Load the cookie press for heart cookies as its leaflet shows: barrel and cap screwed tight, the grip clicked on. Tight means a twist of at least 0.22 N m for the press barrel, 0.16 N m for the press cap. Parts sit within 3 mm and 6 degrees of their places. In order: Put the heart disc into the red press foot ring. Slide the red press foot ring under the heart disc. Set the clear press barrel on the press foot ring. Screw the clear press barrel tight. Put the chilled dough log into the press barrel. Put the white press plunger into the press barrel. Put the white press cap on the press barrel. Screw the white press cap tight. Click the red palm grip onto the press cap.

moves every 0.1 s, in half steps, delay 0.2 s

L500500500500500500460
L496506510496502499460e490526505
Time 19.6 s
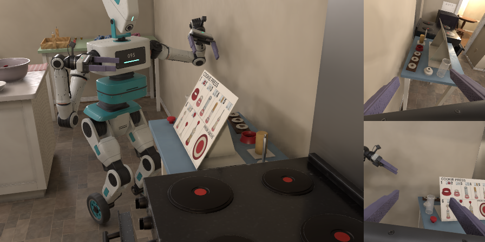C522 R423598678600507505505505400128e354668682 L531601738516550415411469465128e524627842

L493518526487504497460e470566513
L492526539483506495500e454594513
L493528544481506494465
L488534559480506493500
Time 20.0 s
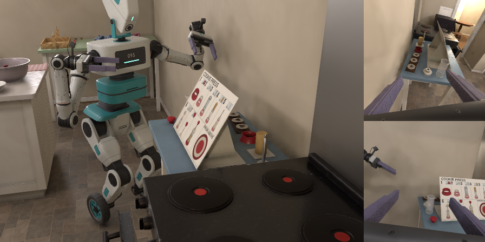C522 R423598678600507505505505400128e354668682 L530604743514542410410468471088e518640843

L483544579477506490500
L481550593477506487500
L480548597482504487500
L477544598489502485500
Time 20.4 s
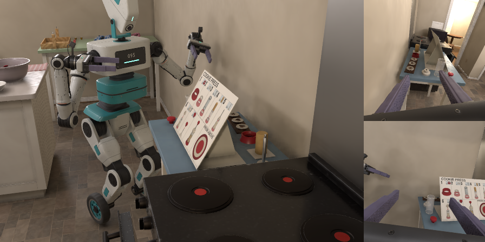C522 R423598678600507505505505400128e354668682 L527613760513524404407471480074e496667840

L476542596496500483500e415536505
L476540599506496484500e416510546
L475538603515494484500e411490579
L471532605522490485500e407476589
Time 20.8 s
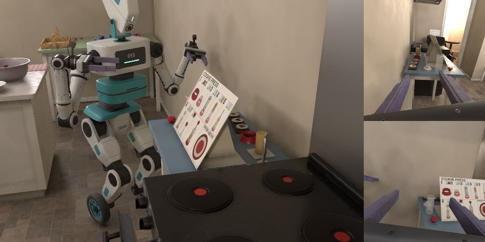C522 R423598678600507505505505400128e354668682 L522622782517519403404481479074e475676842

L469526604525484487500e408468579
L462514603525480490500e398458573
L456502600524476494500e395450561
L450488595521472500500e390440552
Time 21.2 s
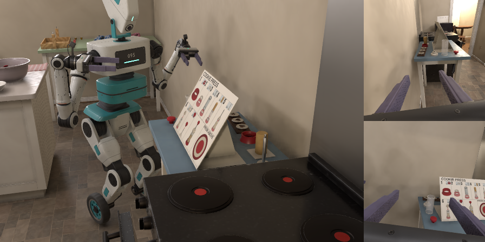C522 R423598678600507505505505400128e354668682 L515628805532532411406495465074e454669859

L446476588519470506500e402442538
L445468574517470507500e422448527
L450468560515472508500
L467478535507482507500
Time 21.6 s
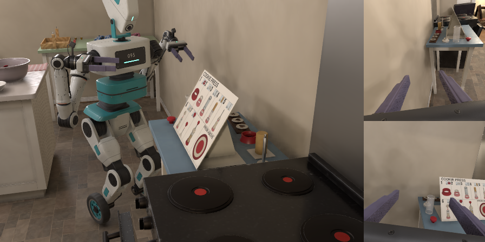C522 R423598678600507505505505400128e354668682 L504623824550546426417500444074e433657867

L487492512
hold
hold
hold
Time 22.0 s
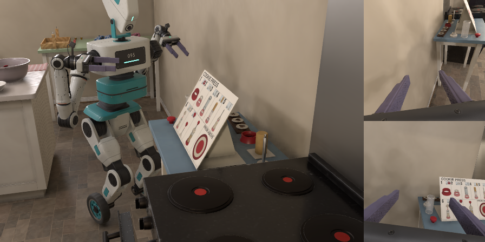C522 R423598678600507505505505400128e354668682 L499621829554550432422500438074e428653869

R500494500e500494500 L500492500e501492501
R500480500e500480500 L500480500e501480501
R500466500e500466500 L500468500e500466500
R500456500e498456496 L500456500e500456503
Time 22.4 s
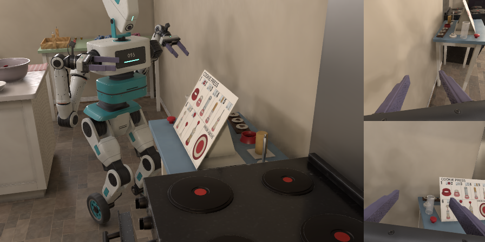C522 R423596678600507505505505400128e354666682 L499619828554550432422500438074e428651869

R500450500e495450490 L500450500e502450507
R500452500e497452492 L500450500e502452507
R500458500e500458497 L500456500e500456503
R500460500e501462501 L500462500e500460500
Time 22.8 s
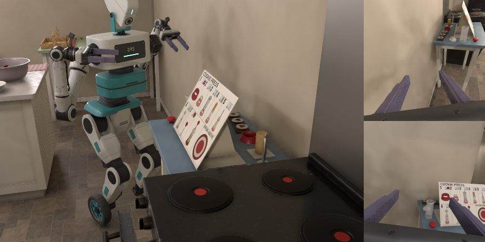C522 R423585678600507505505505400128e354655680 L499608829554550432422500438074e428641870

R500462500e501462501 L500462500e500462497
R500462500e502462504 L500462500e500464497
R500460500e500460503 L500460500e501460499
R500460500e501460501 L500460500e500460500
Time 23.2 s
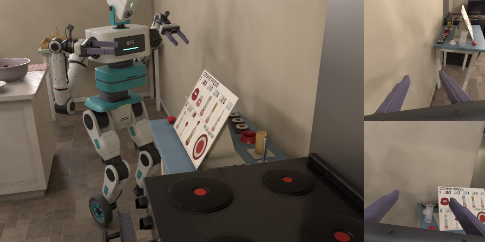C522 R423578678600507505505505400128e354649680 L499600829554550432422500438074e428634870

R500460500e500460500 L500460500e500460500
R500466500e502466507 L500468500e500466494
R500480500e505478515 L500480500e498478490
hold
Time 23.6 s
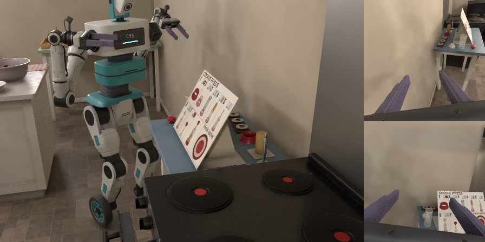C522 R423568678600507505505505400128e354638681 L499591829554550432422500438074e428624870

hold
hold
hold
R500498500
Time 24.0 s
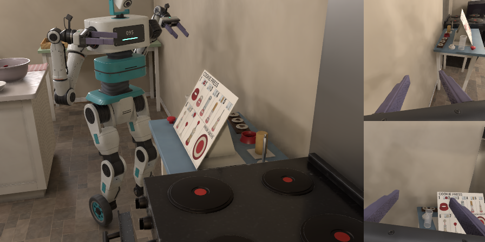C522 R423568678600507505505505400128e354638683 L499590829554550432422500438074e428623869

B501500498
B503500492
B507500483
B511500472
L503500497 B515499461
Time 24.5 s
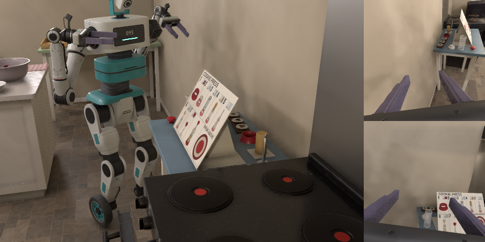C522 R422567677600507504503505400128e353637683 L501590826553550431421500439074e431623867

R498500499 B519499452
B523499444
B525499437
B527498431
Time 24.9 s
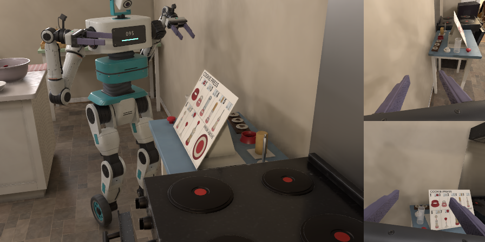C522 R413567670599507491491504401128e345637685 L510590808544550425414500450074e448623856

R498500499 L498498499 B529498427
B531498424
L501500498 B531498421
B531498421
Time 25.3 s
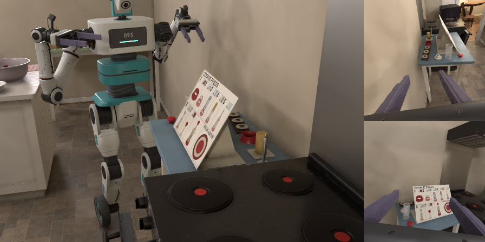C522 R397567661595507470470505405128e333637690 L522590775527550417405500469074e472623835

B531498422
B530498425
B528498428
B526498433
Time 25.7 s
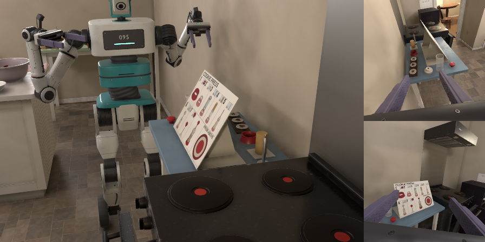C522 R378567655585507448448505415128e322637698 L526590736506550413400500493074e492623806

B524498440
B521499448
L500500502 B517499457
B513500466
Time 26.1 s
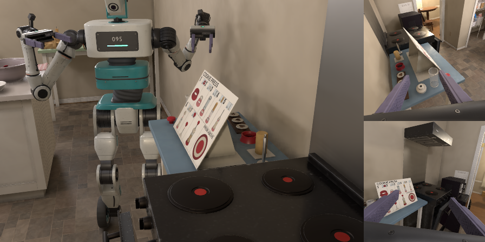C522 R361567653573507432432505427128e315637706 L522590704489550414401500513074e502623781

R502500502 B509500475
R502500500 B506500486
R502500500 L501500504 B502500492
B500500484
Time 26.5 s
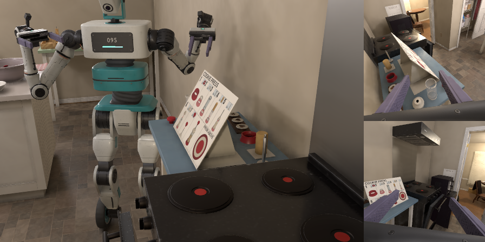C522 R353567654567507426425505434128e313637710 L518590689481550415402500522074e504623770

R500498502 B500500467
L500498498 B500500452
B500500447
L499500498 B500500452
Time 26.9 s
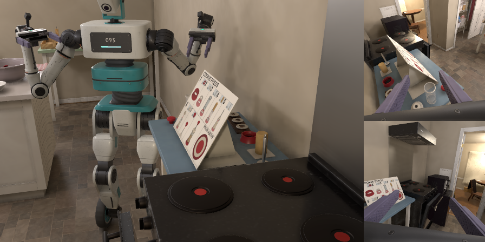C522 R347567659561507421421505439128e311637720 L514590682475550417404500529074e507623762

B500500466
B500500485
L501500502
R502500499
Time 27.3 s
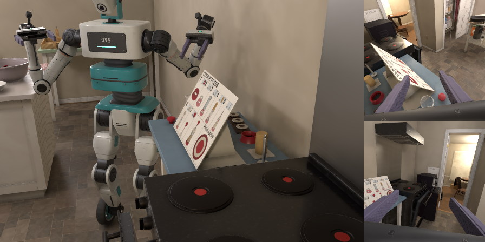C522 R338567668551507414414505449128e310637731 L507590670465550421409500541074e510623752

L501500502
hold
hold
E502500
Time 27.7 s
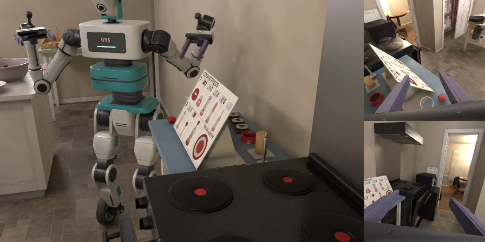C522 R339567668551507414414505449128e310637731 L507590671465550421409500540074e510623753

E515501
E539504
E570507
E601510
E627512
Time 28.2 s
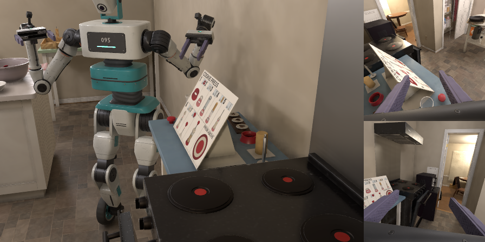C522 R339567668551507414414505449128e310637731 L507590671465550421409500540074e510623753

E645513
E653514
E651514
E639513
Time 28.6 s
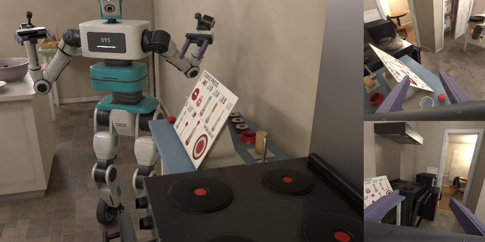C522 R339567668551507414414505449128e310637731 L507590671465550421409500540074e510623753

E619511
E590508
E556505
hold
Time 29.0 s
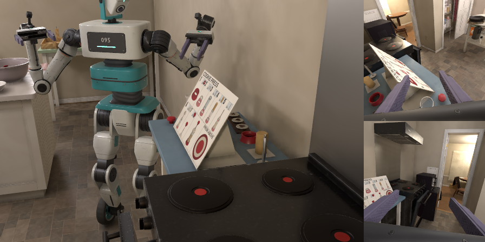C522 R339567668551507414414505449128e310637731 L507590671465550421409500540074e510623753

hold
hold
hold
hold
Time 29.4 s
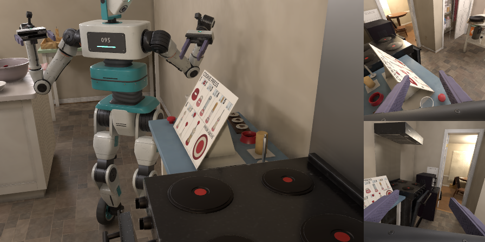C522 R339567668551507414414505449128e310637731 L507590671465550421409500540074e510623753

hold
L528530497500494500500
L557560493497488499500e453528503
L572574491497484499500e440528509
L577578492499480498500e443518514
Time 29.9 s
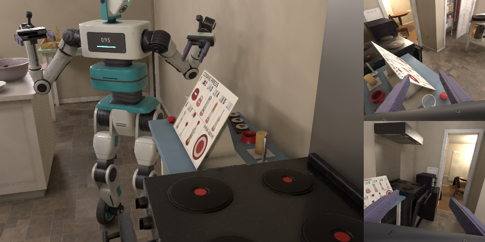C522 R339567668551507414414505449128e310637731 L513596670468549419407500537074e505627753

L580582488502474499500e449520505
L580584486503470498500e457528491
L579584484503470498500
L579586484506468499500
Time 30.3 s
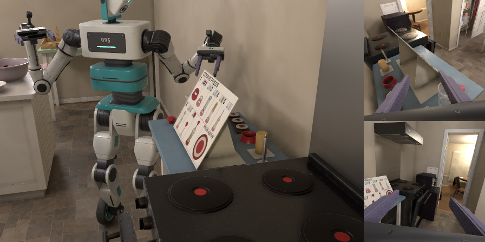C522 R339567668551507414414505449128e310637731 L530614667483549415402500520074e494632753

L578586482508466497500
L578586482508466497500
L577586480507464500500
L575586480508464502500
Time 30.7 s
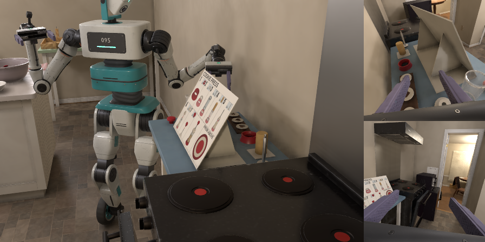C522 R339567668551507414414505449128e310637731 L547633663503553415400501497074e488638747

L566584478507466500500e479528459
L556576480507470500500
L535546488504480500500
hold
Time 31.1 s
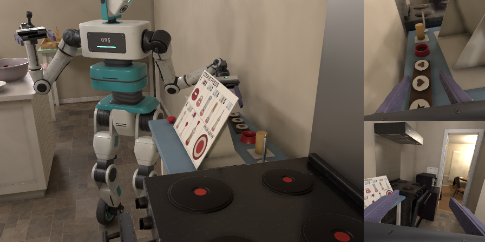C522 R339567668551507414414505449128e310637731 L561651658521557421403500474074e484644740

L503500501500498500500
hold
E498500
L500500500 E482499
E453498
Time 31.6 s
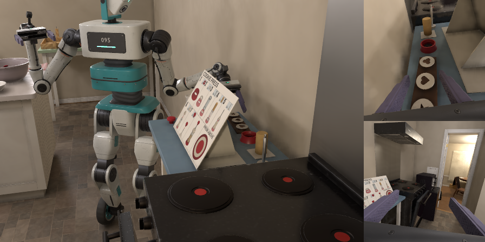C522 R339567668551507414414505449128e310637731 L562653658524557422404500471074e483644739

E419497
E391496
E375495
E375495
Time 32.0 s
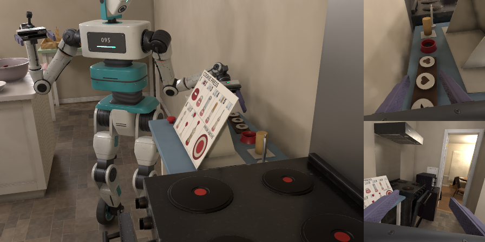C522 R339567668551507414414505449128e310637731 L562653658524557422404500471074e483644739

E392495
E423497
hold
hold
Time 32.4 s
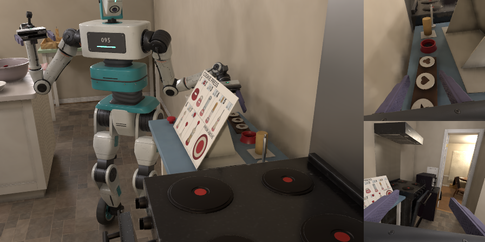C522 R339567668551507414414505449128e310637731 L562653658524557422404500471074e483644739

hold
hold
hold
hold
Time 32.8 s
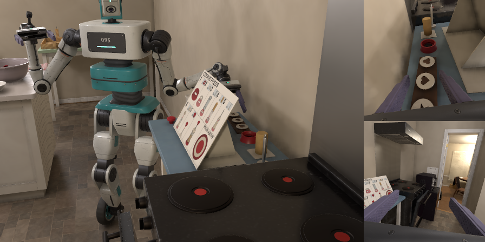C522 R339567668551507414414505449128e310637731 L562653658524557422404500470074e483644739

hold
L504518489
L506536479
L506536479
L505526485
L503514492
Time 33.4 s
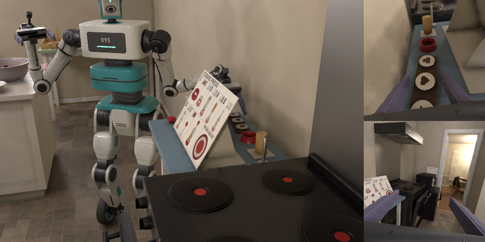C522 R339567668551507414414505449128e310637731 L563658655524557422404500471074e483646736

hold
hold
hold
L500500500500500500471
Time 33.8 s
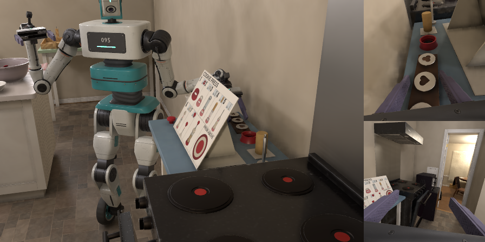C522 R339567668551507414414505449128e310637731 L564660654524557422404500471074e483646735

hold
hold
hold
hold
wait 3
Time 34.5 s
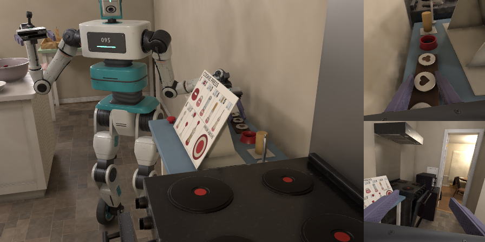C522 R339567668551507414414505449128e310637731 L564660654524557422404500471053e483646735

L496480499500500500492
L489444496500502500500e520494504
L486416489502504500500e540490505
L484404485e556484504
L486404477502504500500e567482500
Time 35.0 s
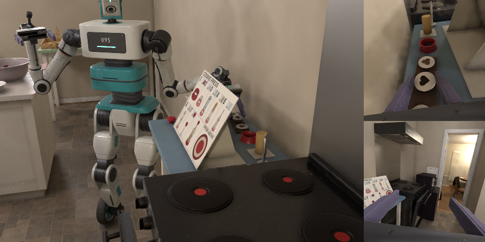C522 R339567668551507414414505449128e310637731 L563654653524557421404500471053e484646736

L490406468500506500500
L496414455500504502500
L506428442
L516450432502498500500
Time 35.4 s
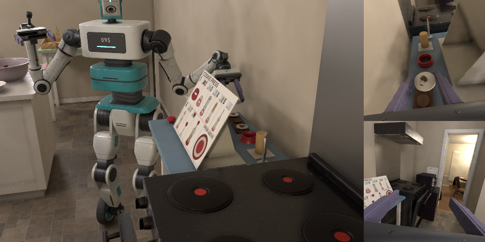C522 R339567668551507414414505449128e310637731 L560631647521558422403500474053e504640735

L524472423502494500500
L529494420500490500500
L531518418498488500500
L530542422496486499500
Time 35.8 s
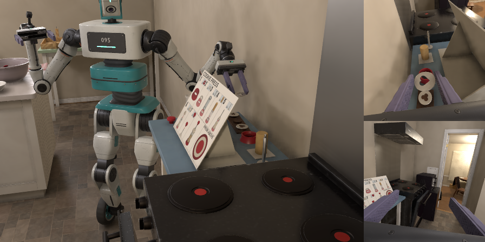C522 R339567668551507414414505449128e310637731 L563622634522560423404499473053e517635727

L527564432496488499500
L516580446
L507590459496502497500
L502592466496512497500
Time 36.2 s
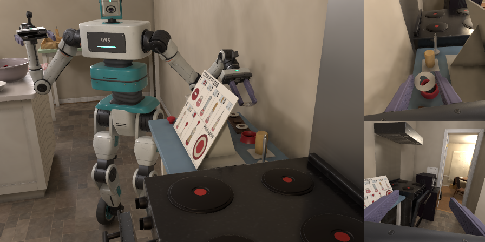C522 R339567668551507414414505449128e310637731 L570632615528559425407499464053e518638718

L497592473498520498500e478514500
L497570483498518498500
L499534494
L500506500500502500500
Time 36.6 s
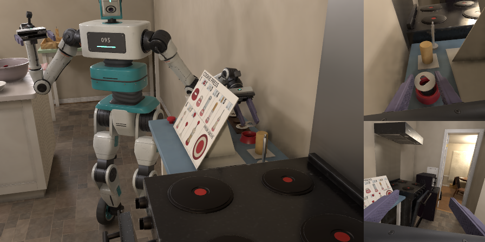C522 R339567668551507414414505449128e310637731 L570651608522558421404500473053e514641718

hold
hold
L500512500
L500520500
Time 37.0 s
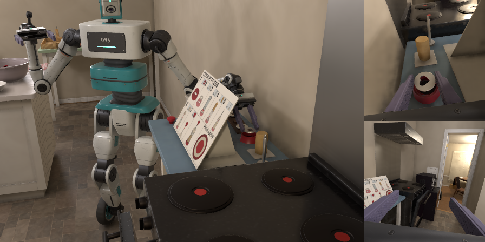C522 R339567668551507414414505449128e310637731 L570653608520557421403500475053e514641718

L500516500
hold
hold
hold
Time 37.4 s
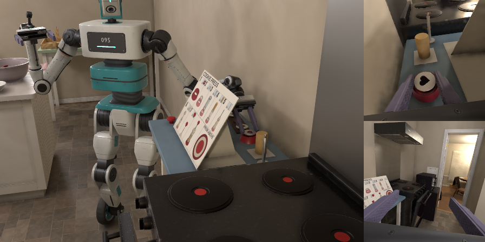C522 R339567668551507414414505449128e310637731 L570656608520557421403500475053e513641718

L500500500500500500535
hold
hold
hold
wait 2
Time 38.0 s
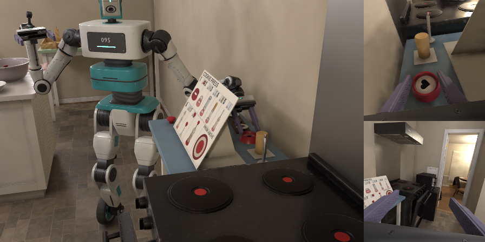C522 R339567668551507414414505449128e310637731 L570656608520557421403500475076e513641718

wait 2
L500506500500502500500
L500514500
L500516500500502500500
L500514500500502500500
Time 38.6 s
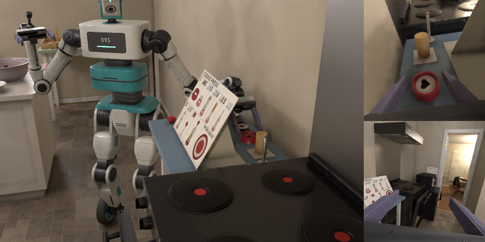C522 R339567668551507414414505449128e310637731 L570658608520557420403500476088e513641718

L500508500
hold
L500500500
hold
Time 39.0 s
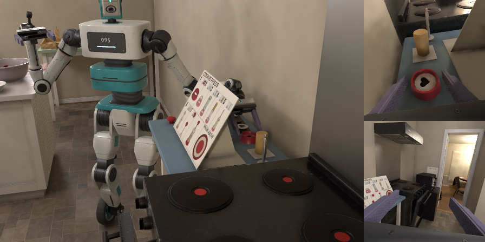C522 R339567668551507414414505449128e310637731 L570660608519557420403500477088e512641718

L500500500500500500470
hold
hold
hold
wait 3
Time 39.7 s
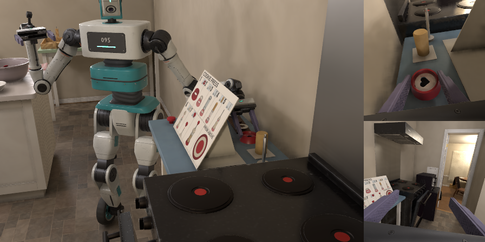C522 R339567668551507414414505449128e310637731 L570660608519557420403500477067e512641718

L493494503
L484488507
L477490512
L475498514
L482508511
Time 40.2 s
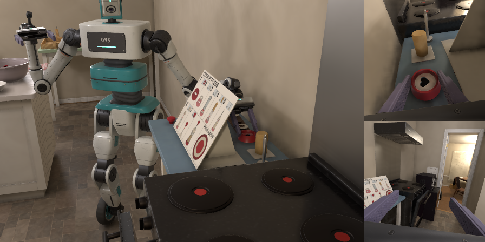C522 R339567668551507414414505449128e310637731 L567658609519557420403500477067e511642720

L489512506
hold
hold
hold
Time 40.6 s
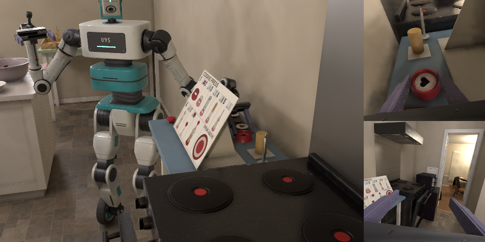C522 R339567668551507414414505449128e310637731 L564660611519557420403500477067e508643722

L500500500500500500523
hold
hold
hold
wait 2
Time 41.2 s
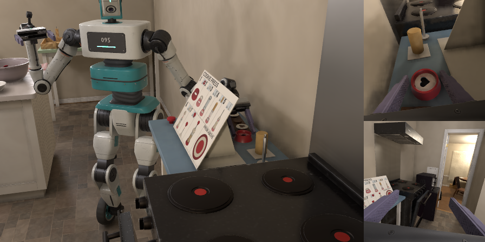C522 R339567668551507414414505449128e310637731 L564660611519557420403500477089e508643722

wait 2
L491474527500506498500
L480448553503510496500
L472434566505514497500
L469434568505518497500
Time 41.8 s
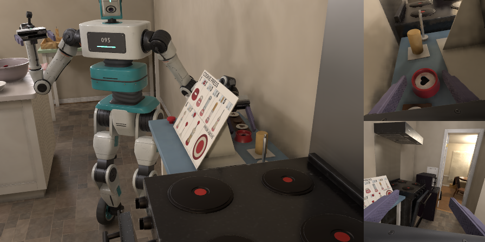C522 R339567668551507414414505449128e310637731 L562654617517558420402502480090e509641727

L467434569503520494500e505472552
L465436569503522494500e502472547
L459436568503528496500e506468546
L455440569503532496500e506466544
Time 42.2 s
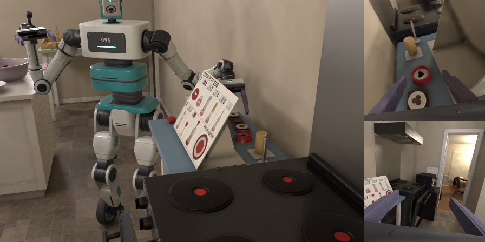C522 R339567668551507414414505449128e310637731 L555640632508560420400506494090e510634739

L449446570503534496500e501468539
L443452567502534498500
L435458566500536500500
L429468568498536502500
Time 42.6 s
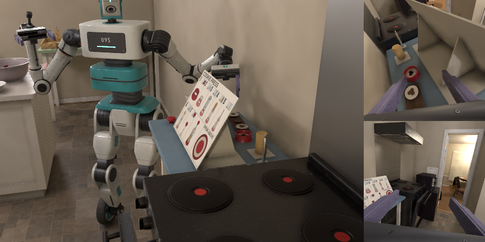C522 R339567668551507414414505449128e311637731 L545628647491561421402509518090e510627748

L422478569497536504500
L418492569497536508500
L420510561498534512500
L424524551498534512500
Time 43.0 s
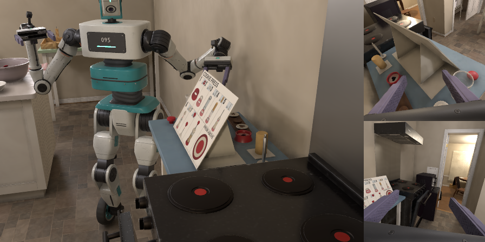C522 R339567668551507414414505449128e311637731 L528623662470559425410507542090e504625754

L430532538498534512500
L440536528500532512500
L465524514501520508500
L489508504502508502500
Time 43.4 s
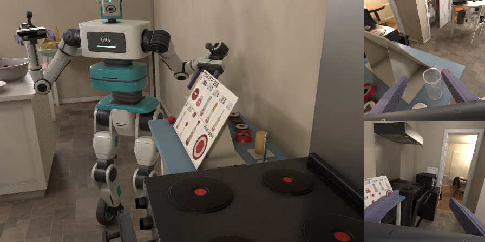C522 R339567668551507414414505449128e311637731 L513629670448555434422501563090e497628756

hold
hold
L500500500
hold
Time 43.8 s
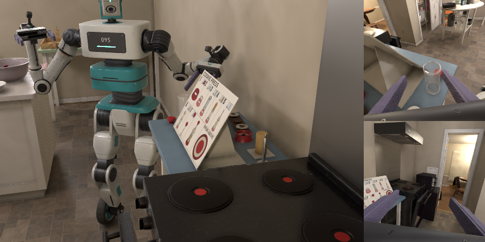C522 R339567668551507414414505449128e311637731 L512630671445555437424500565090e497628755

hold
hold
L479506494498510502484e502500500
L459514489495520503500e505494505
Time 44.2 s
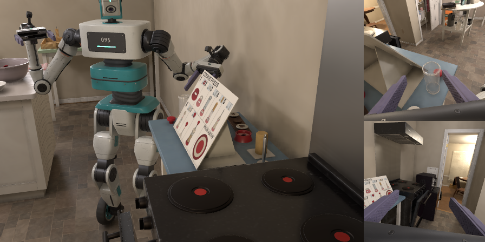C522 R339567668551507414414505449128e311637731 L512630671445555437424500565090e497628755

L454522486497522504500
L458526484498518502500
L465532481
L475538483500502500500
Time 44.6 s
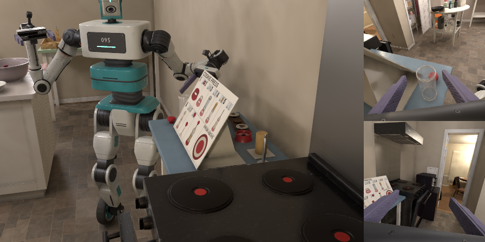C522 R339567668551507414414505449128e310637731 L503634668435552444435500576090e497629755

L482536487
L488528490
L495514495
hold
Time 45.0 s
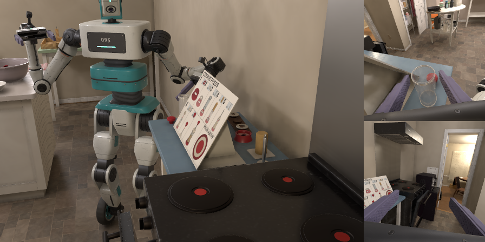C522 R339567668551507414414505449128e310637731 L498642665435552445435500576074e493632753

L500500500
hold
L500500500500500500468
hold
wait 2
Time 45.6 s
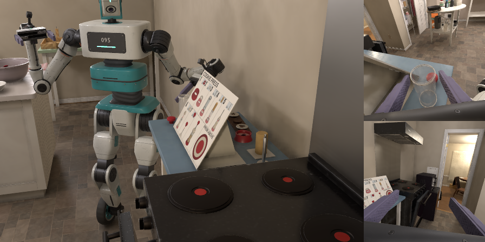C522 R339567668551507414414505449128e310637731 L498642665435552445435500576074e493632753

hold
hold
L502496500500498500500
L515468505500486500500
L533438508500472500500
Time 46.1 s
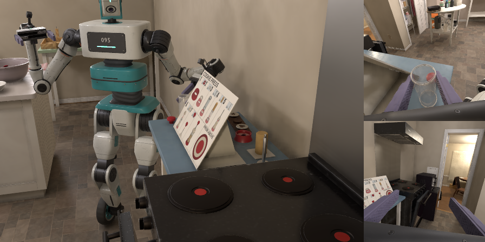C522 R339567668551507414414505449128e310637731 L498642665435552445435500576053e493632753

L553430508500466500500
L571434503500464500500
L589446494500462500500
L597462483498462500500
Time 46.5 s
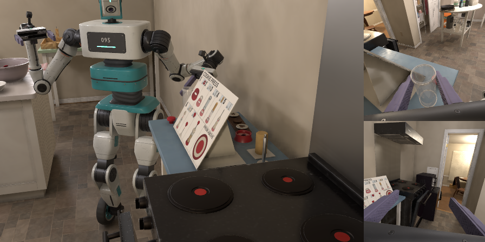C522 R339567668551507414414505449128e310637731 L507630666448553433421500561053e494627758

L594476466498462500500
L588484451500462500500
L585490434500462500500
L583498424498462500500
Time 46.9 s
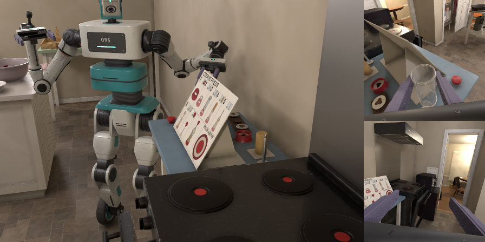C522 R339567668551507414414505449128e310637731 L527622661469553421407500537053e501624757

L578506417498466500500
L573510414498468500500
L565516410498472498500
L559522407500474498500e543514445
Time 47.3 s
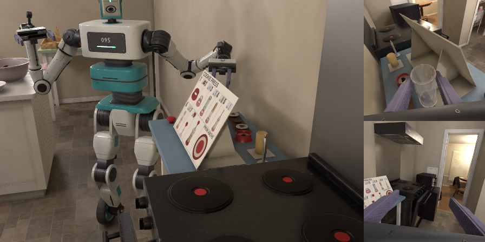C522 R339567668551507414414505449128e310637731 L545622644489552415401499512053e511625750

L556528406500476500500
L552530406498478500500
L545532407500482498500
L536532415500484498500
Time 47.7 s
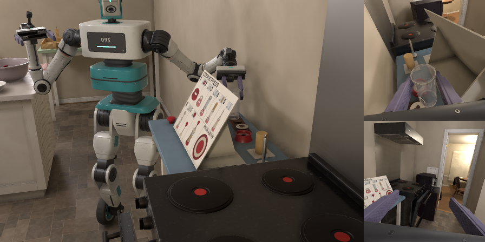C522 R339567668551507414414505449128e310637731 L558627624505552415400499493053e520627737

L522520447
L505508483
L498502500
hold
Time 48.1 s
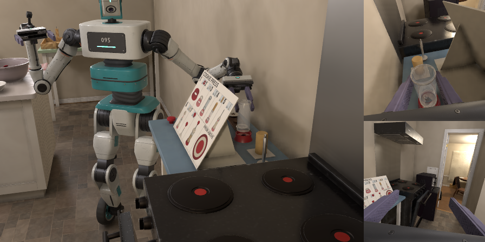C522 R339567668551507414414505449128e310637731 L565632610513552415401500485053e525628728

L500502500
L500510500
L500518500
L500522500
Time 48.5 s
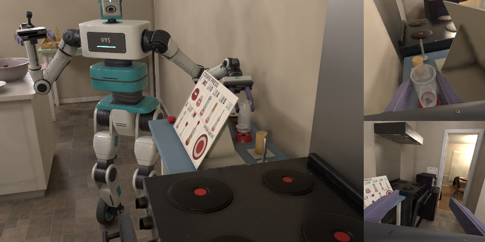C522 R339567668551507414414505449128e310637731 L564633610513552415401500485053e524628728

L498520500
L498512500
hold
L500506500
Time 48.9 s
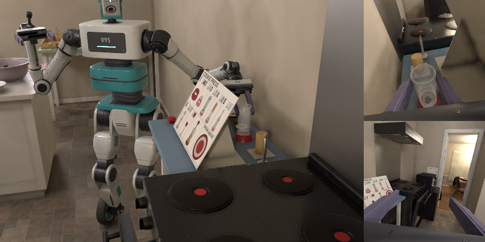C522 R339567668551507414414505449128e310637731 L564636610513551415401500485053e523629729

hold
L500506500500500500529
hold
hold
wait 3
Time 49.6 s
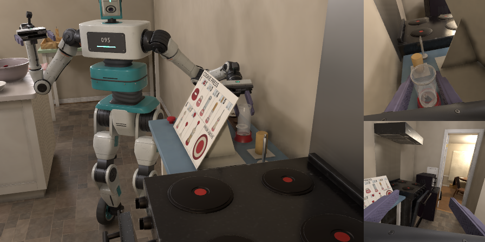C522 R339567668551507414414505449128e311637731 L564637610513552415401500485066e523630729

hold
hold
L506478479511496508500
L511458459521494516500
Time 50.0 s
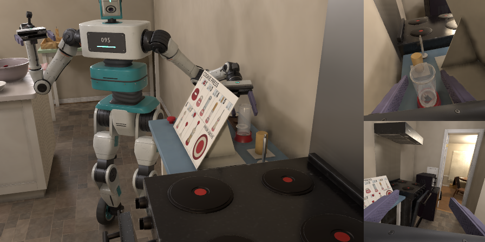C522 R339567668551507414414505449128e310637731 L564637610513551415401500485082e523630729

L512454457529492519500
L510462469531490520500
L507466483532490516500
L505474493534488514500
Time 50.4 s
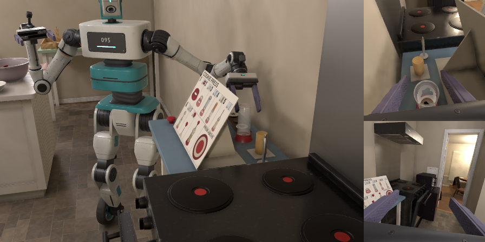C522 R339567668551507414414505449128e311637731 L567628602509568428403490478082e538617714

L502482500534488512500
L501486506533488510500
L500490510533486510500
L498492512533484510500
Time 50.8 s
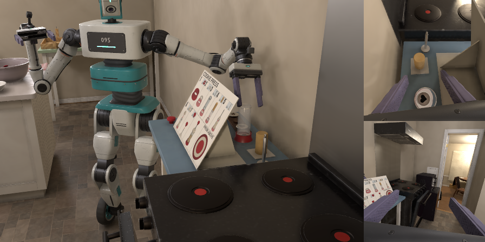C522 R339567668551507414414505449128e311637731 L567624601507583445406487468082e545605704

L497494516533484510500
L494496519533486510500
L491498525533488508500
L490502531535488508500
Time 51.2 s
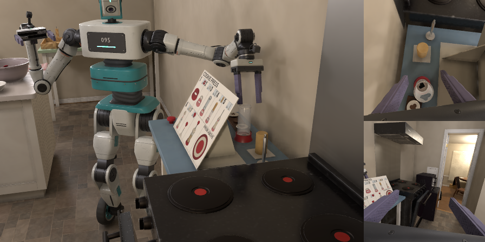C522 R339567668551507414414505449128e311637731 L566622605505596471412490453082e548591690

L490506535535488506500
L490510535533484506500
L492506523519452506500
L497502508506416503500
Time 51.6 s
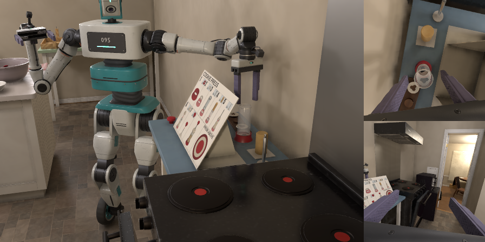C522 R339567668551507414414505449128e311637731 L564624612501600497418499443082e547583683

L500500502500398500500
L500500500500394500500
L500500500500394500500
L500500500500396500500
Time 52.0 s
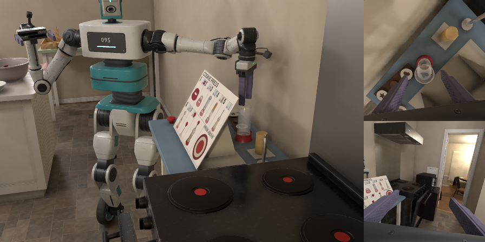C522 R339567668551507414414505449128e310637731 L564624613500600500475500403082e547583682

L500500500500396500500
L500500500500402500500e502494502
L500500500500438500500
hold
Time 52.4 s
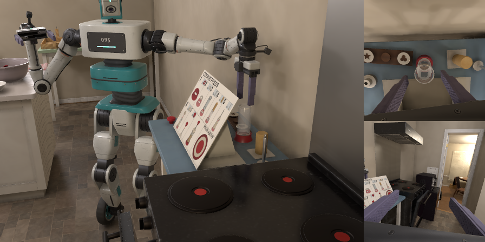C522 R339567668551507414414505449128e310637731 L564624613500600500550500413082e547582682

hold
hold
L500530500
L502560500
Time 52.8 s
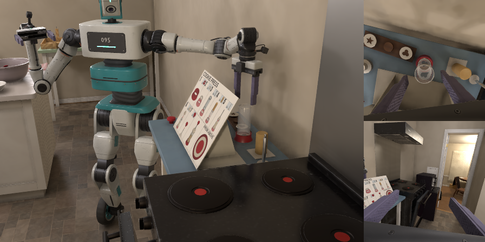C522 R339567668551507414414505449128e311637731 L564624613500600500558500418082e547582682

L502562500
L500544500
L500522500
hold
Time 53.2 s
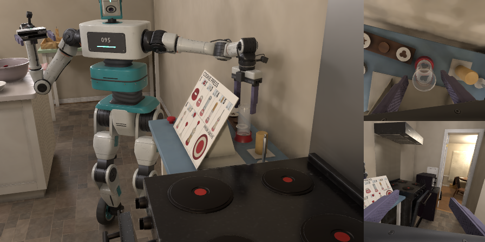C522 R339567668551507414414505449128e311637731 L564634613500600500557500418082e548585684

L500500500
hold
L500500500500500500460
hold
hold
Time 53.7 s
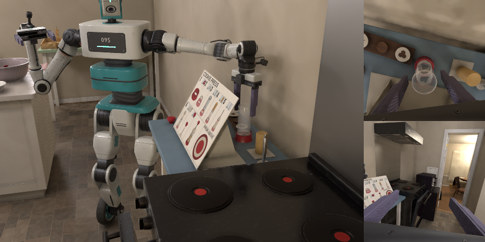C522 R339567668551507414414505449128e311637731 L564636613500600500557500418082e548585685

hold
hold
hold
L500500500500506500500
L500500500500544500500
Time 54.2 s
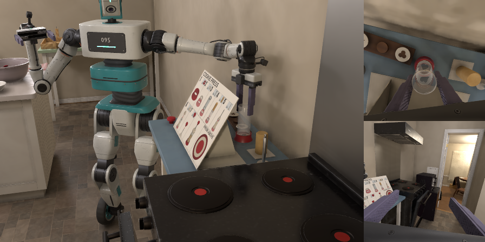C522 R339567668551507414414505449128e311637731 L564636613500600500557500418053e548585685

L498502500500584500500
L500502500500602500500
L500504500500606500500
L500504500500606500500
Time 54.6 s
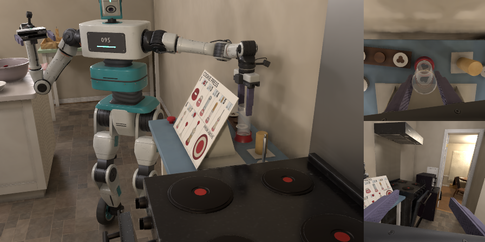C522 R339567668551507414414505449128e311637731 L564636613500600500519500402053e548585685

L500504500500606500500
L500504500502606500500
L500504500502606500500e501490504
L500504500500606500500
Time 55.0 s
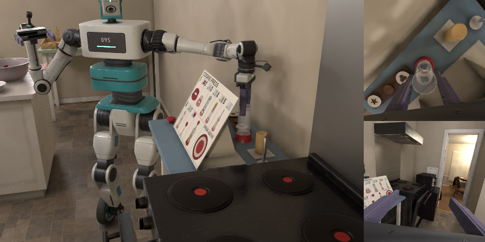C522 R339567668551507414414505449128e311637731 L564636613500600500451500413053e548586685

L502504500500606500500
L502504500502606500500
L502504502500606500500
L500504502500606500500
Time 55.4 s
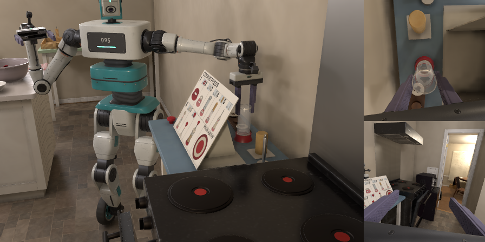C522 R339567668551507414414505449128e310637731 L564637613500600500401500485053e548584685

L500504502500606500500
L502504500502606498500
L502504500500606498500
L502504502500606500500
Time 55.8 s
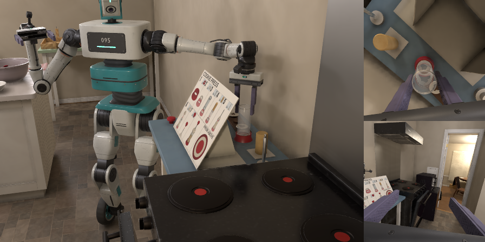C522 R339567668551507414414505449128e310637731 L564637613500600500421500561053e548585685

L502504502500606500500
L502504500500606498500
L502504500500606498500
L502504500500606498500
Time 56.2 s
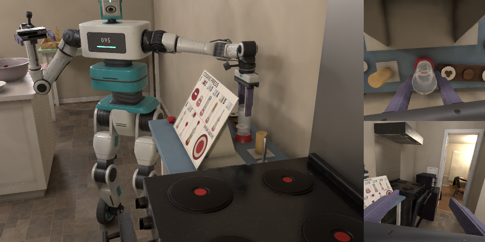C522 R339567668551507414414505449128e310637731 L564637613500600500489500599053e548585685

L502504500500606500500
L502504500500606500500
L502504500500598498500
L502504500500562498500
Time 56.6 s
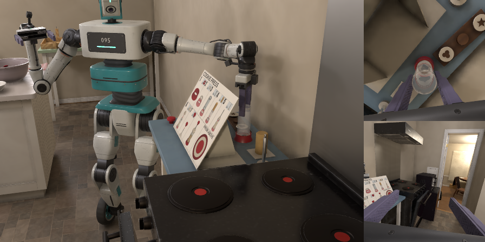C522 R339567668551507414414505449128e310637731 L564637613500600500564500577053e548585685

L502504500500522500500
hold
hold
L502504500500498500515
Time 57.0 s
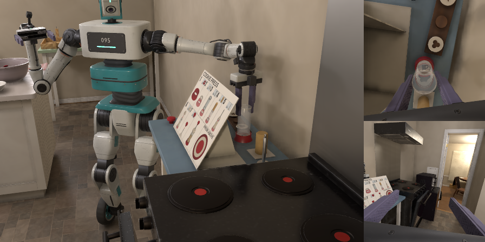C522 R339567668551507414414505449128e310637731 L564637613500600500588500548053e548585685

hold
hold
hold
L500500502500492500500
L500498502500456500500
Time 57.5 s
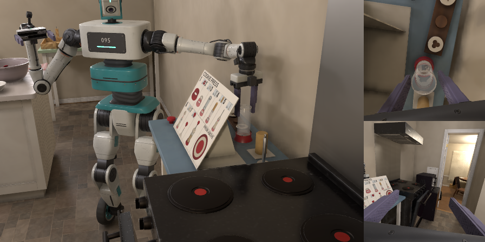C522 R339567668551507414414505449128e310637731 L564638613500600500587500549068e548585685

L500496500500416500500
L500498498500398500500e500496500
L500498498500396500500
L500498500500394500500
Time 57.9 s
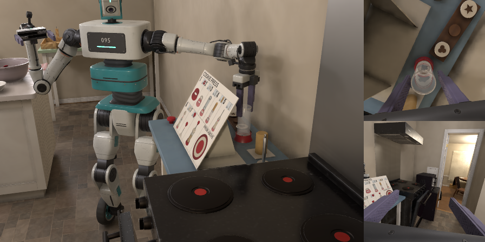C522 R339567668551507414414505449128e310637731 L564637613500600500551500586068e548585685

L500500500500394500500
L500500500500394500500
L500500500500394500500
L500500500500396500500e501496504
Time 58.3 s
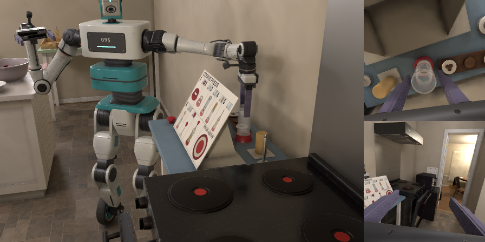C522 R339567668551507414414505449128e310637731 L564637613500600500474500597068e548585684

L500500500500396500500
L498500500500394500500
L500498500500394500500
L500500500500396498500
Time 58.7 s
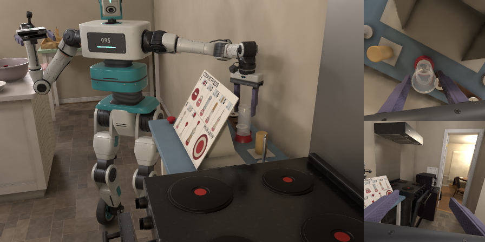C522 R339567668551507414414505449128e310637731 L564637613500600500413500549068e548585685

L500502500500396498500
L500500500500394500500
L500500500500394500500
L500500500498396500500
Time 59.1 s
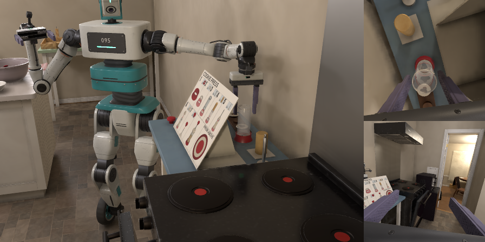C522 R339567668551507414414505449128e310637731 L564637613500600500404500472068e548586684

L500500500498396500500
L500500500500394500500e500496498
L500500500502394500500
L500500500500394500500
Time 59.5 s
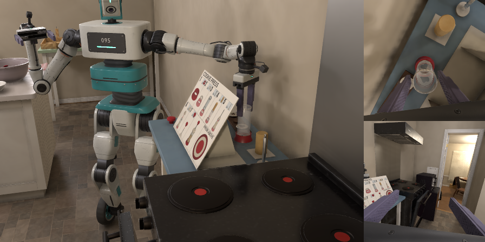C522 R339567668551507414414505449128e310637731 L564637613500600500453500412068e548587684

L500500500500396500500
L500500500500396500500
L500500500500394500500
L500500500500394500500e501494504
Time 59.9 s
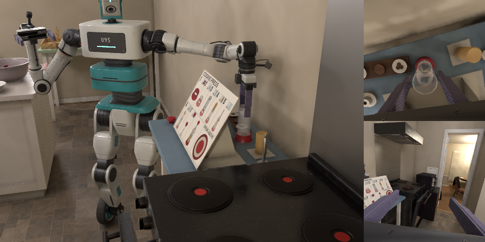C522 R339567668551507414414505449128e310637731 L564637613500600500530500405068e547587684

L500500500500396500500
L500500500500396500500
L500500500500402500500
L500500500500438500500
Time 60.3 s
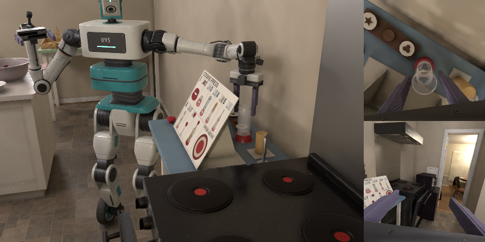C522 R339567668551507414414505449128e310637731 L564637613500600500589500455068e547587684

L500500500500478500500
hold
hold
L500500500500502500474
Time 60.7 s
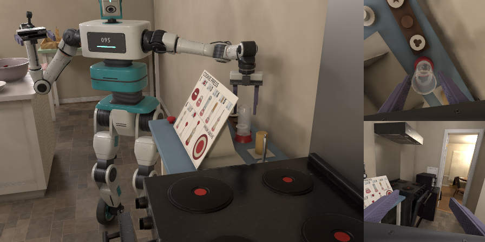C522 R339567668551507414414505449128e310637731 L564637613500600500598500481068e547587684

hold
L498500500500500500500
hold
L500500500
hold
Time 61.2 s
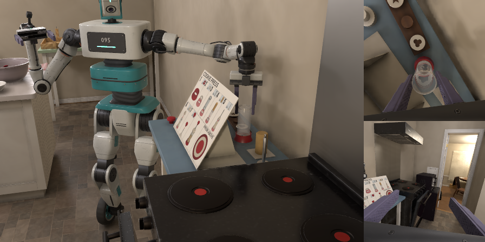C522 R339567668551507414414505449128e310637731 L564637613500600500598500481053e547587684

L500500500500508500500
L500502500500544500500
L500504500500584500500
L500504500500600500500
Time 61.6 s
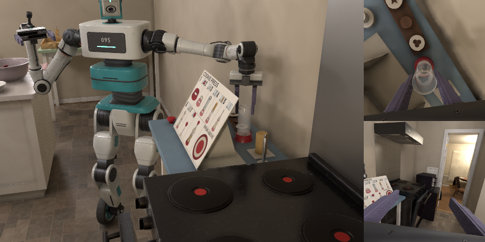C522 R339567668551507414414505449128e310637731 L564637613500600500595499467053e547587684

L500504500502604500500
L500504500502606500500
L500506502502604500500
L500506502500604500500
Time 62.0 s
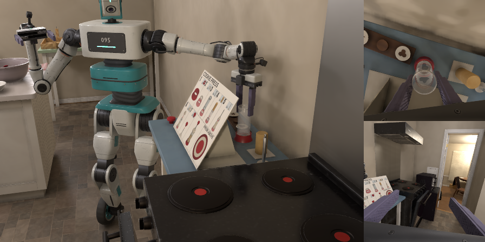C522 R339567668551507414414505449128e310637731 L564637613500600500544500410053e547587684

L500506502502604500500
L500506502502606500500e502492500
L500506502502606500500
L500508502502604500500
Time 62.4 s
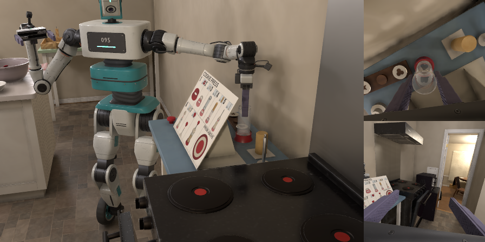C522 R339567668551507414414505449128e310637731 L564637613500600499467500405053e548587685

L500508502502604500500
L502508502502604500500
L502508502502604500500
L502508502502606500500
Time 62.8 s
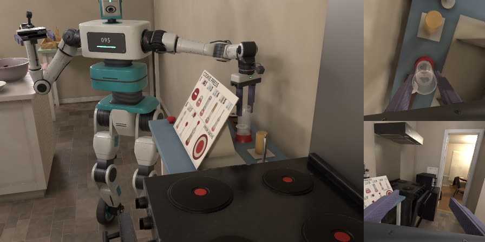C522 R339567668551507414414505449128e310637731 L564637613500600500410500457053e548586684

L502510502500606498500
L502510502500606498500e501500504
L502512502500608500500e501498504
L502514502500608500500e502500502
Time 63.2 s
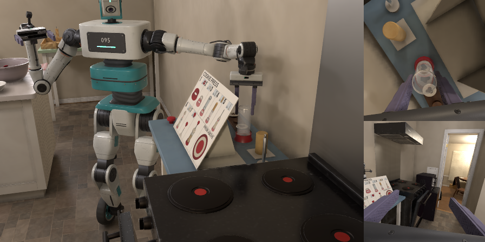C522 R339567668551507414414505449128e310637731 L564637613500600500403500525053e548586684

L502516502500608500500e501502504
L504516503500610500500e501504504
L504518503500610500500e501504504
L504520503500608500500e502502511
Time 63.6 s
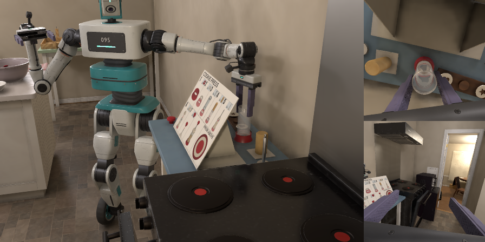C522 R339567668551507414414505449128e311637731 L564637613500600500462500593053e548585684

L504520503500604500500
L504522501500584500500
L504524501500560500500
L504524501500538500500
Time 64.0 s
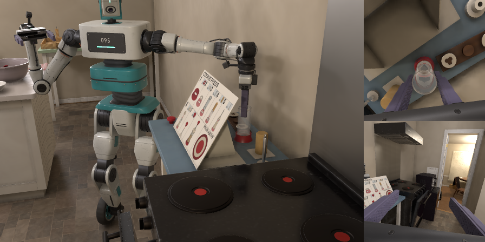C522 R338567668551507414414505449128e310637731 L564638613500600500535500594053e548584685

L504524501500524500500
L502524500500512500500
hold
hold
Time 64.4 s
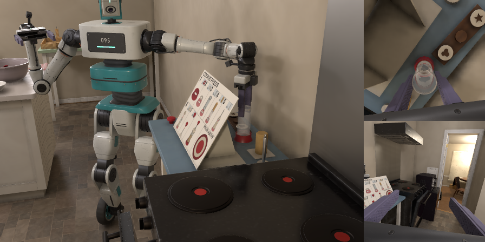C522 R338567669551507414414505449128e310637731 L564638613500600500555500584053e548584685

L504524501500514500500
L504524501500530500500
L502524500500534500500
L502524500500534500500
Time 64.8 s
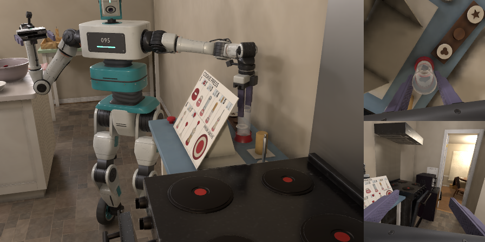C522 R338567669551507414414505449128e310637731 L564638613500600500563500577053e548585685

L504524503500522500500
hold
hold
L505526505502510500500
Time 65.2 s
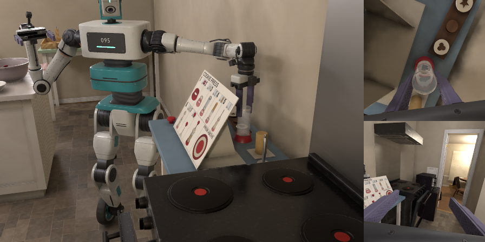C522 R338567668551507414414505449128e310637731 L563638613500600499575500566053e548585685

L505528505502520500500
L505528505502526500500
L506530503502524500500
L506530503502516500500
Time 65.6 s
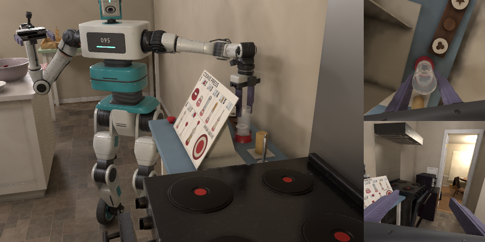C522 R338567668551507414414505449128e310637731 L563638613500600499582500558053e548585685

hold
hold
L505514505502504500523
L505502505
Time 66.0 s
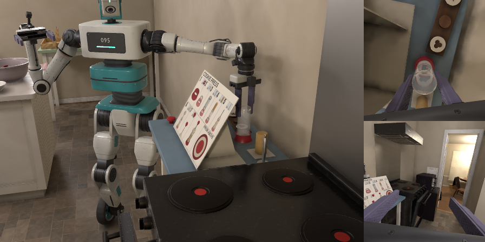C522 R338567669551507414414505449128e310637731 L563638613501600499585500553053e548585685

L503500505
hold
L500500502502500500500
hold
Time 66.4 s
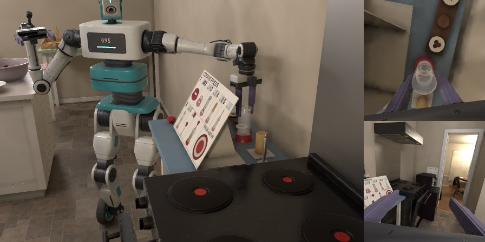C522 R339567668551507414414505449128e310637731 L564638613500600499586500552075e548586685

hold
hold
L500500500500458500510
L500500500500414500500
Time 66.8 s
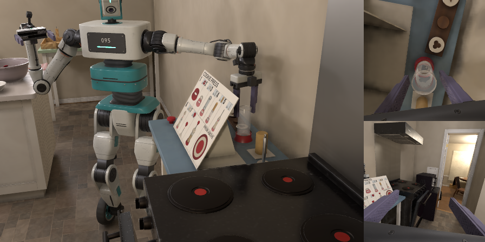C522 R339567668551507414414505449128e310637731 L564638613500600500586500552076e548585685

L502500500500398500500
L502500500500398500500
L500502500500398500500e500498500
L500502500500398500500
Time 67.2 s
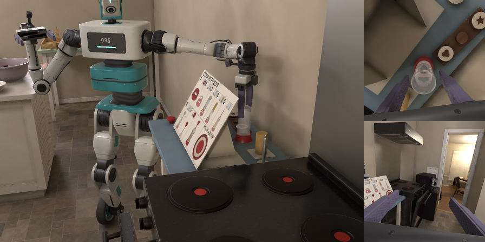C522 R339567668551507414414505449128e310637731 L564638613500600500532500595086e548586685

L500500500500398500500
L500500500500398500500
L500500500500398500500
L500500500498398500500e502498500
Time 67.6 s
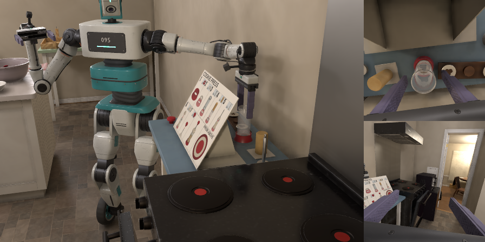C522 R339567668551507414414505449128e311637731 L564638613500600500457500590086e548586685

L500500500498398500500
L498500500500398500500
L498500498500398500500
L501500496498406500500
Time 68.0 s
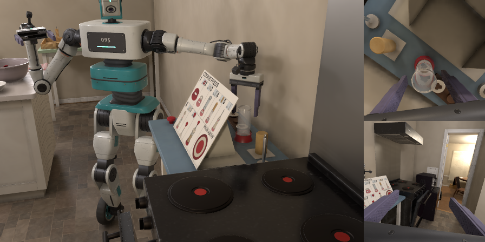C522 R339567668551507414414505449128e310637731 L564638613500600500406500534086e548586685

L508498479486436499500
L514494456474470495500
L519490442469488492500
L522490435467492494500
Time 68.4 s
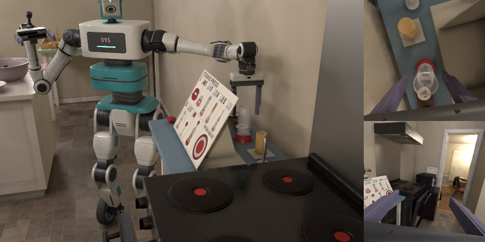C522 R339567668551507414414505449128e310637731 L565637608502600491401501485086e548588686

L525494429466494496500
L525498427464496496500e501506506
L524502435465498494500
L521506443465496492500
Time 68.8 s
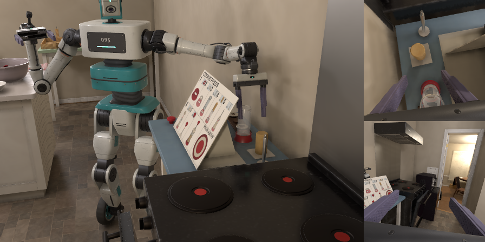C522 R339567668551507414414505449128e310637731 L571636593507594466402500480086e548589687

L520512447467494492500
L517514450471494493500
L510510467480496496500
hold
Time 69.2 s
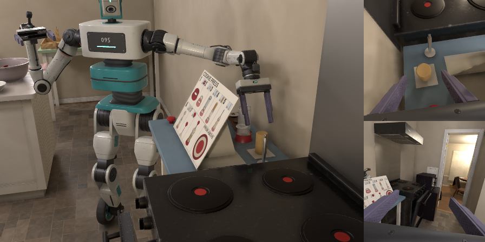C522 R339567668551507414414505449128e310637731 L575638581514583446403500476086e547594690

hold
hold
L503520492500500498484
L505538485
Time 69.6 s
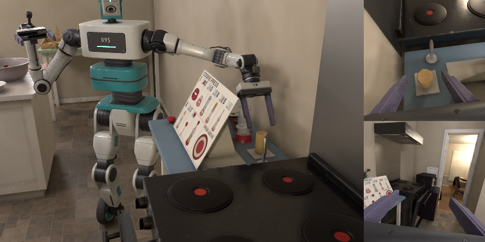C522 R339567668551507414414505449128e310637731 L575638580514581443403500475086e547595690

L503538484
L502528488
L501514494
hold
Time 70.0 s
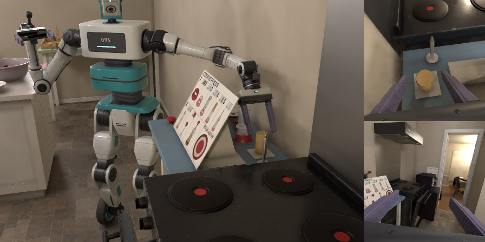C522 R339567668551507414414505449128e310637731 L576645577515581443403500475070e547593688

hold
hold
hold
L500502500500500500470
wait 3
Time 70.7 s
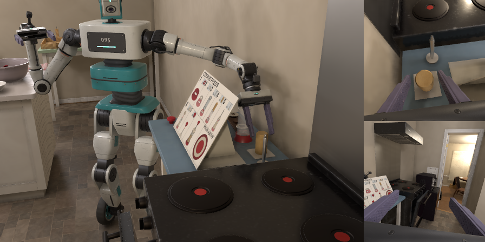C522 R339567668551507414414505449128e310637731 L576646577515581443403500475070e547593688

hold
hold
L500480502
L497446506
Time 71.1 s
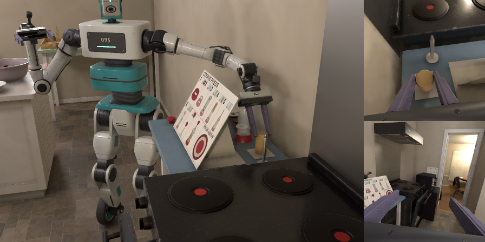C522 R339567668551507414414505449128e310637731 L576646577515581443403500475045e547593688

L492418509
L491408515
L490406521
L489408528
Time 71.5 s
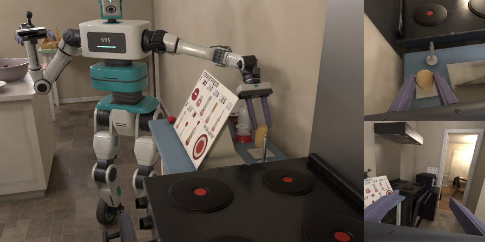C522 R339567668551507414414505449128e310637731 L575634578515581443403500475045e547593688

L485414540
L483420550500502500500
L481432562500504500500e500512520
L479444573500506500500e499520528
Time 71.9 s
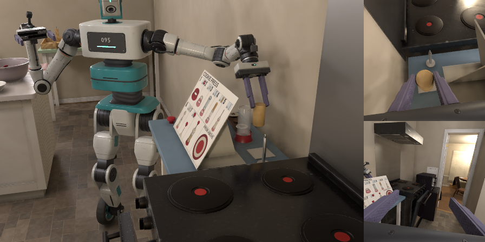C522 R339567668551507414414505449128e310637731 L573617584515581443403501475045e547593689

L476464579500508502500e496530532
L474482577500510502500
L478502567500512500500
L481520551502512500500
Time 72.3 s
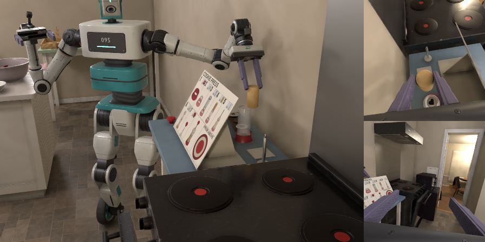C522 R339567668551507414414505449128e310637731 L568604602512580442402500480045e546600697

L486522532502508500500
L492510513502504500500
L497502504
hold
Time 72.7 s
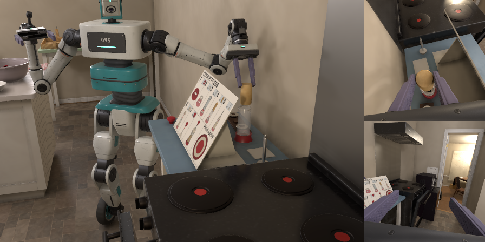C522 R339567668551507414414505449128e310637731 L564607611509581441401501486045e545606702

hold
L500512500
L498524502
L500536502
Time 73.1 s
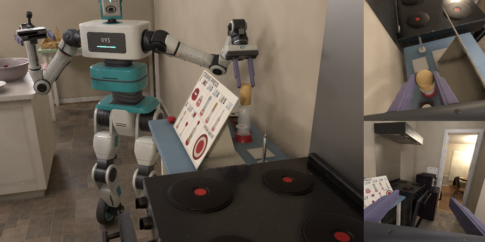C522 R339567668551507414414505449128e310637731 L564607611508581442401501487045e544606702

L500542500
L500554500
L500560500
L500554500
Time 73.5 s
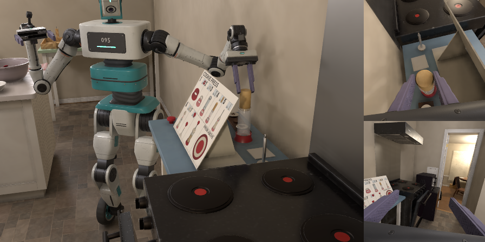C522 R339567668551507414414505449128e310637731 L564616611508581442401501487045e542611706

L500542502
L500522502
hold
hold
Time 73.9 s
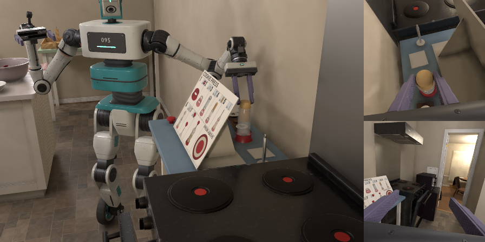C522 R339567668551507414414505449128e310637731 L564627612508581442401501487045e540615710

L500500500500500500525
hold
hold
hold
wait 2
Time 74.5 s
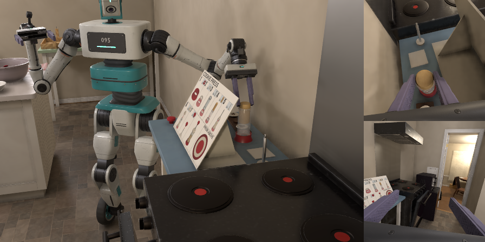C522 R339567668551507414414505449128e310637731 L564627611508581442401501487058e540615710

hold
hold
L506486467504504499500
L512472433509508496500
L516466413511510494500
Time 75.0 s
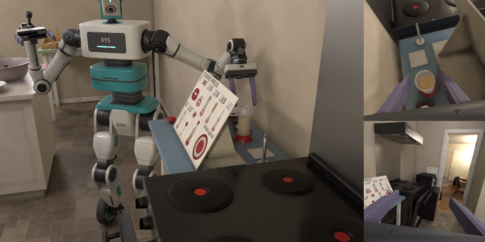C522 R339567668551507414414505449128e310637731 L564627611508581442401501487070e541613707

L519470408511508496500
L518480402504502499500
L517492397494498501500
L516508399482494501500
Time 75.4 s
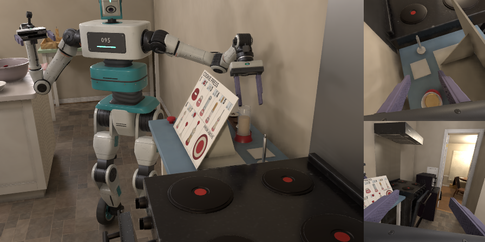C522 R339567668551507414414505449128e310637731 L568620592506585448400504494070e547595689

L517520404471494501500
L514526421465494502500e500504502
L511526437462496499500
L507526450462500497500
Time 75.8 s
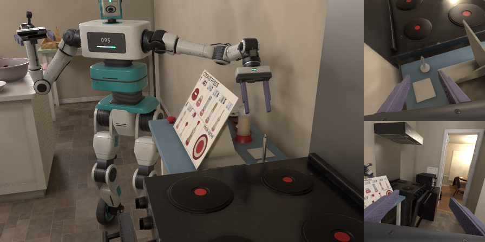C522 R339567668551507414414505449128e310637731 L571623570507577437400501490070e547589683

L504522458464500498500
L502514476476500498500
hold
hold
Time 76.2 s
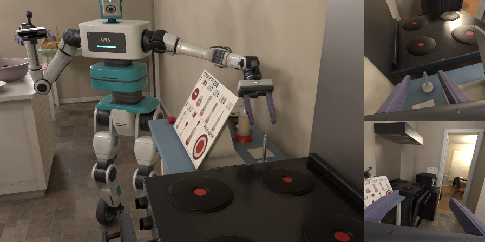C522 R339567668551507414414505449128e311637731 L573628560509559420401500489070e546596687

hold
hold
L501526486500500500480
L501550470
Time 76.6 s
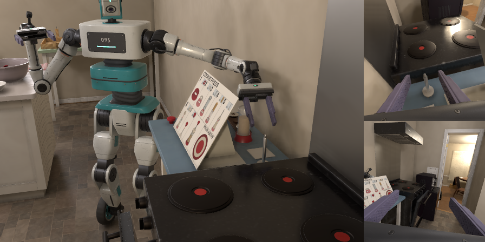C522 R339567668551507414414505449128e311637731 L573628560509557419401500489070e546596687

L502556466
L503550470
L507542475
L506532479
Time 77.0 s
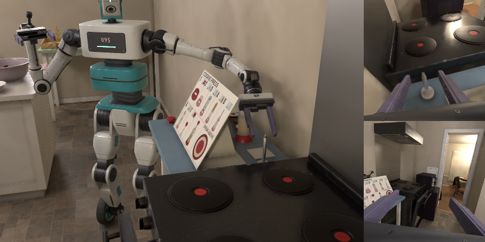C522 R339567668551507414414505449128e311637731 L573638554509558419401500489065e546593682

L502522486
hold
hold
hold
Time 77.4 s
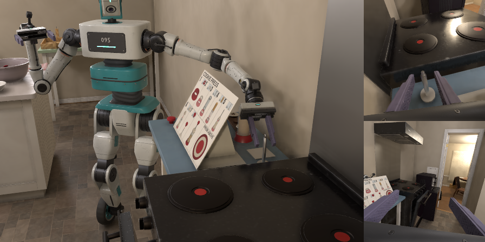C522 R339567668551507414414505449128e311637731 L574644550509557419401500489050e543595676

L500498500500500500460
L500500500500500500460
L500500500500500500460
hold
L500500500500500500466
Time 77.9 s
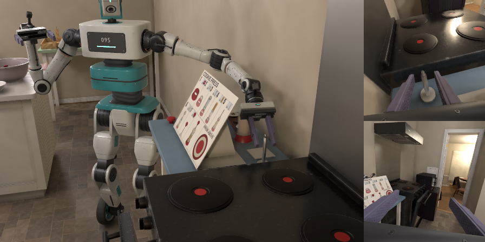C522 R339567668551507414414505449128e311637731 L574644550509557419401500489034e543594676

hold
hold
hold
hold
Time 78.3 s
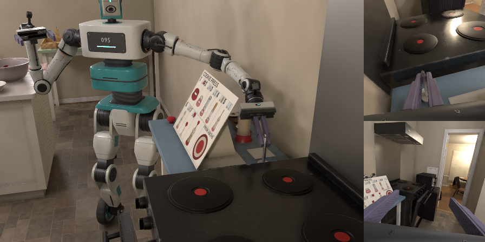C522 R339567668551507414414505449128e311637731 L574644550509557419401500489012e543594676

L501476504
L502440511500504502500
L499416516500506502500e512476523
L496410520500506500500e508500524
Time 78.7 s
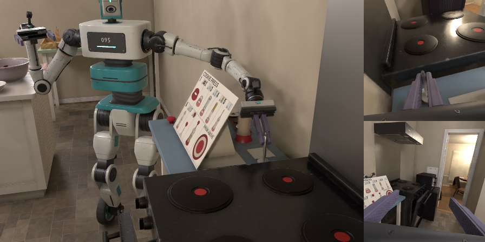C522 R339567668551507414414505449128e311637731 L574638552508557418400500490012e545590677

L498412524500504500500
L495408528
L492408535
L488412545
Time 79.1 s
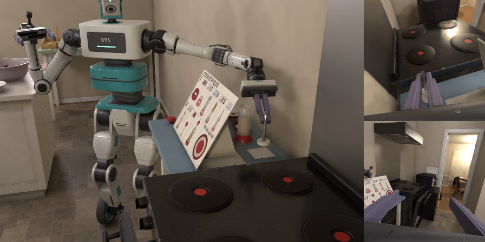C522 R339567668551507414414505449128e311637731 L573618557505557418400500494012e546591682

L484422556500498500500
L482434568502496500500
L480446578502494500500
L482460586500494500500
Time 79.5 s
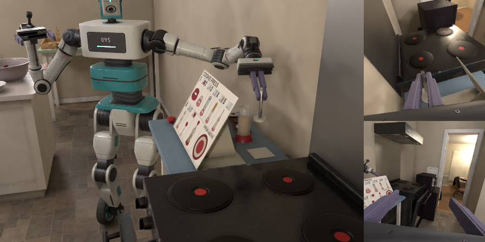C522 R339567668551507414414505449128e311637731 L570603567506557418400500492012e546595686

L485474593500496500500
L486488597
L487504595500500500500
L487522593e478552555
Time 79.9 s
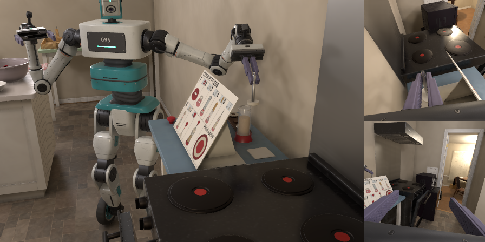C522 R339567668551507414414505449128e311637731 L567594586510557419401501489012e545604694

L491538586
L493550570
L496546546
L496526520
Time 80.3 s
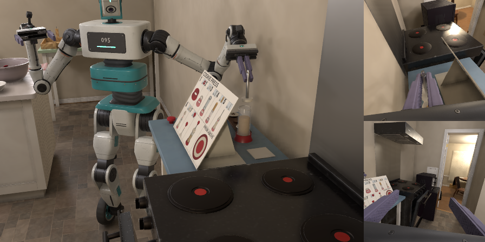C522 R339567668551507414414505449128e310637731 L564601607510557418401501488012e538619708

hold
hold
hold
L498508500
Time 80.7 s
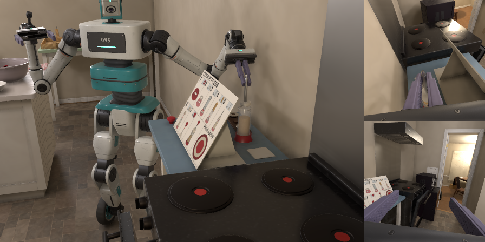C522 R339567668551507414414505449128e310637731 L564604610510557419401501489012e536621711

L498518500
L500522500
L500522500
L500514500
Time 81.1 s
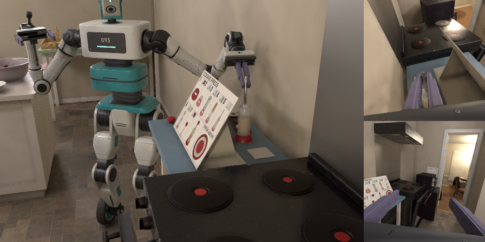C522 R339567668551507414414505449128e310637731 L564608610510557419401501489012e534623712

hold
hold
L500524500
L500546500
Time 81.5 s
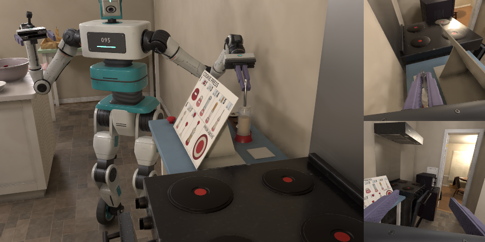C522 R339567668551507414414505449128e310637731 L564609610510557419401501489012e534624712

L500546500
L500532500
L500516500
hold
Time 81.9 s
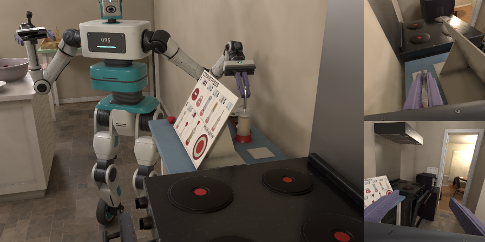C522 R339567668551507414414505449128e310637731 L564618610510557419401501489012e530628715

L500502500
hold
L500502500500500500540
L500502500500500500540
L500502500500500500540
L500502500500500500540
L500502500500500500540
L500500500500500500540
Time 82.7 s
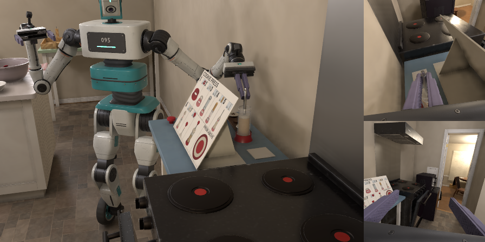C522 R339567668551507414414505449128e310637731 L564619610510557418401501489015e529628716

L500498500500500500536
hold
hold
hold
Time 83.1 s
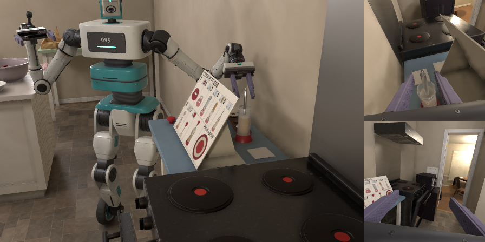C522 R339567668551507414414505449128e310637731 L564619610510557418401501489052e529628715

hold
hold
hold
hold
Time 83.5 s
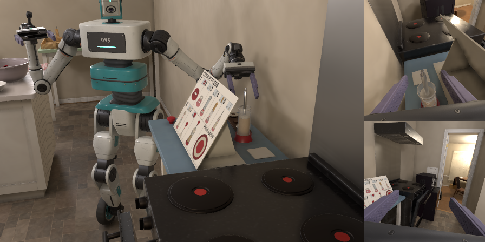C522 R339567668551507414414505449128e310637731 L564619610510557419401501489084e529628715

L485502538502502502500
L470504578503504505500
L462506597503508505500
L460510598503510505500
L456518598503510505500
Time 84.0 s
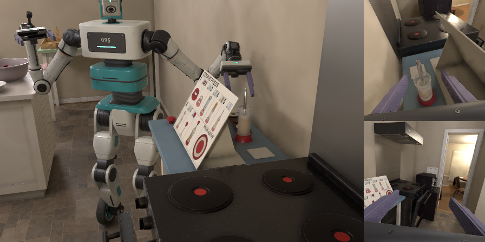C522 R339567668551507414414505449128e310637731 L559619623506559419400499492084e524631724

L452524595504512503500
L451534591502516500500
L450544586500520498500e420522547
L449554582499524496500e416522540
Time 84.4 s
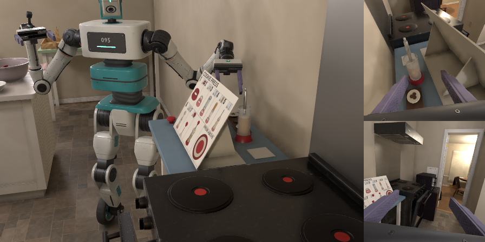C522 R339567668551507414414505449128e310637731 L549625644498560420400497500084e511635737

L449562578499526496500e418516536
L450570572500526498500e425506535
L454576565500526500500e435488545
L459578558500524502500e446484539
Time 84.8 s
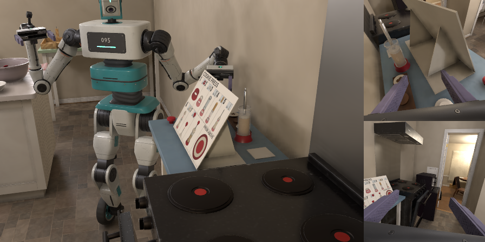C522 R339567668551507414414505449128e310637731 L538638661486559421402501518084e492639745

L467570549500520502500
L479544527500514500500
hold
hold
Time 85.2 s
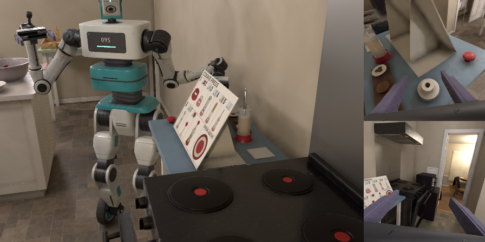C522 R339567668551507414414505449128e311637731 L531651671474558423405501532084e483637750

hold
Le503494507
Le504484521
Le505476529
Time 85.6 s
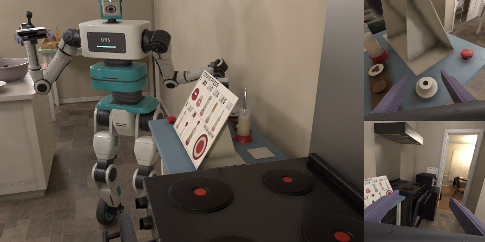C522 R339567668551507414414505449128e311637731 L531652671474559423405501533084e483636751

L500506500e502476525
L500532498e492492509
L499554496e485510493
L499552494
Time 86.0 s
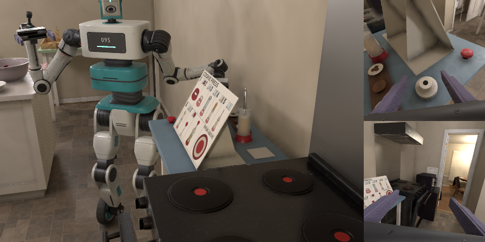C522 R339567668551507414414505449128e310637731 L531655671474559423405501533084e483632755

L499536496
L498518498
hold
hold
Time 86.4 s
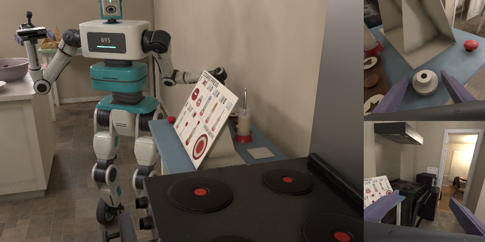C522 R339567668551507414414505449128e310637731 L530663670474559423405501532084e481635753

L500500500502500500467
hold
L500500500500500500500
hold
hold
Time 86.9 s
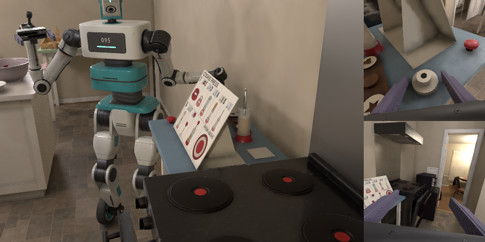C522 R339567668551507414414505449128e310637731 L530663670474559424405500532080e481635753

hold
hold
L505474497500496500500
L510436492500492500500
L518408481500488500500
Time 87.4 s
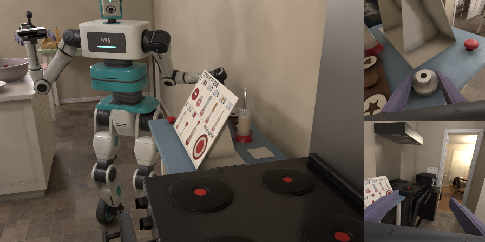C522 R339567668551507414414505449128e310637731 L531662670474559423405500532063e481634754

L523400472500486500500e542486504
L527400462498486500500
L533404455498486500500
L534410447498486500500
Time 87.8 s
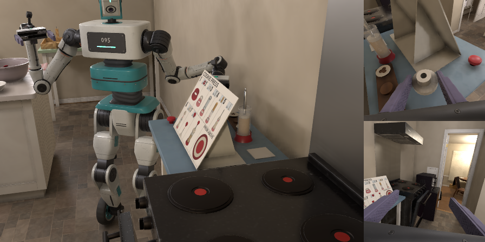C522 R339567668551507414414505449128e311637731 L535643665482560422403500523063e491631755

L535414441498486500500
L536416435498486500500
L537420431498486500500e589482449
L540426426498484500500e585490432
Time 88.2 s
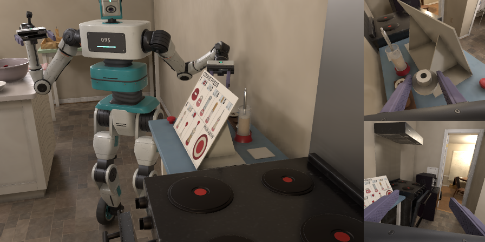C522 R339567668551507414414505449128e311637731 L542623653490560420401500513063e510624752

L541430422498484500500e583474436
L539438418498484500500e576472426
L540446414498484500500e568476417
L545460411498484498500e556470425
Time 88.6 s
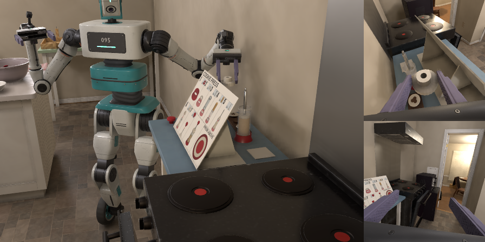C522 R339567668551507414414505449128e310637731 L551607637498559420400500502063e529618736

L547476411498484498500
L541498422498484500500
L533518439498486500500
L523522463498490498500
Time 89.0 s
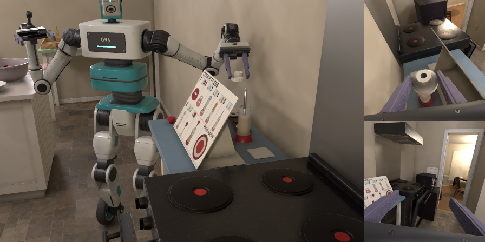C522 R339567668551507414414505449128e311637731 L560600617508559420400500491063e539611722

L510512488500496498500
L502504500
hold
hold
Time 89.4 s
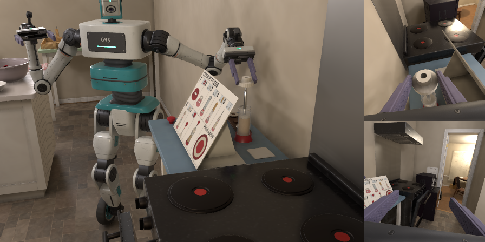C522 R339567668551507414414505449128e311637731 L564602610513559420401501485063e540611720

L500502500
hold
L500502500
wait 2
L500502500
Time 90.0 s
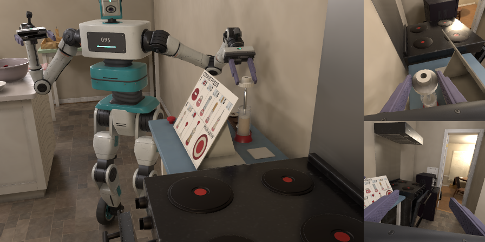C522 R339567668551507414414505449128e311637731 L564603610513559420401501485063e540611720

L500510500
L500520500
L500528500
L500530500
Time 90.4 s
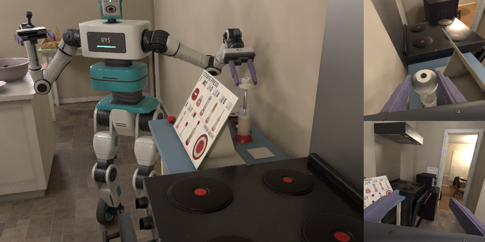C522 R339567668551507414414505449128e311637731 L564605610513559420401501485063e539612721

L500530500
L500532500
L500540500
L500550502
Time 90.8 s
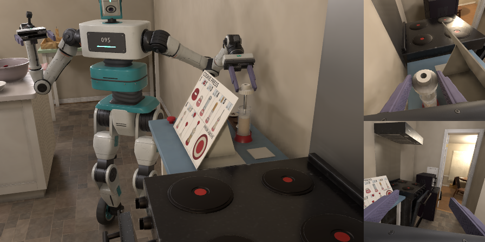C522 R339567668551507414414505449128e311637731 L564612610513559420401501485063e537615723

L500556502
L500558500
L500546500
L500530500
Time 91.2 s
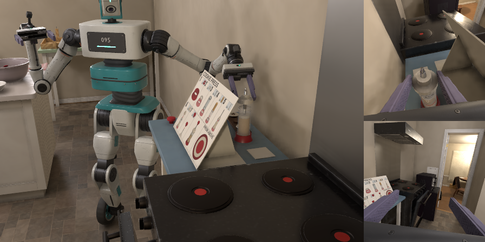C522 R339567668551507414414505449128e311637731 L564624610513559420401501485063e532620726

L500514500
hold
hold
L500504500502500500527
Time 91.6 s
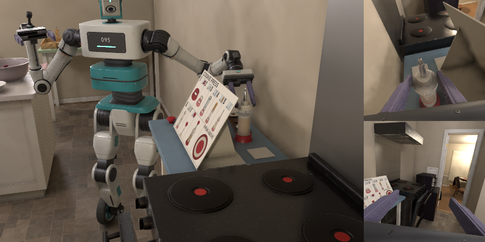C522 R339567668551507414414505449128e311637731 L564627610513558420401501485063e531621727

hold
hold
hold
hold
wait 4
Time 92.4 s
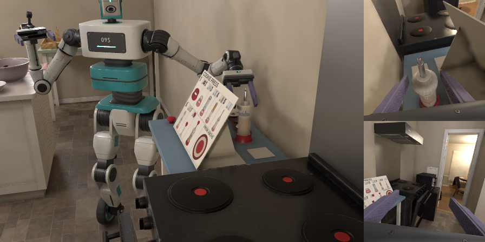C522 R339567668551507414414505449128e311637731 L564628610512559420401501485090e531621727

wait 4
L502500500
hold
hold
hold
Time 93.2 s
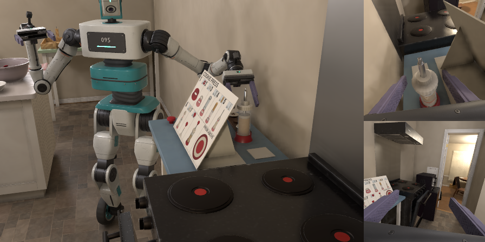C522 R339567668551507414414505449128e311637731 L564628610512559420401501485090e531621727

L500488498511496506500
L500480498524492513500
L500480498530490514500
L502488498530490514500
L502492500528488513500e534456445
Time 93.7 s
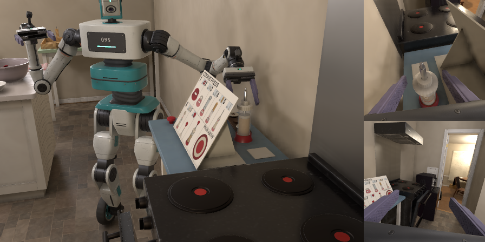C522 R339567668551507414414505449128e311637731 L564625610512568428402497481090e539613721

L500496502528488511500e526464444
L500496502530488512500
L499498504530488512500
L499502504529486509500
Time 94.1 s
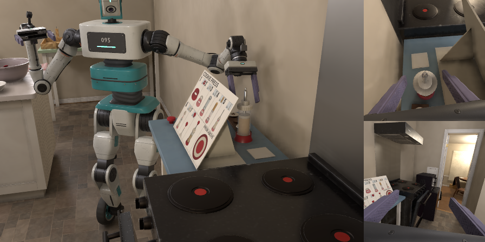C522 R339567668551507414414505449128e310637731 L565623610510583446404492471090e545604709

L499502504529486509500
L497502506528486511500
L499502506528486511500
L499500504529486509500
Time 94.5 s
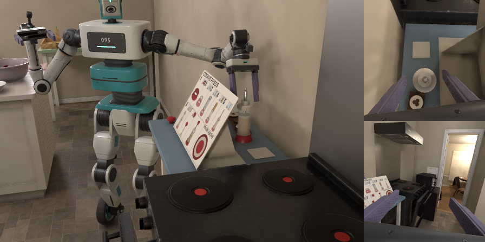C522 R339567668551507414414505449128e310637731 L564624611507594466409492460090e548594698

L499500504531486508500
L497502504531488506500
L497502504530484505500
L500500502517454505500
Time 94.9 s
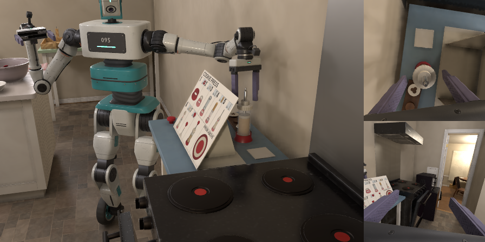C522 R339567668551507414414505449128e310637731 L564624612502599486413495450090e548587689

L500500500504420501500
L500500502500404500500
L500500500500402500500
L500500500500402500500
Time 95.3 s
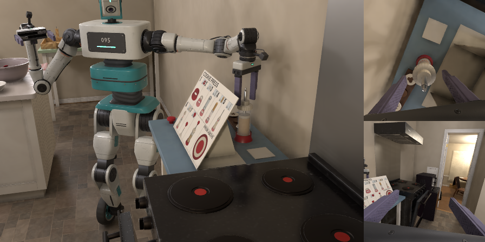C522 R339567668551507414414505449128e310637731 L564624613500600500443500418090e547581682

L500500500500402500500
L502500500500402500500
L502500500500402498500
L500500500500402498500
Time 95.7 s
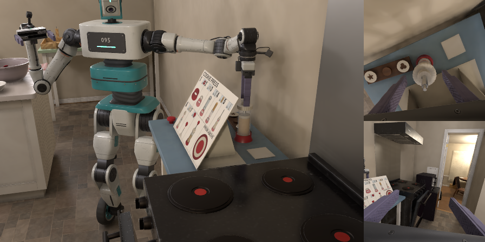C522 R339567668551507414414505449128e310637731 L564624613500600500514500401090e547581682

L498500500500410500500
L500500500500444500500
L500500500500480500500
hold
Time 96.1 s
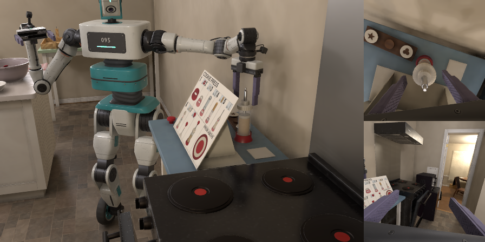C522 R339567668551507414414505449128e310637731 L564624613500600500573500432090e547582681

hold
L500514498500500500490
L500526498
L502526500
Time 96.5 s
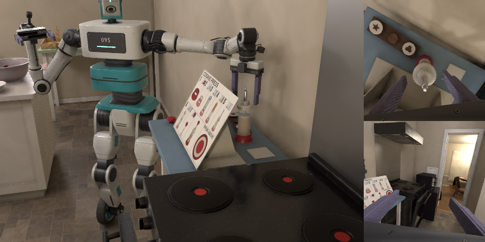C522 R339567668551507414414505449128e310637731 L564624613500600500576500435090e547582682

L502520500
L500512500
hold
hold
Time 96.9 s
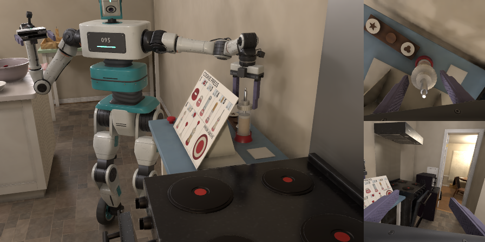C522 R339567668551507414414505449128e310637731 L564629613500600500576500435080e547583683

hold
hold
hold
L500500500500500500471
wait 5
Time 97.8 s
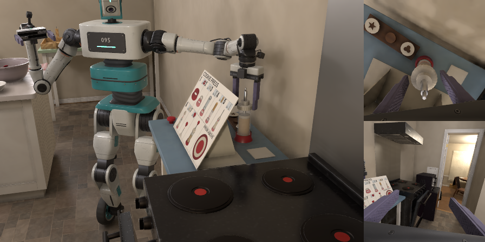C522 R339567668551507414414505449128e310637731 L564630613500600500576500435063e547583683

hold
hold
L500500500500524500500
L500502500500566500500
L500504500500594502500
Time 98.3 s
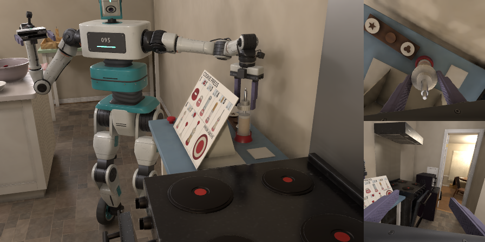C522 R339567668551507414414505449128e310637731 L564630613500600500571500430063e547583683

L500504500500602502500
L500504500500602500500
L500504500500602500500
L500504500500602500500e502496502
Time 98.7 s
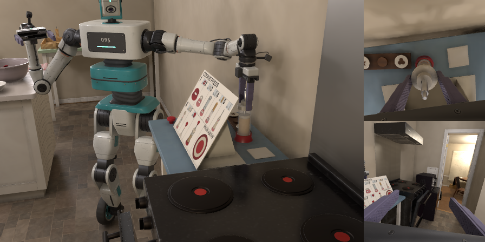C522 R339567668551507414414505449128e310637731 L564630613500600500505500400063e547584683

L500504500500602500500
L500504500500604500500
L500504500500604500500
L500504500500602500500
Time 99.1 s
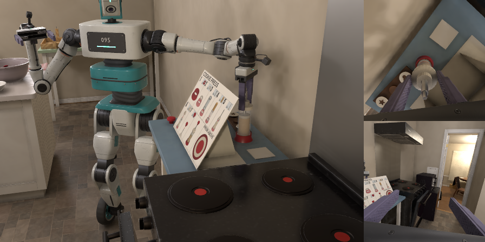C522 R339567668551507414414505449128e311637731 L564630613500600500434500425063e548583683

L500504500500602500500
L500504500500602500500
L500504500500604500500
L500504500500604500500e502494502
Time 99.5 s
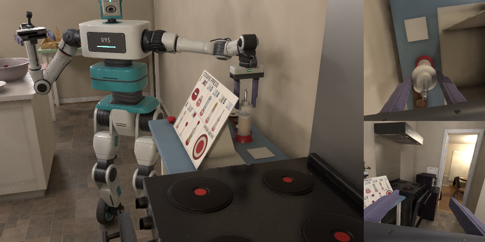C522 R339567668551507414414505449128e311637731 L564630613500600500400500493063e547584683

L500504500500602498500
L500504500500602498500
L500504500500602500500
L502504500500602500500
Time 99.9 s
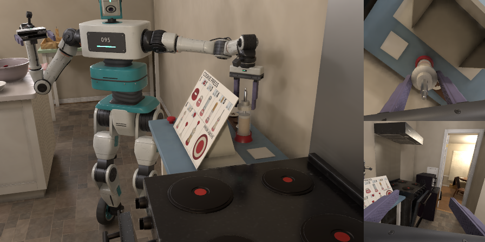C522 R339567668551507414414505449128e311637731 L564630613500600500424500565063e548583683

L500504500500604500500
L500504500500604500500
L500504500500602500500
L500504500500602500500
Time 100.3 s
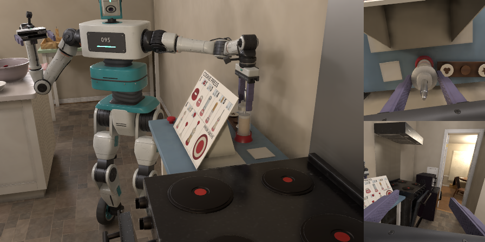C522 R339567668551507414414505449128e311637731 L564630613500600500492500600063e548583683

L500504500500604500500
L500504500500604500500
L500504500500602500500
L500504500500580500500
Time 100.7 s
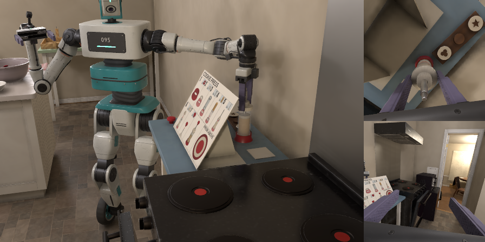C522 R339567668551507414414505449128e311637731 L564630613500600500565500576063e548583683

L500504500500538500500
hold
hold
L500504500500500500515
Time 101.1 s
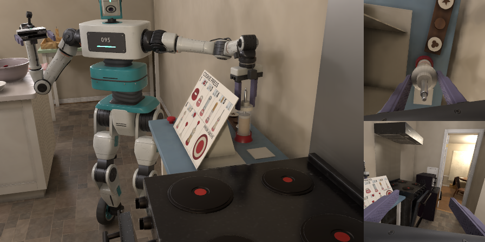C522 R339567668551507414414505449128e311637731 L564631613500600500588500548063e548583683

hold
hold
hold
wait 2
L500500500500492500500
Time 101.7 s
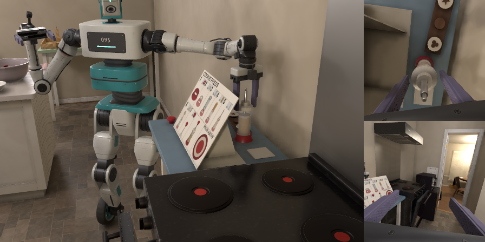C522 R339567668551507414414505449128e311637731 L564631613500600500588500548078e548583683

L500498500500456500500
L500496500500416500500
L500496500500398500500
L500498500500394500500
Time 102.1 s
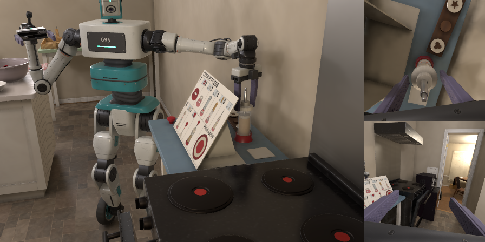C522 R339567668551507414414505449128e311637731 L564631613500600500567500574078e547584683

L500500498498394500500
L500500500500394500500e501496504
L500500500500396500500
L500500500500396500500
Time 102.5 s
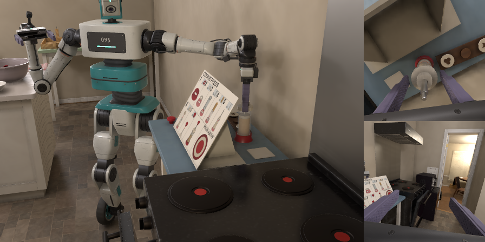C522 R339567668551507414414505449128e311637731 L564630613500600500494500600078e547584683

L500500500500394500500
L500500500500394500500
L500500500500396500500
L500500500498396500500
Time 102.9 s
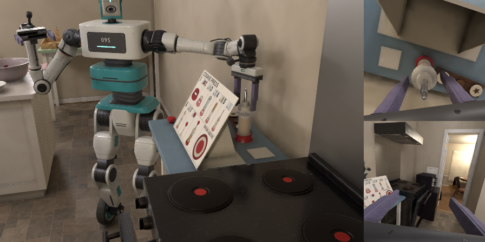C522 R339567668551507414414505449128e310637731 L564630613500600500424500565078e547584683

L500500500500394500500
L500500500500394500500
L500500500500396500500e502494502
L500500500500396500500
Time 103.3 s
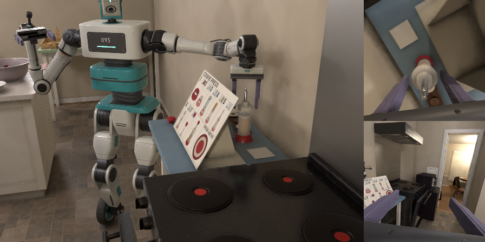C522 R339567668551507414414505449128e310637731 L564630613500600500400500501078e547584683

L500500500500394500500
L500500500500394500500
L500500500500394500500
L500500500500396498500
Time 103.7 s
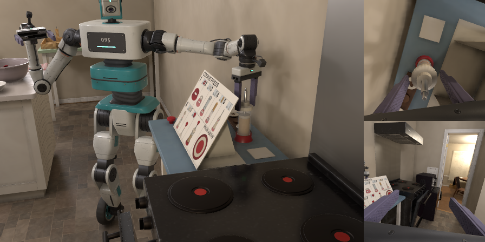C522 R339567668551507414414505449128e310637731 L564630613500600500429500429078e547584683

L500500500500396500500
L500500500500394500500
L500500500500394500500
L500500500500396500500
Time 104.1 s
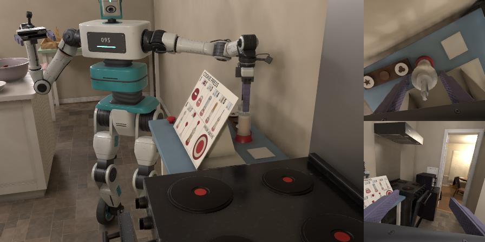C522 R339567668551507414414505449128e310637731 L564630613500600500511500401078e547585683

L500500500500396500500
L500500500500394500500e502492500
L500500500500394500500
L500500500500402500500
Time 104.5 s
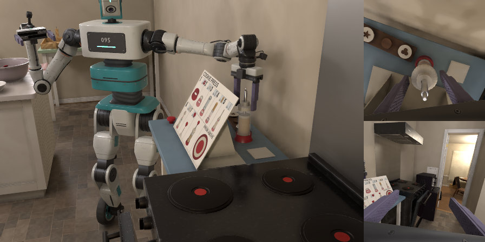C522 R339567668551507414414505449128e310637731 L564630613500600500579500439078e547585683

L500500500500440500500
L500500500500480500500
hold
L500500500500500500500
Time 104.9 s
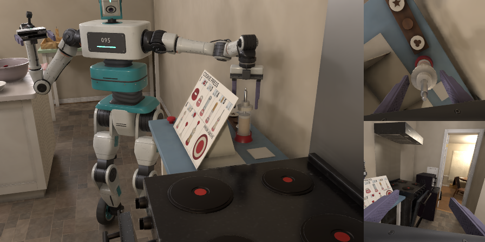C522 R339567668551507414414505449128e310637731 L564630613501600500598500481078e547585683

hold
L500500500500500500473
hold
hold
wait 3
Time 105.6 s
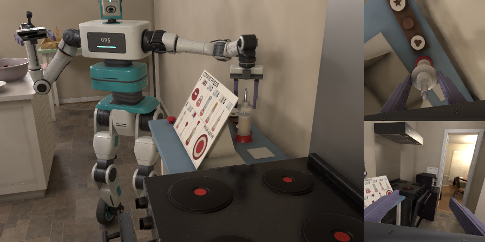C522 R339567668551507414414505449128e310637731 L564630613500600500598500481063e547585683

L500500500500508500500
L500502500500544500500
L500504500500582500500
L500504500500600500500
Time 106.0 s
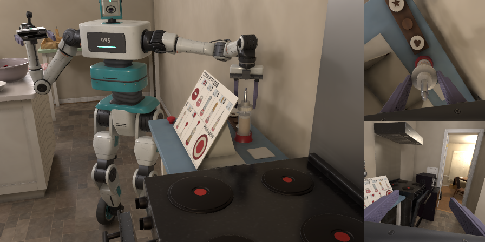C522 R339567668551507414414505449128e310637731 L564630613501600500595499467063e547585683

L500506500502602500500
L500506500502602500500
L500506500502604500500
L500506500502604500500
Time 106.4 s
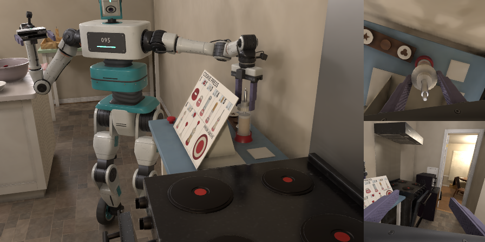C522 R339567668551507414414505449128e310637731 L564630613500600500546500411063e547585683

L500506500500602500500
L500506502500602500500
L500506500502604500500e501492504
L500508500502604500500
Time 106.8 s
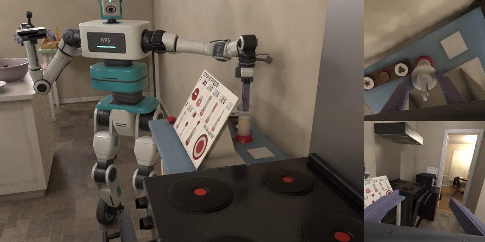C522 R339567668551507414414505449128e310637731 L564631613500600499470499405063e547585683

L500508500500604500500
L502508500500602500500
L502508500502602500500
L500510500500606498500
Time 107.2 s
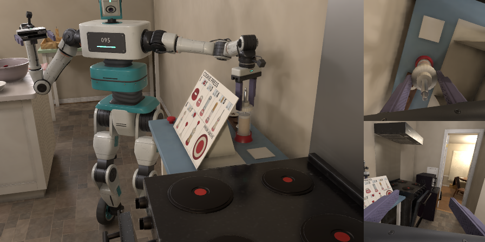C522 R339567668551507414414505449128e310637731 L564631613500600500411500454063e547584683

L500510500500610498500
L502512500500610500500
L502514500500608500500
L502516500500608500500
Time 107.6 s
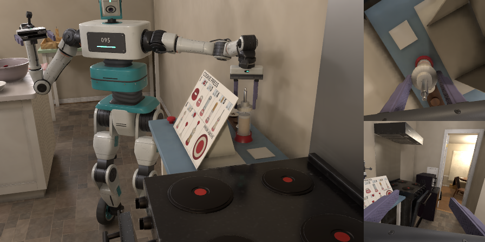C522 R339567668551507414414505449128e310637731 L564631613500600500406500533063e547584683

L502518500500610498500e503496507
L502518500500610498500
L502520500500604500500
L502522500500584500500
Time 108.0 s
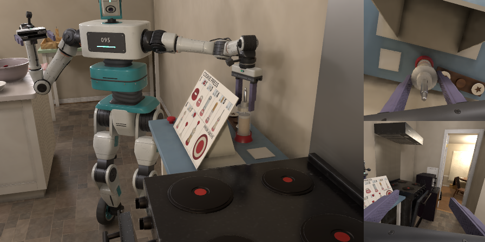C522 R338567668551507414414505449128e311637731 L564631613500600500460500592063e548583683

L504522501500560500500
L504522501500540500500
L506522503500526500500
L506522503500514500500
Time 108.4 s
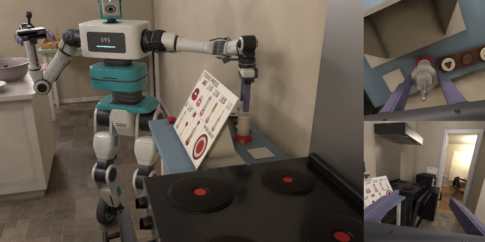C522 R338567668551507414414505449128e311637731 L563631612500600500507500600063e548583683

hold
hold
L506512501502504500527
L506502501
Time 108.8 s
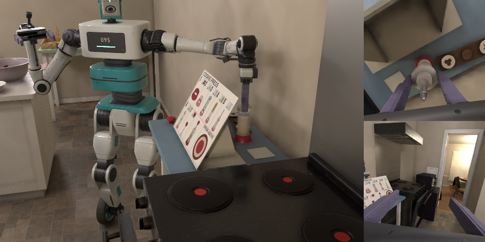C522 R338567668551507414414505449128e311637731 L563631612500600499512501599063e548584683

L504500503
hold
hold
hold
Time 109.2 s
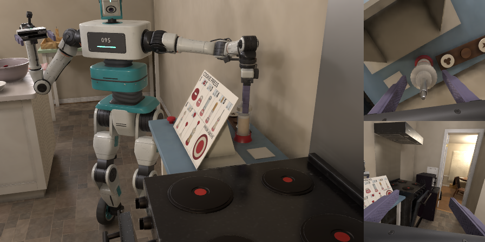C522 R339567668551507414414505449128e310637731 L564631613500600500514500599090e548584683

L500500498
hold
hold
hold
L484476499490496512500
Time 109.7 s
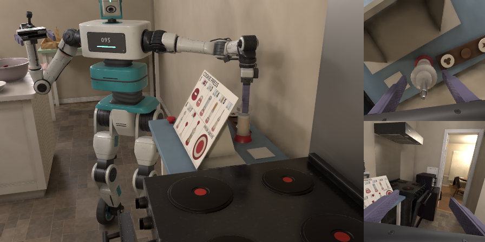C522 R339567668551507414414505449128e310637731 L564631613500600500514500599090e548583683

L466454498481492525500
L453454500477490528500
L442466506477488526500
L435480523479484527500e499554553
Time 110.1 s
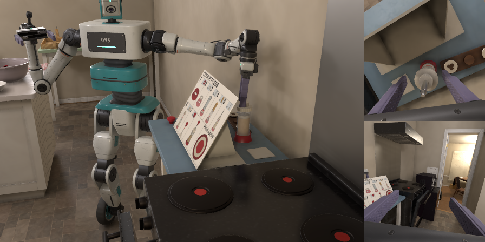C522 R339567668551507414414505449128e310637731 L558624612486598488508513599090e548588687

L434490541481480527500e497554573
L438502564485478526500e491556594
L441508581489478526500e478566600
L447514590491478525500e469560606
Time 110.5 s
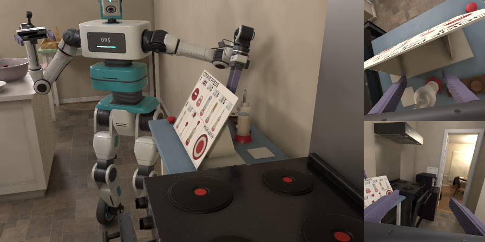C522 R339567668551507414414505449128e310637731 L544621621472591470490528596090e547600702

L452518595495478526500e460550609
L456520600500478524500e449550603
L456522600502480525500e440546595
L452528595502482525500e432530604
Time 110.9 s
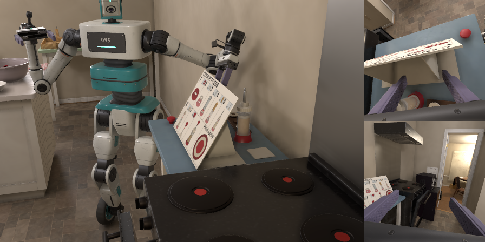C522 R339567668551507414414505449128e310637731 L533624641462584460469529590090e538613725

L449530592504482525500e423524602
L442534587505482527500
L431538577505484529500
L420544561505488529500
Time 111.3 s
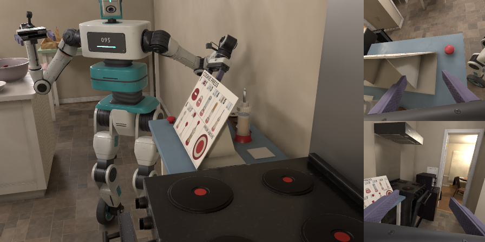C522 R339567668551507414414505449128e310637731 L522630661454576455451521585090e520620746

L411548545503490531500
L402550523503496531500e408520536
L402550505501502529500e428506528
L410550492498508524500e442514508
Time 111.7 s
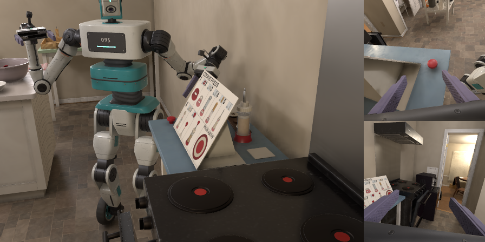C522 R339567668551507414414505449128e310637731 L502641671442565452441507581090e497627756

L421544486496510522500
L452528487498506514500
hold
hold
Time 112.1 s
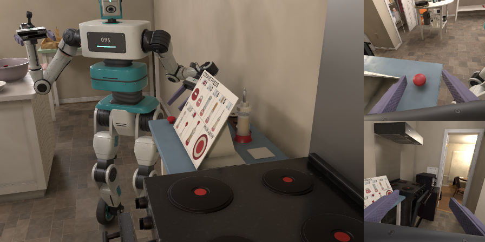C522 R339567668551507414414505449128e311637731 L486649668430554454445500583090e487631756

hold
L496504491500498500468
L491510480500494500500
L492512476500494500500
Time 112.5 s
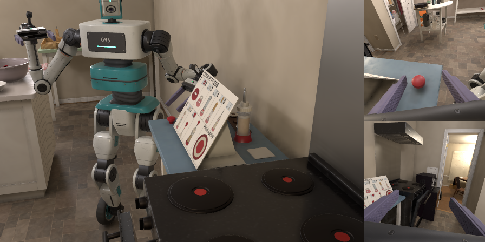C522 R339567668551507414414505449128e311637731 L486650668430554453444500583090e487631756

L492512478500494500500
L492516478500494500500
L493518481500494498500
L495524483
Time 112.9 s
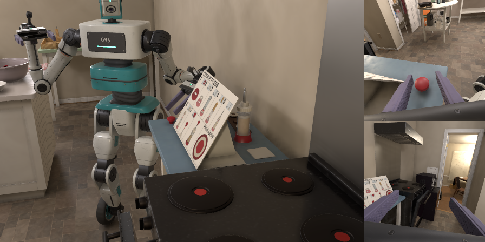C522 R339567668551507414414505449128e311637731 L484653663432554450441500581058e484634754

L497530485
L499530492
L500526498500500500500
L500516500
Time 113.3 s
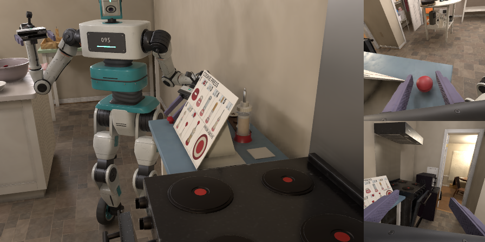C522 R339567668551507414414505449128e311637731 L483659660433555449440500580058e482635752

hold
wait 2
L500500500500500500472
hold
hold
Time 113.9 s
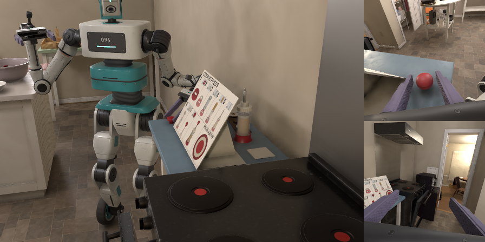C522 R339567668551507414414505449128e311637731 L483661660433554449440500580058e482636752

hold
hold
hold
L511480508500498500500
L527444519500494500500
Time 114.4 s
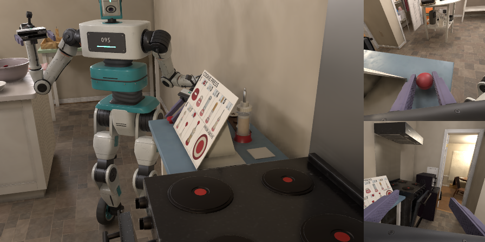C522 R339567668551507414414505449128e311637731 L483661659433554449440500580040e482636752

L544420524500488500500
L560416525500484500500
L575422522500478500500e533474518
L587430514500474500500e534478512
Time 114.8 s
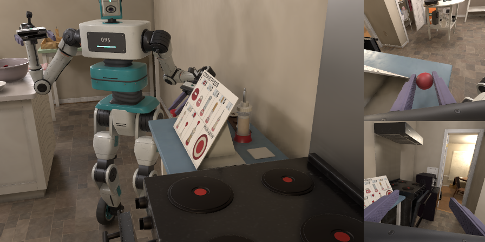C522 R339567668551507414414505449128e311637731 L490648664437555445434500575040e487630757

L597440503500470502500
L603448490500464502500
L602450476498460500500
L596450464498460498500e538500482
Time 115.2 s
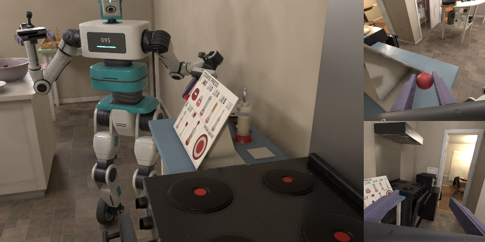C522 R339567668551507414414505449128e310637731 L510634666450556434420500560040e495625759

L589446455498460498500e545508467
L585440446498462500500e554498471
L578438439498462500500e562494462
L571436436500464500500e568496451
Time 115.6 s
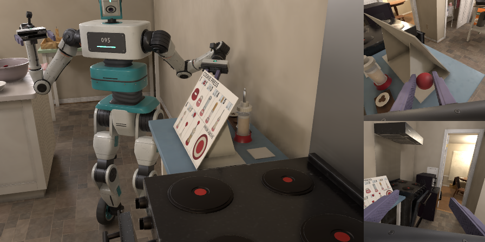C522 R339567668551507414414505449128e310637731 L530622658471556422406501535040e506624754

L566434429498466500500e571482454
L561436424498468498500e573478444
L555440421498470498500e572480430
L554444414498472500500
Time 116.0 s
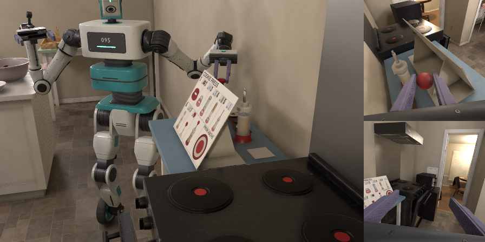C522 R339567668551507414414505449128e310637731 L545608643492556417401500510040e522621743

L553458410498476500500e560472427
L551476408498478500500e547482419
L544496412498480500500e534488435
L536520423498486498500e520490459
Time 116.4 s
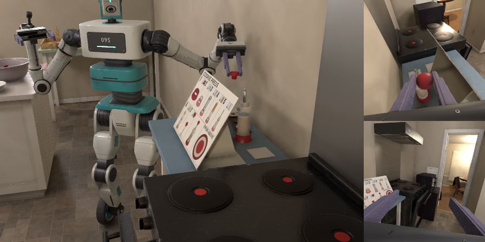C522 R339567668551507414414505449128e311637731 L557597624507555417400500491040e536615726

L524526447498492498500
L510516477
L503506496
hold
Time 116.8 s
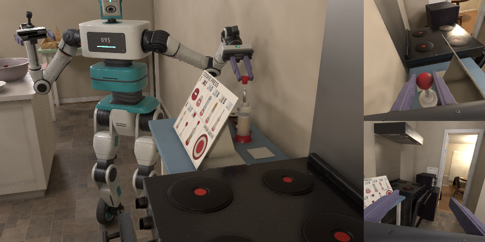C522 R339567668551507414414505449128e311637731 L564600610515554417402500482040e539613720

hold
L500512500
L500522500
L500524500
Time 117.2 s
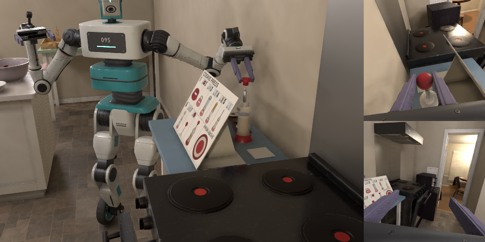C522 R339567668551507414414505449128e311637731 L564601610515554417402500482040e538614721

L498522500
L500514500
hold
hold
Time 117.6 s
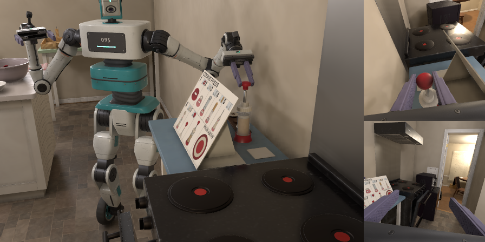C522 R339567668551507414414505449128e311637731 L564606610515554417402500482040e537616722

hold
L500506500
L500512500
L500512500
L500514500
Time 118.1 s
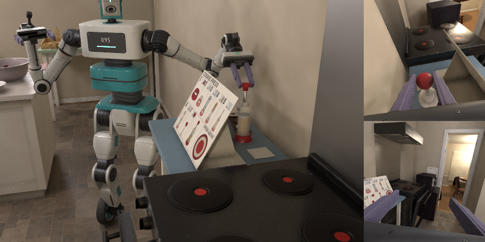C522 R339567668551507414414505449128e311637731 L564606610515554417402501482040e536616722

L502514500
hold
L502508500
L502500500
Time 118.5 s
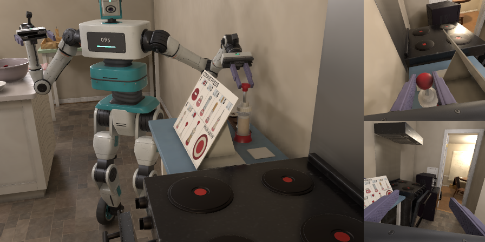C522 R339567668551507414414505449128e311637731 L564607610515553417402501482040e536617723

L502492498
L502486500
hold
hold
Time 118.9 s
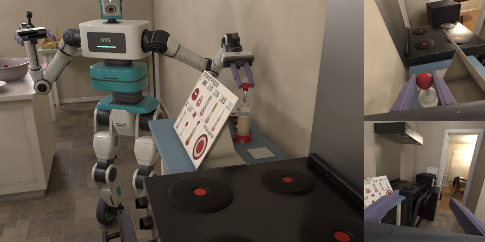C522 R339567668551507414414505449128e311637731 L564605610515554417402500482040e537616722

hold
L500506500
L500512500
hold
L500502500
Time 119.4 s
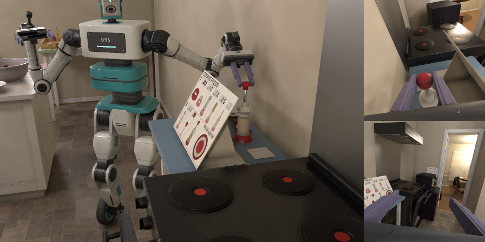C522 R339567668551507414414505449128e310637731 L564606610515554417402500482040e536616722

hold
hold
L500500500500500500530
hold
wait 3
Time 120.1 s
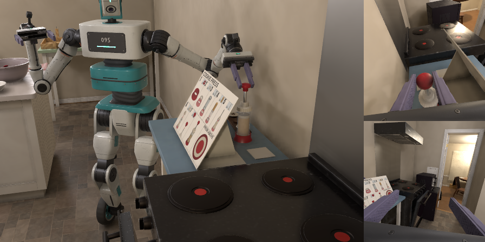C522 R339567668551507414414505449128e311637731 L564607610515554417402500482040e536616722

hold
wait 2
L491496539
L484492578502500500500
L480488602502502500500
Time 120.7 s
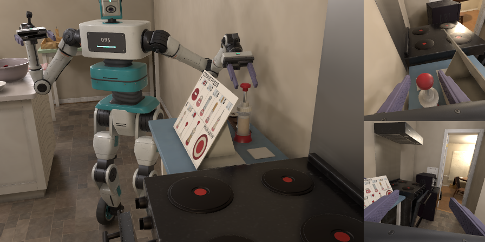C522 R339567668551507414414505449128e311637731 L564606611515554417402500482070e535617724

L479488606502506498500
L480490600500508500500
L482490586498508502500
L488494553
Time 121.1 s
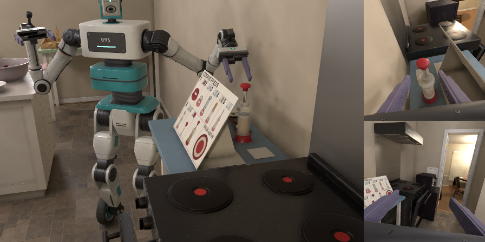C522 R339567668551507414414505449128e311637731 L560604632514555417401501484070e526622736

L495498517
hold
hold
hold
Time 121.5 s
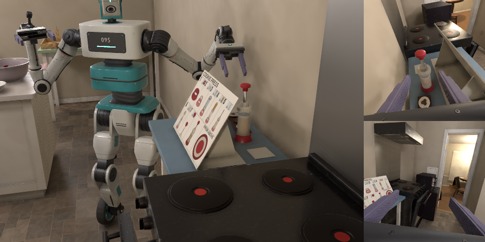C522 R339567668551507414414505449128e311637731 L557603642512554416401501487070e523623740

hold
hold
hold
hold
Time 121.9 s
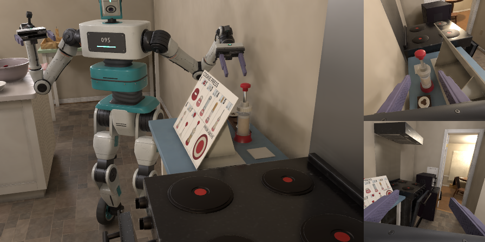C522 R339567668551507414414505449128e311637731 L557603642511554417401500487070e523623740

hold
hold
hold
hold
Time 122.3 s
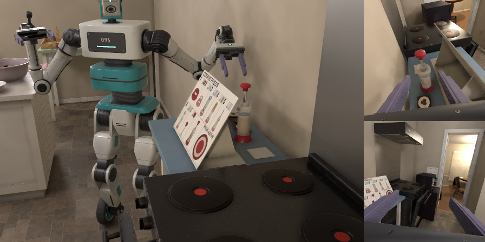C522 R339567668551507414414505449128e311637731 L557603642511554417401500487070e523623740

done
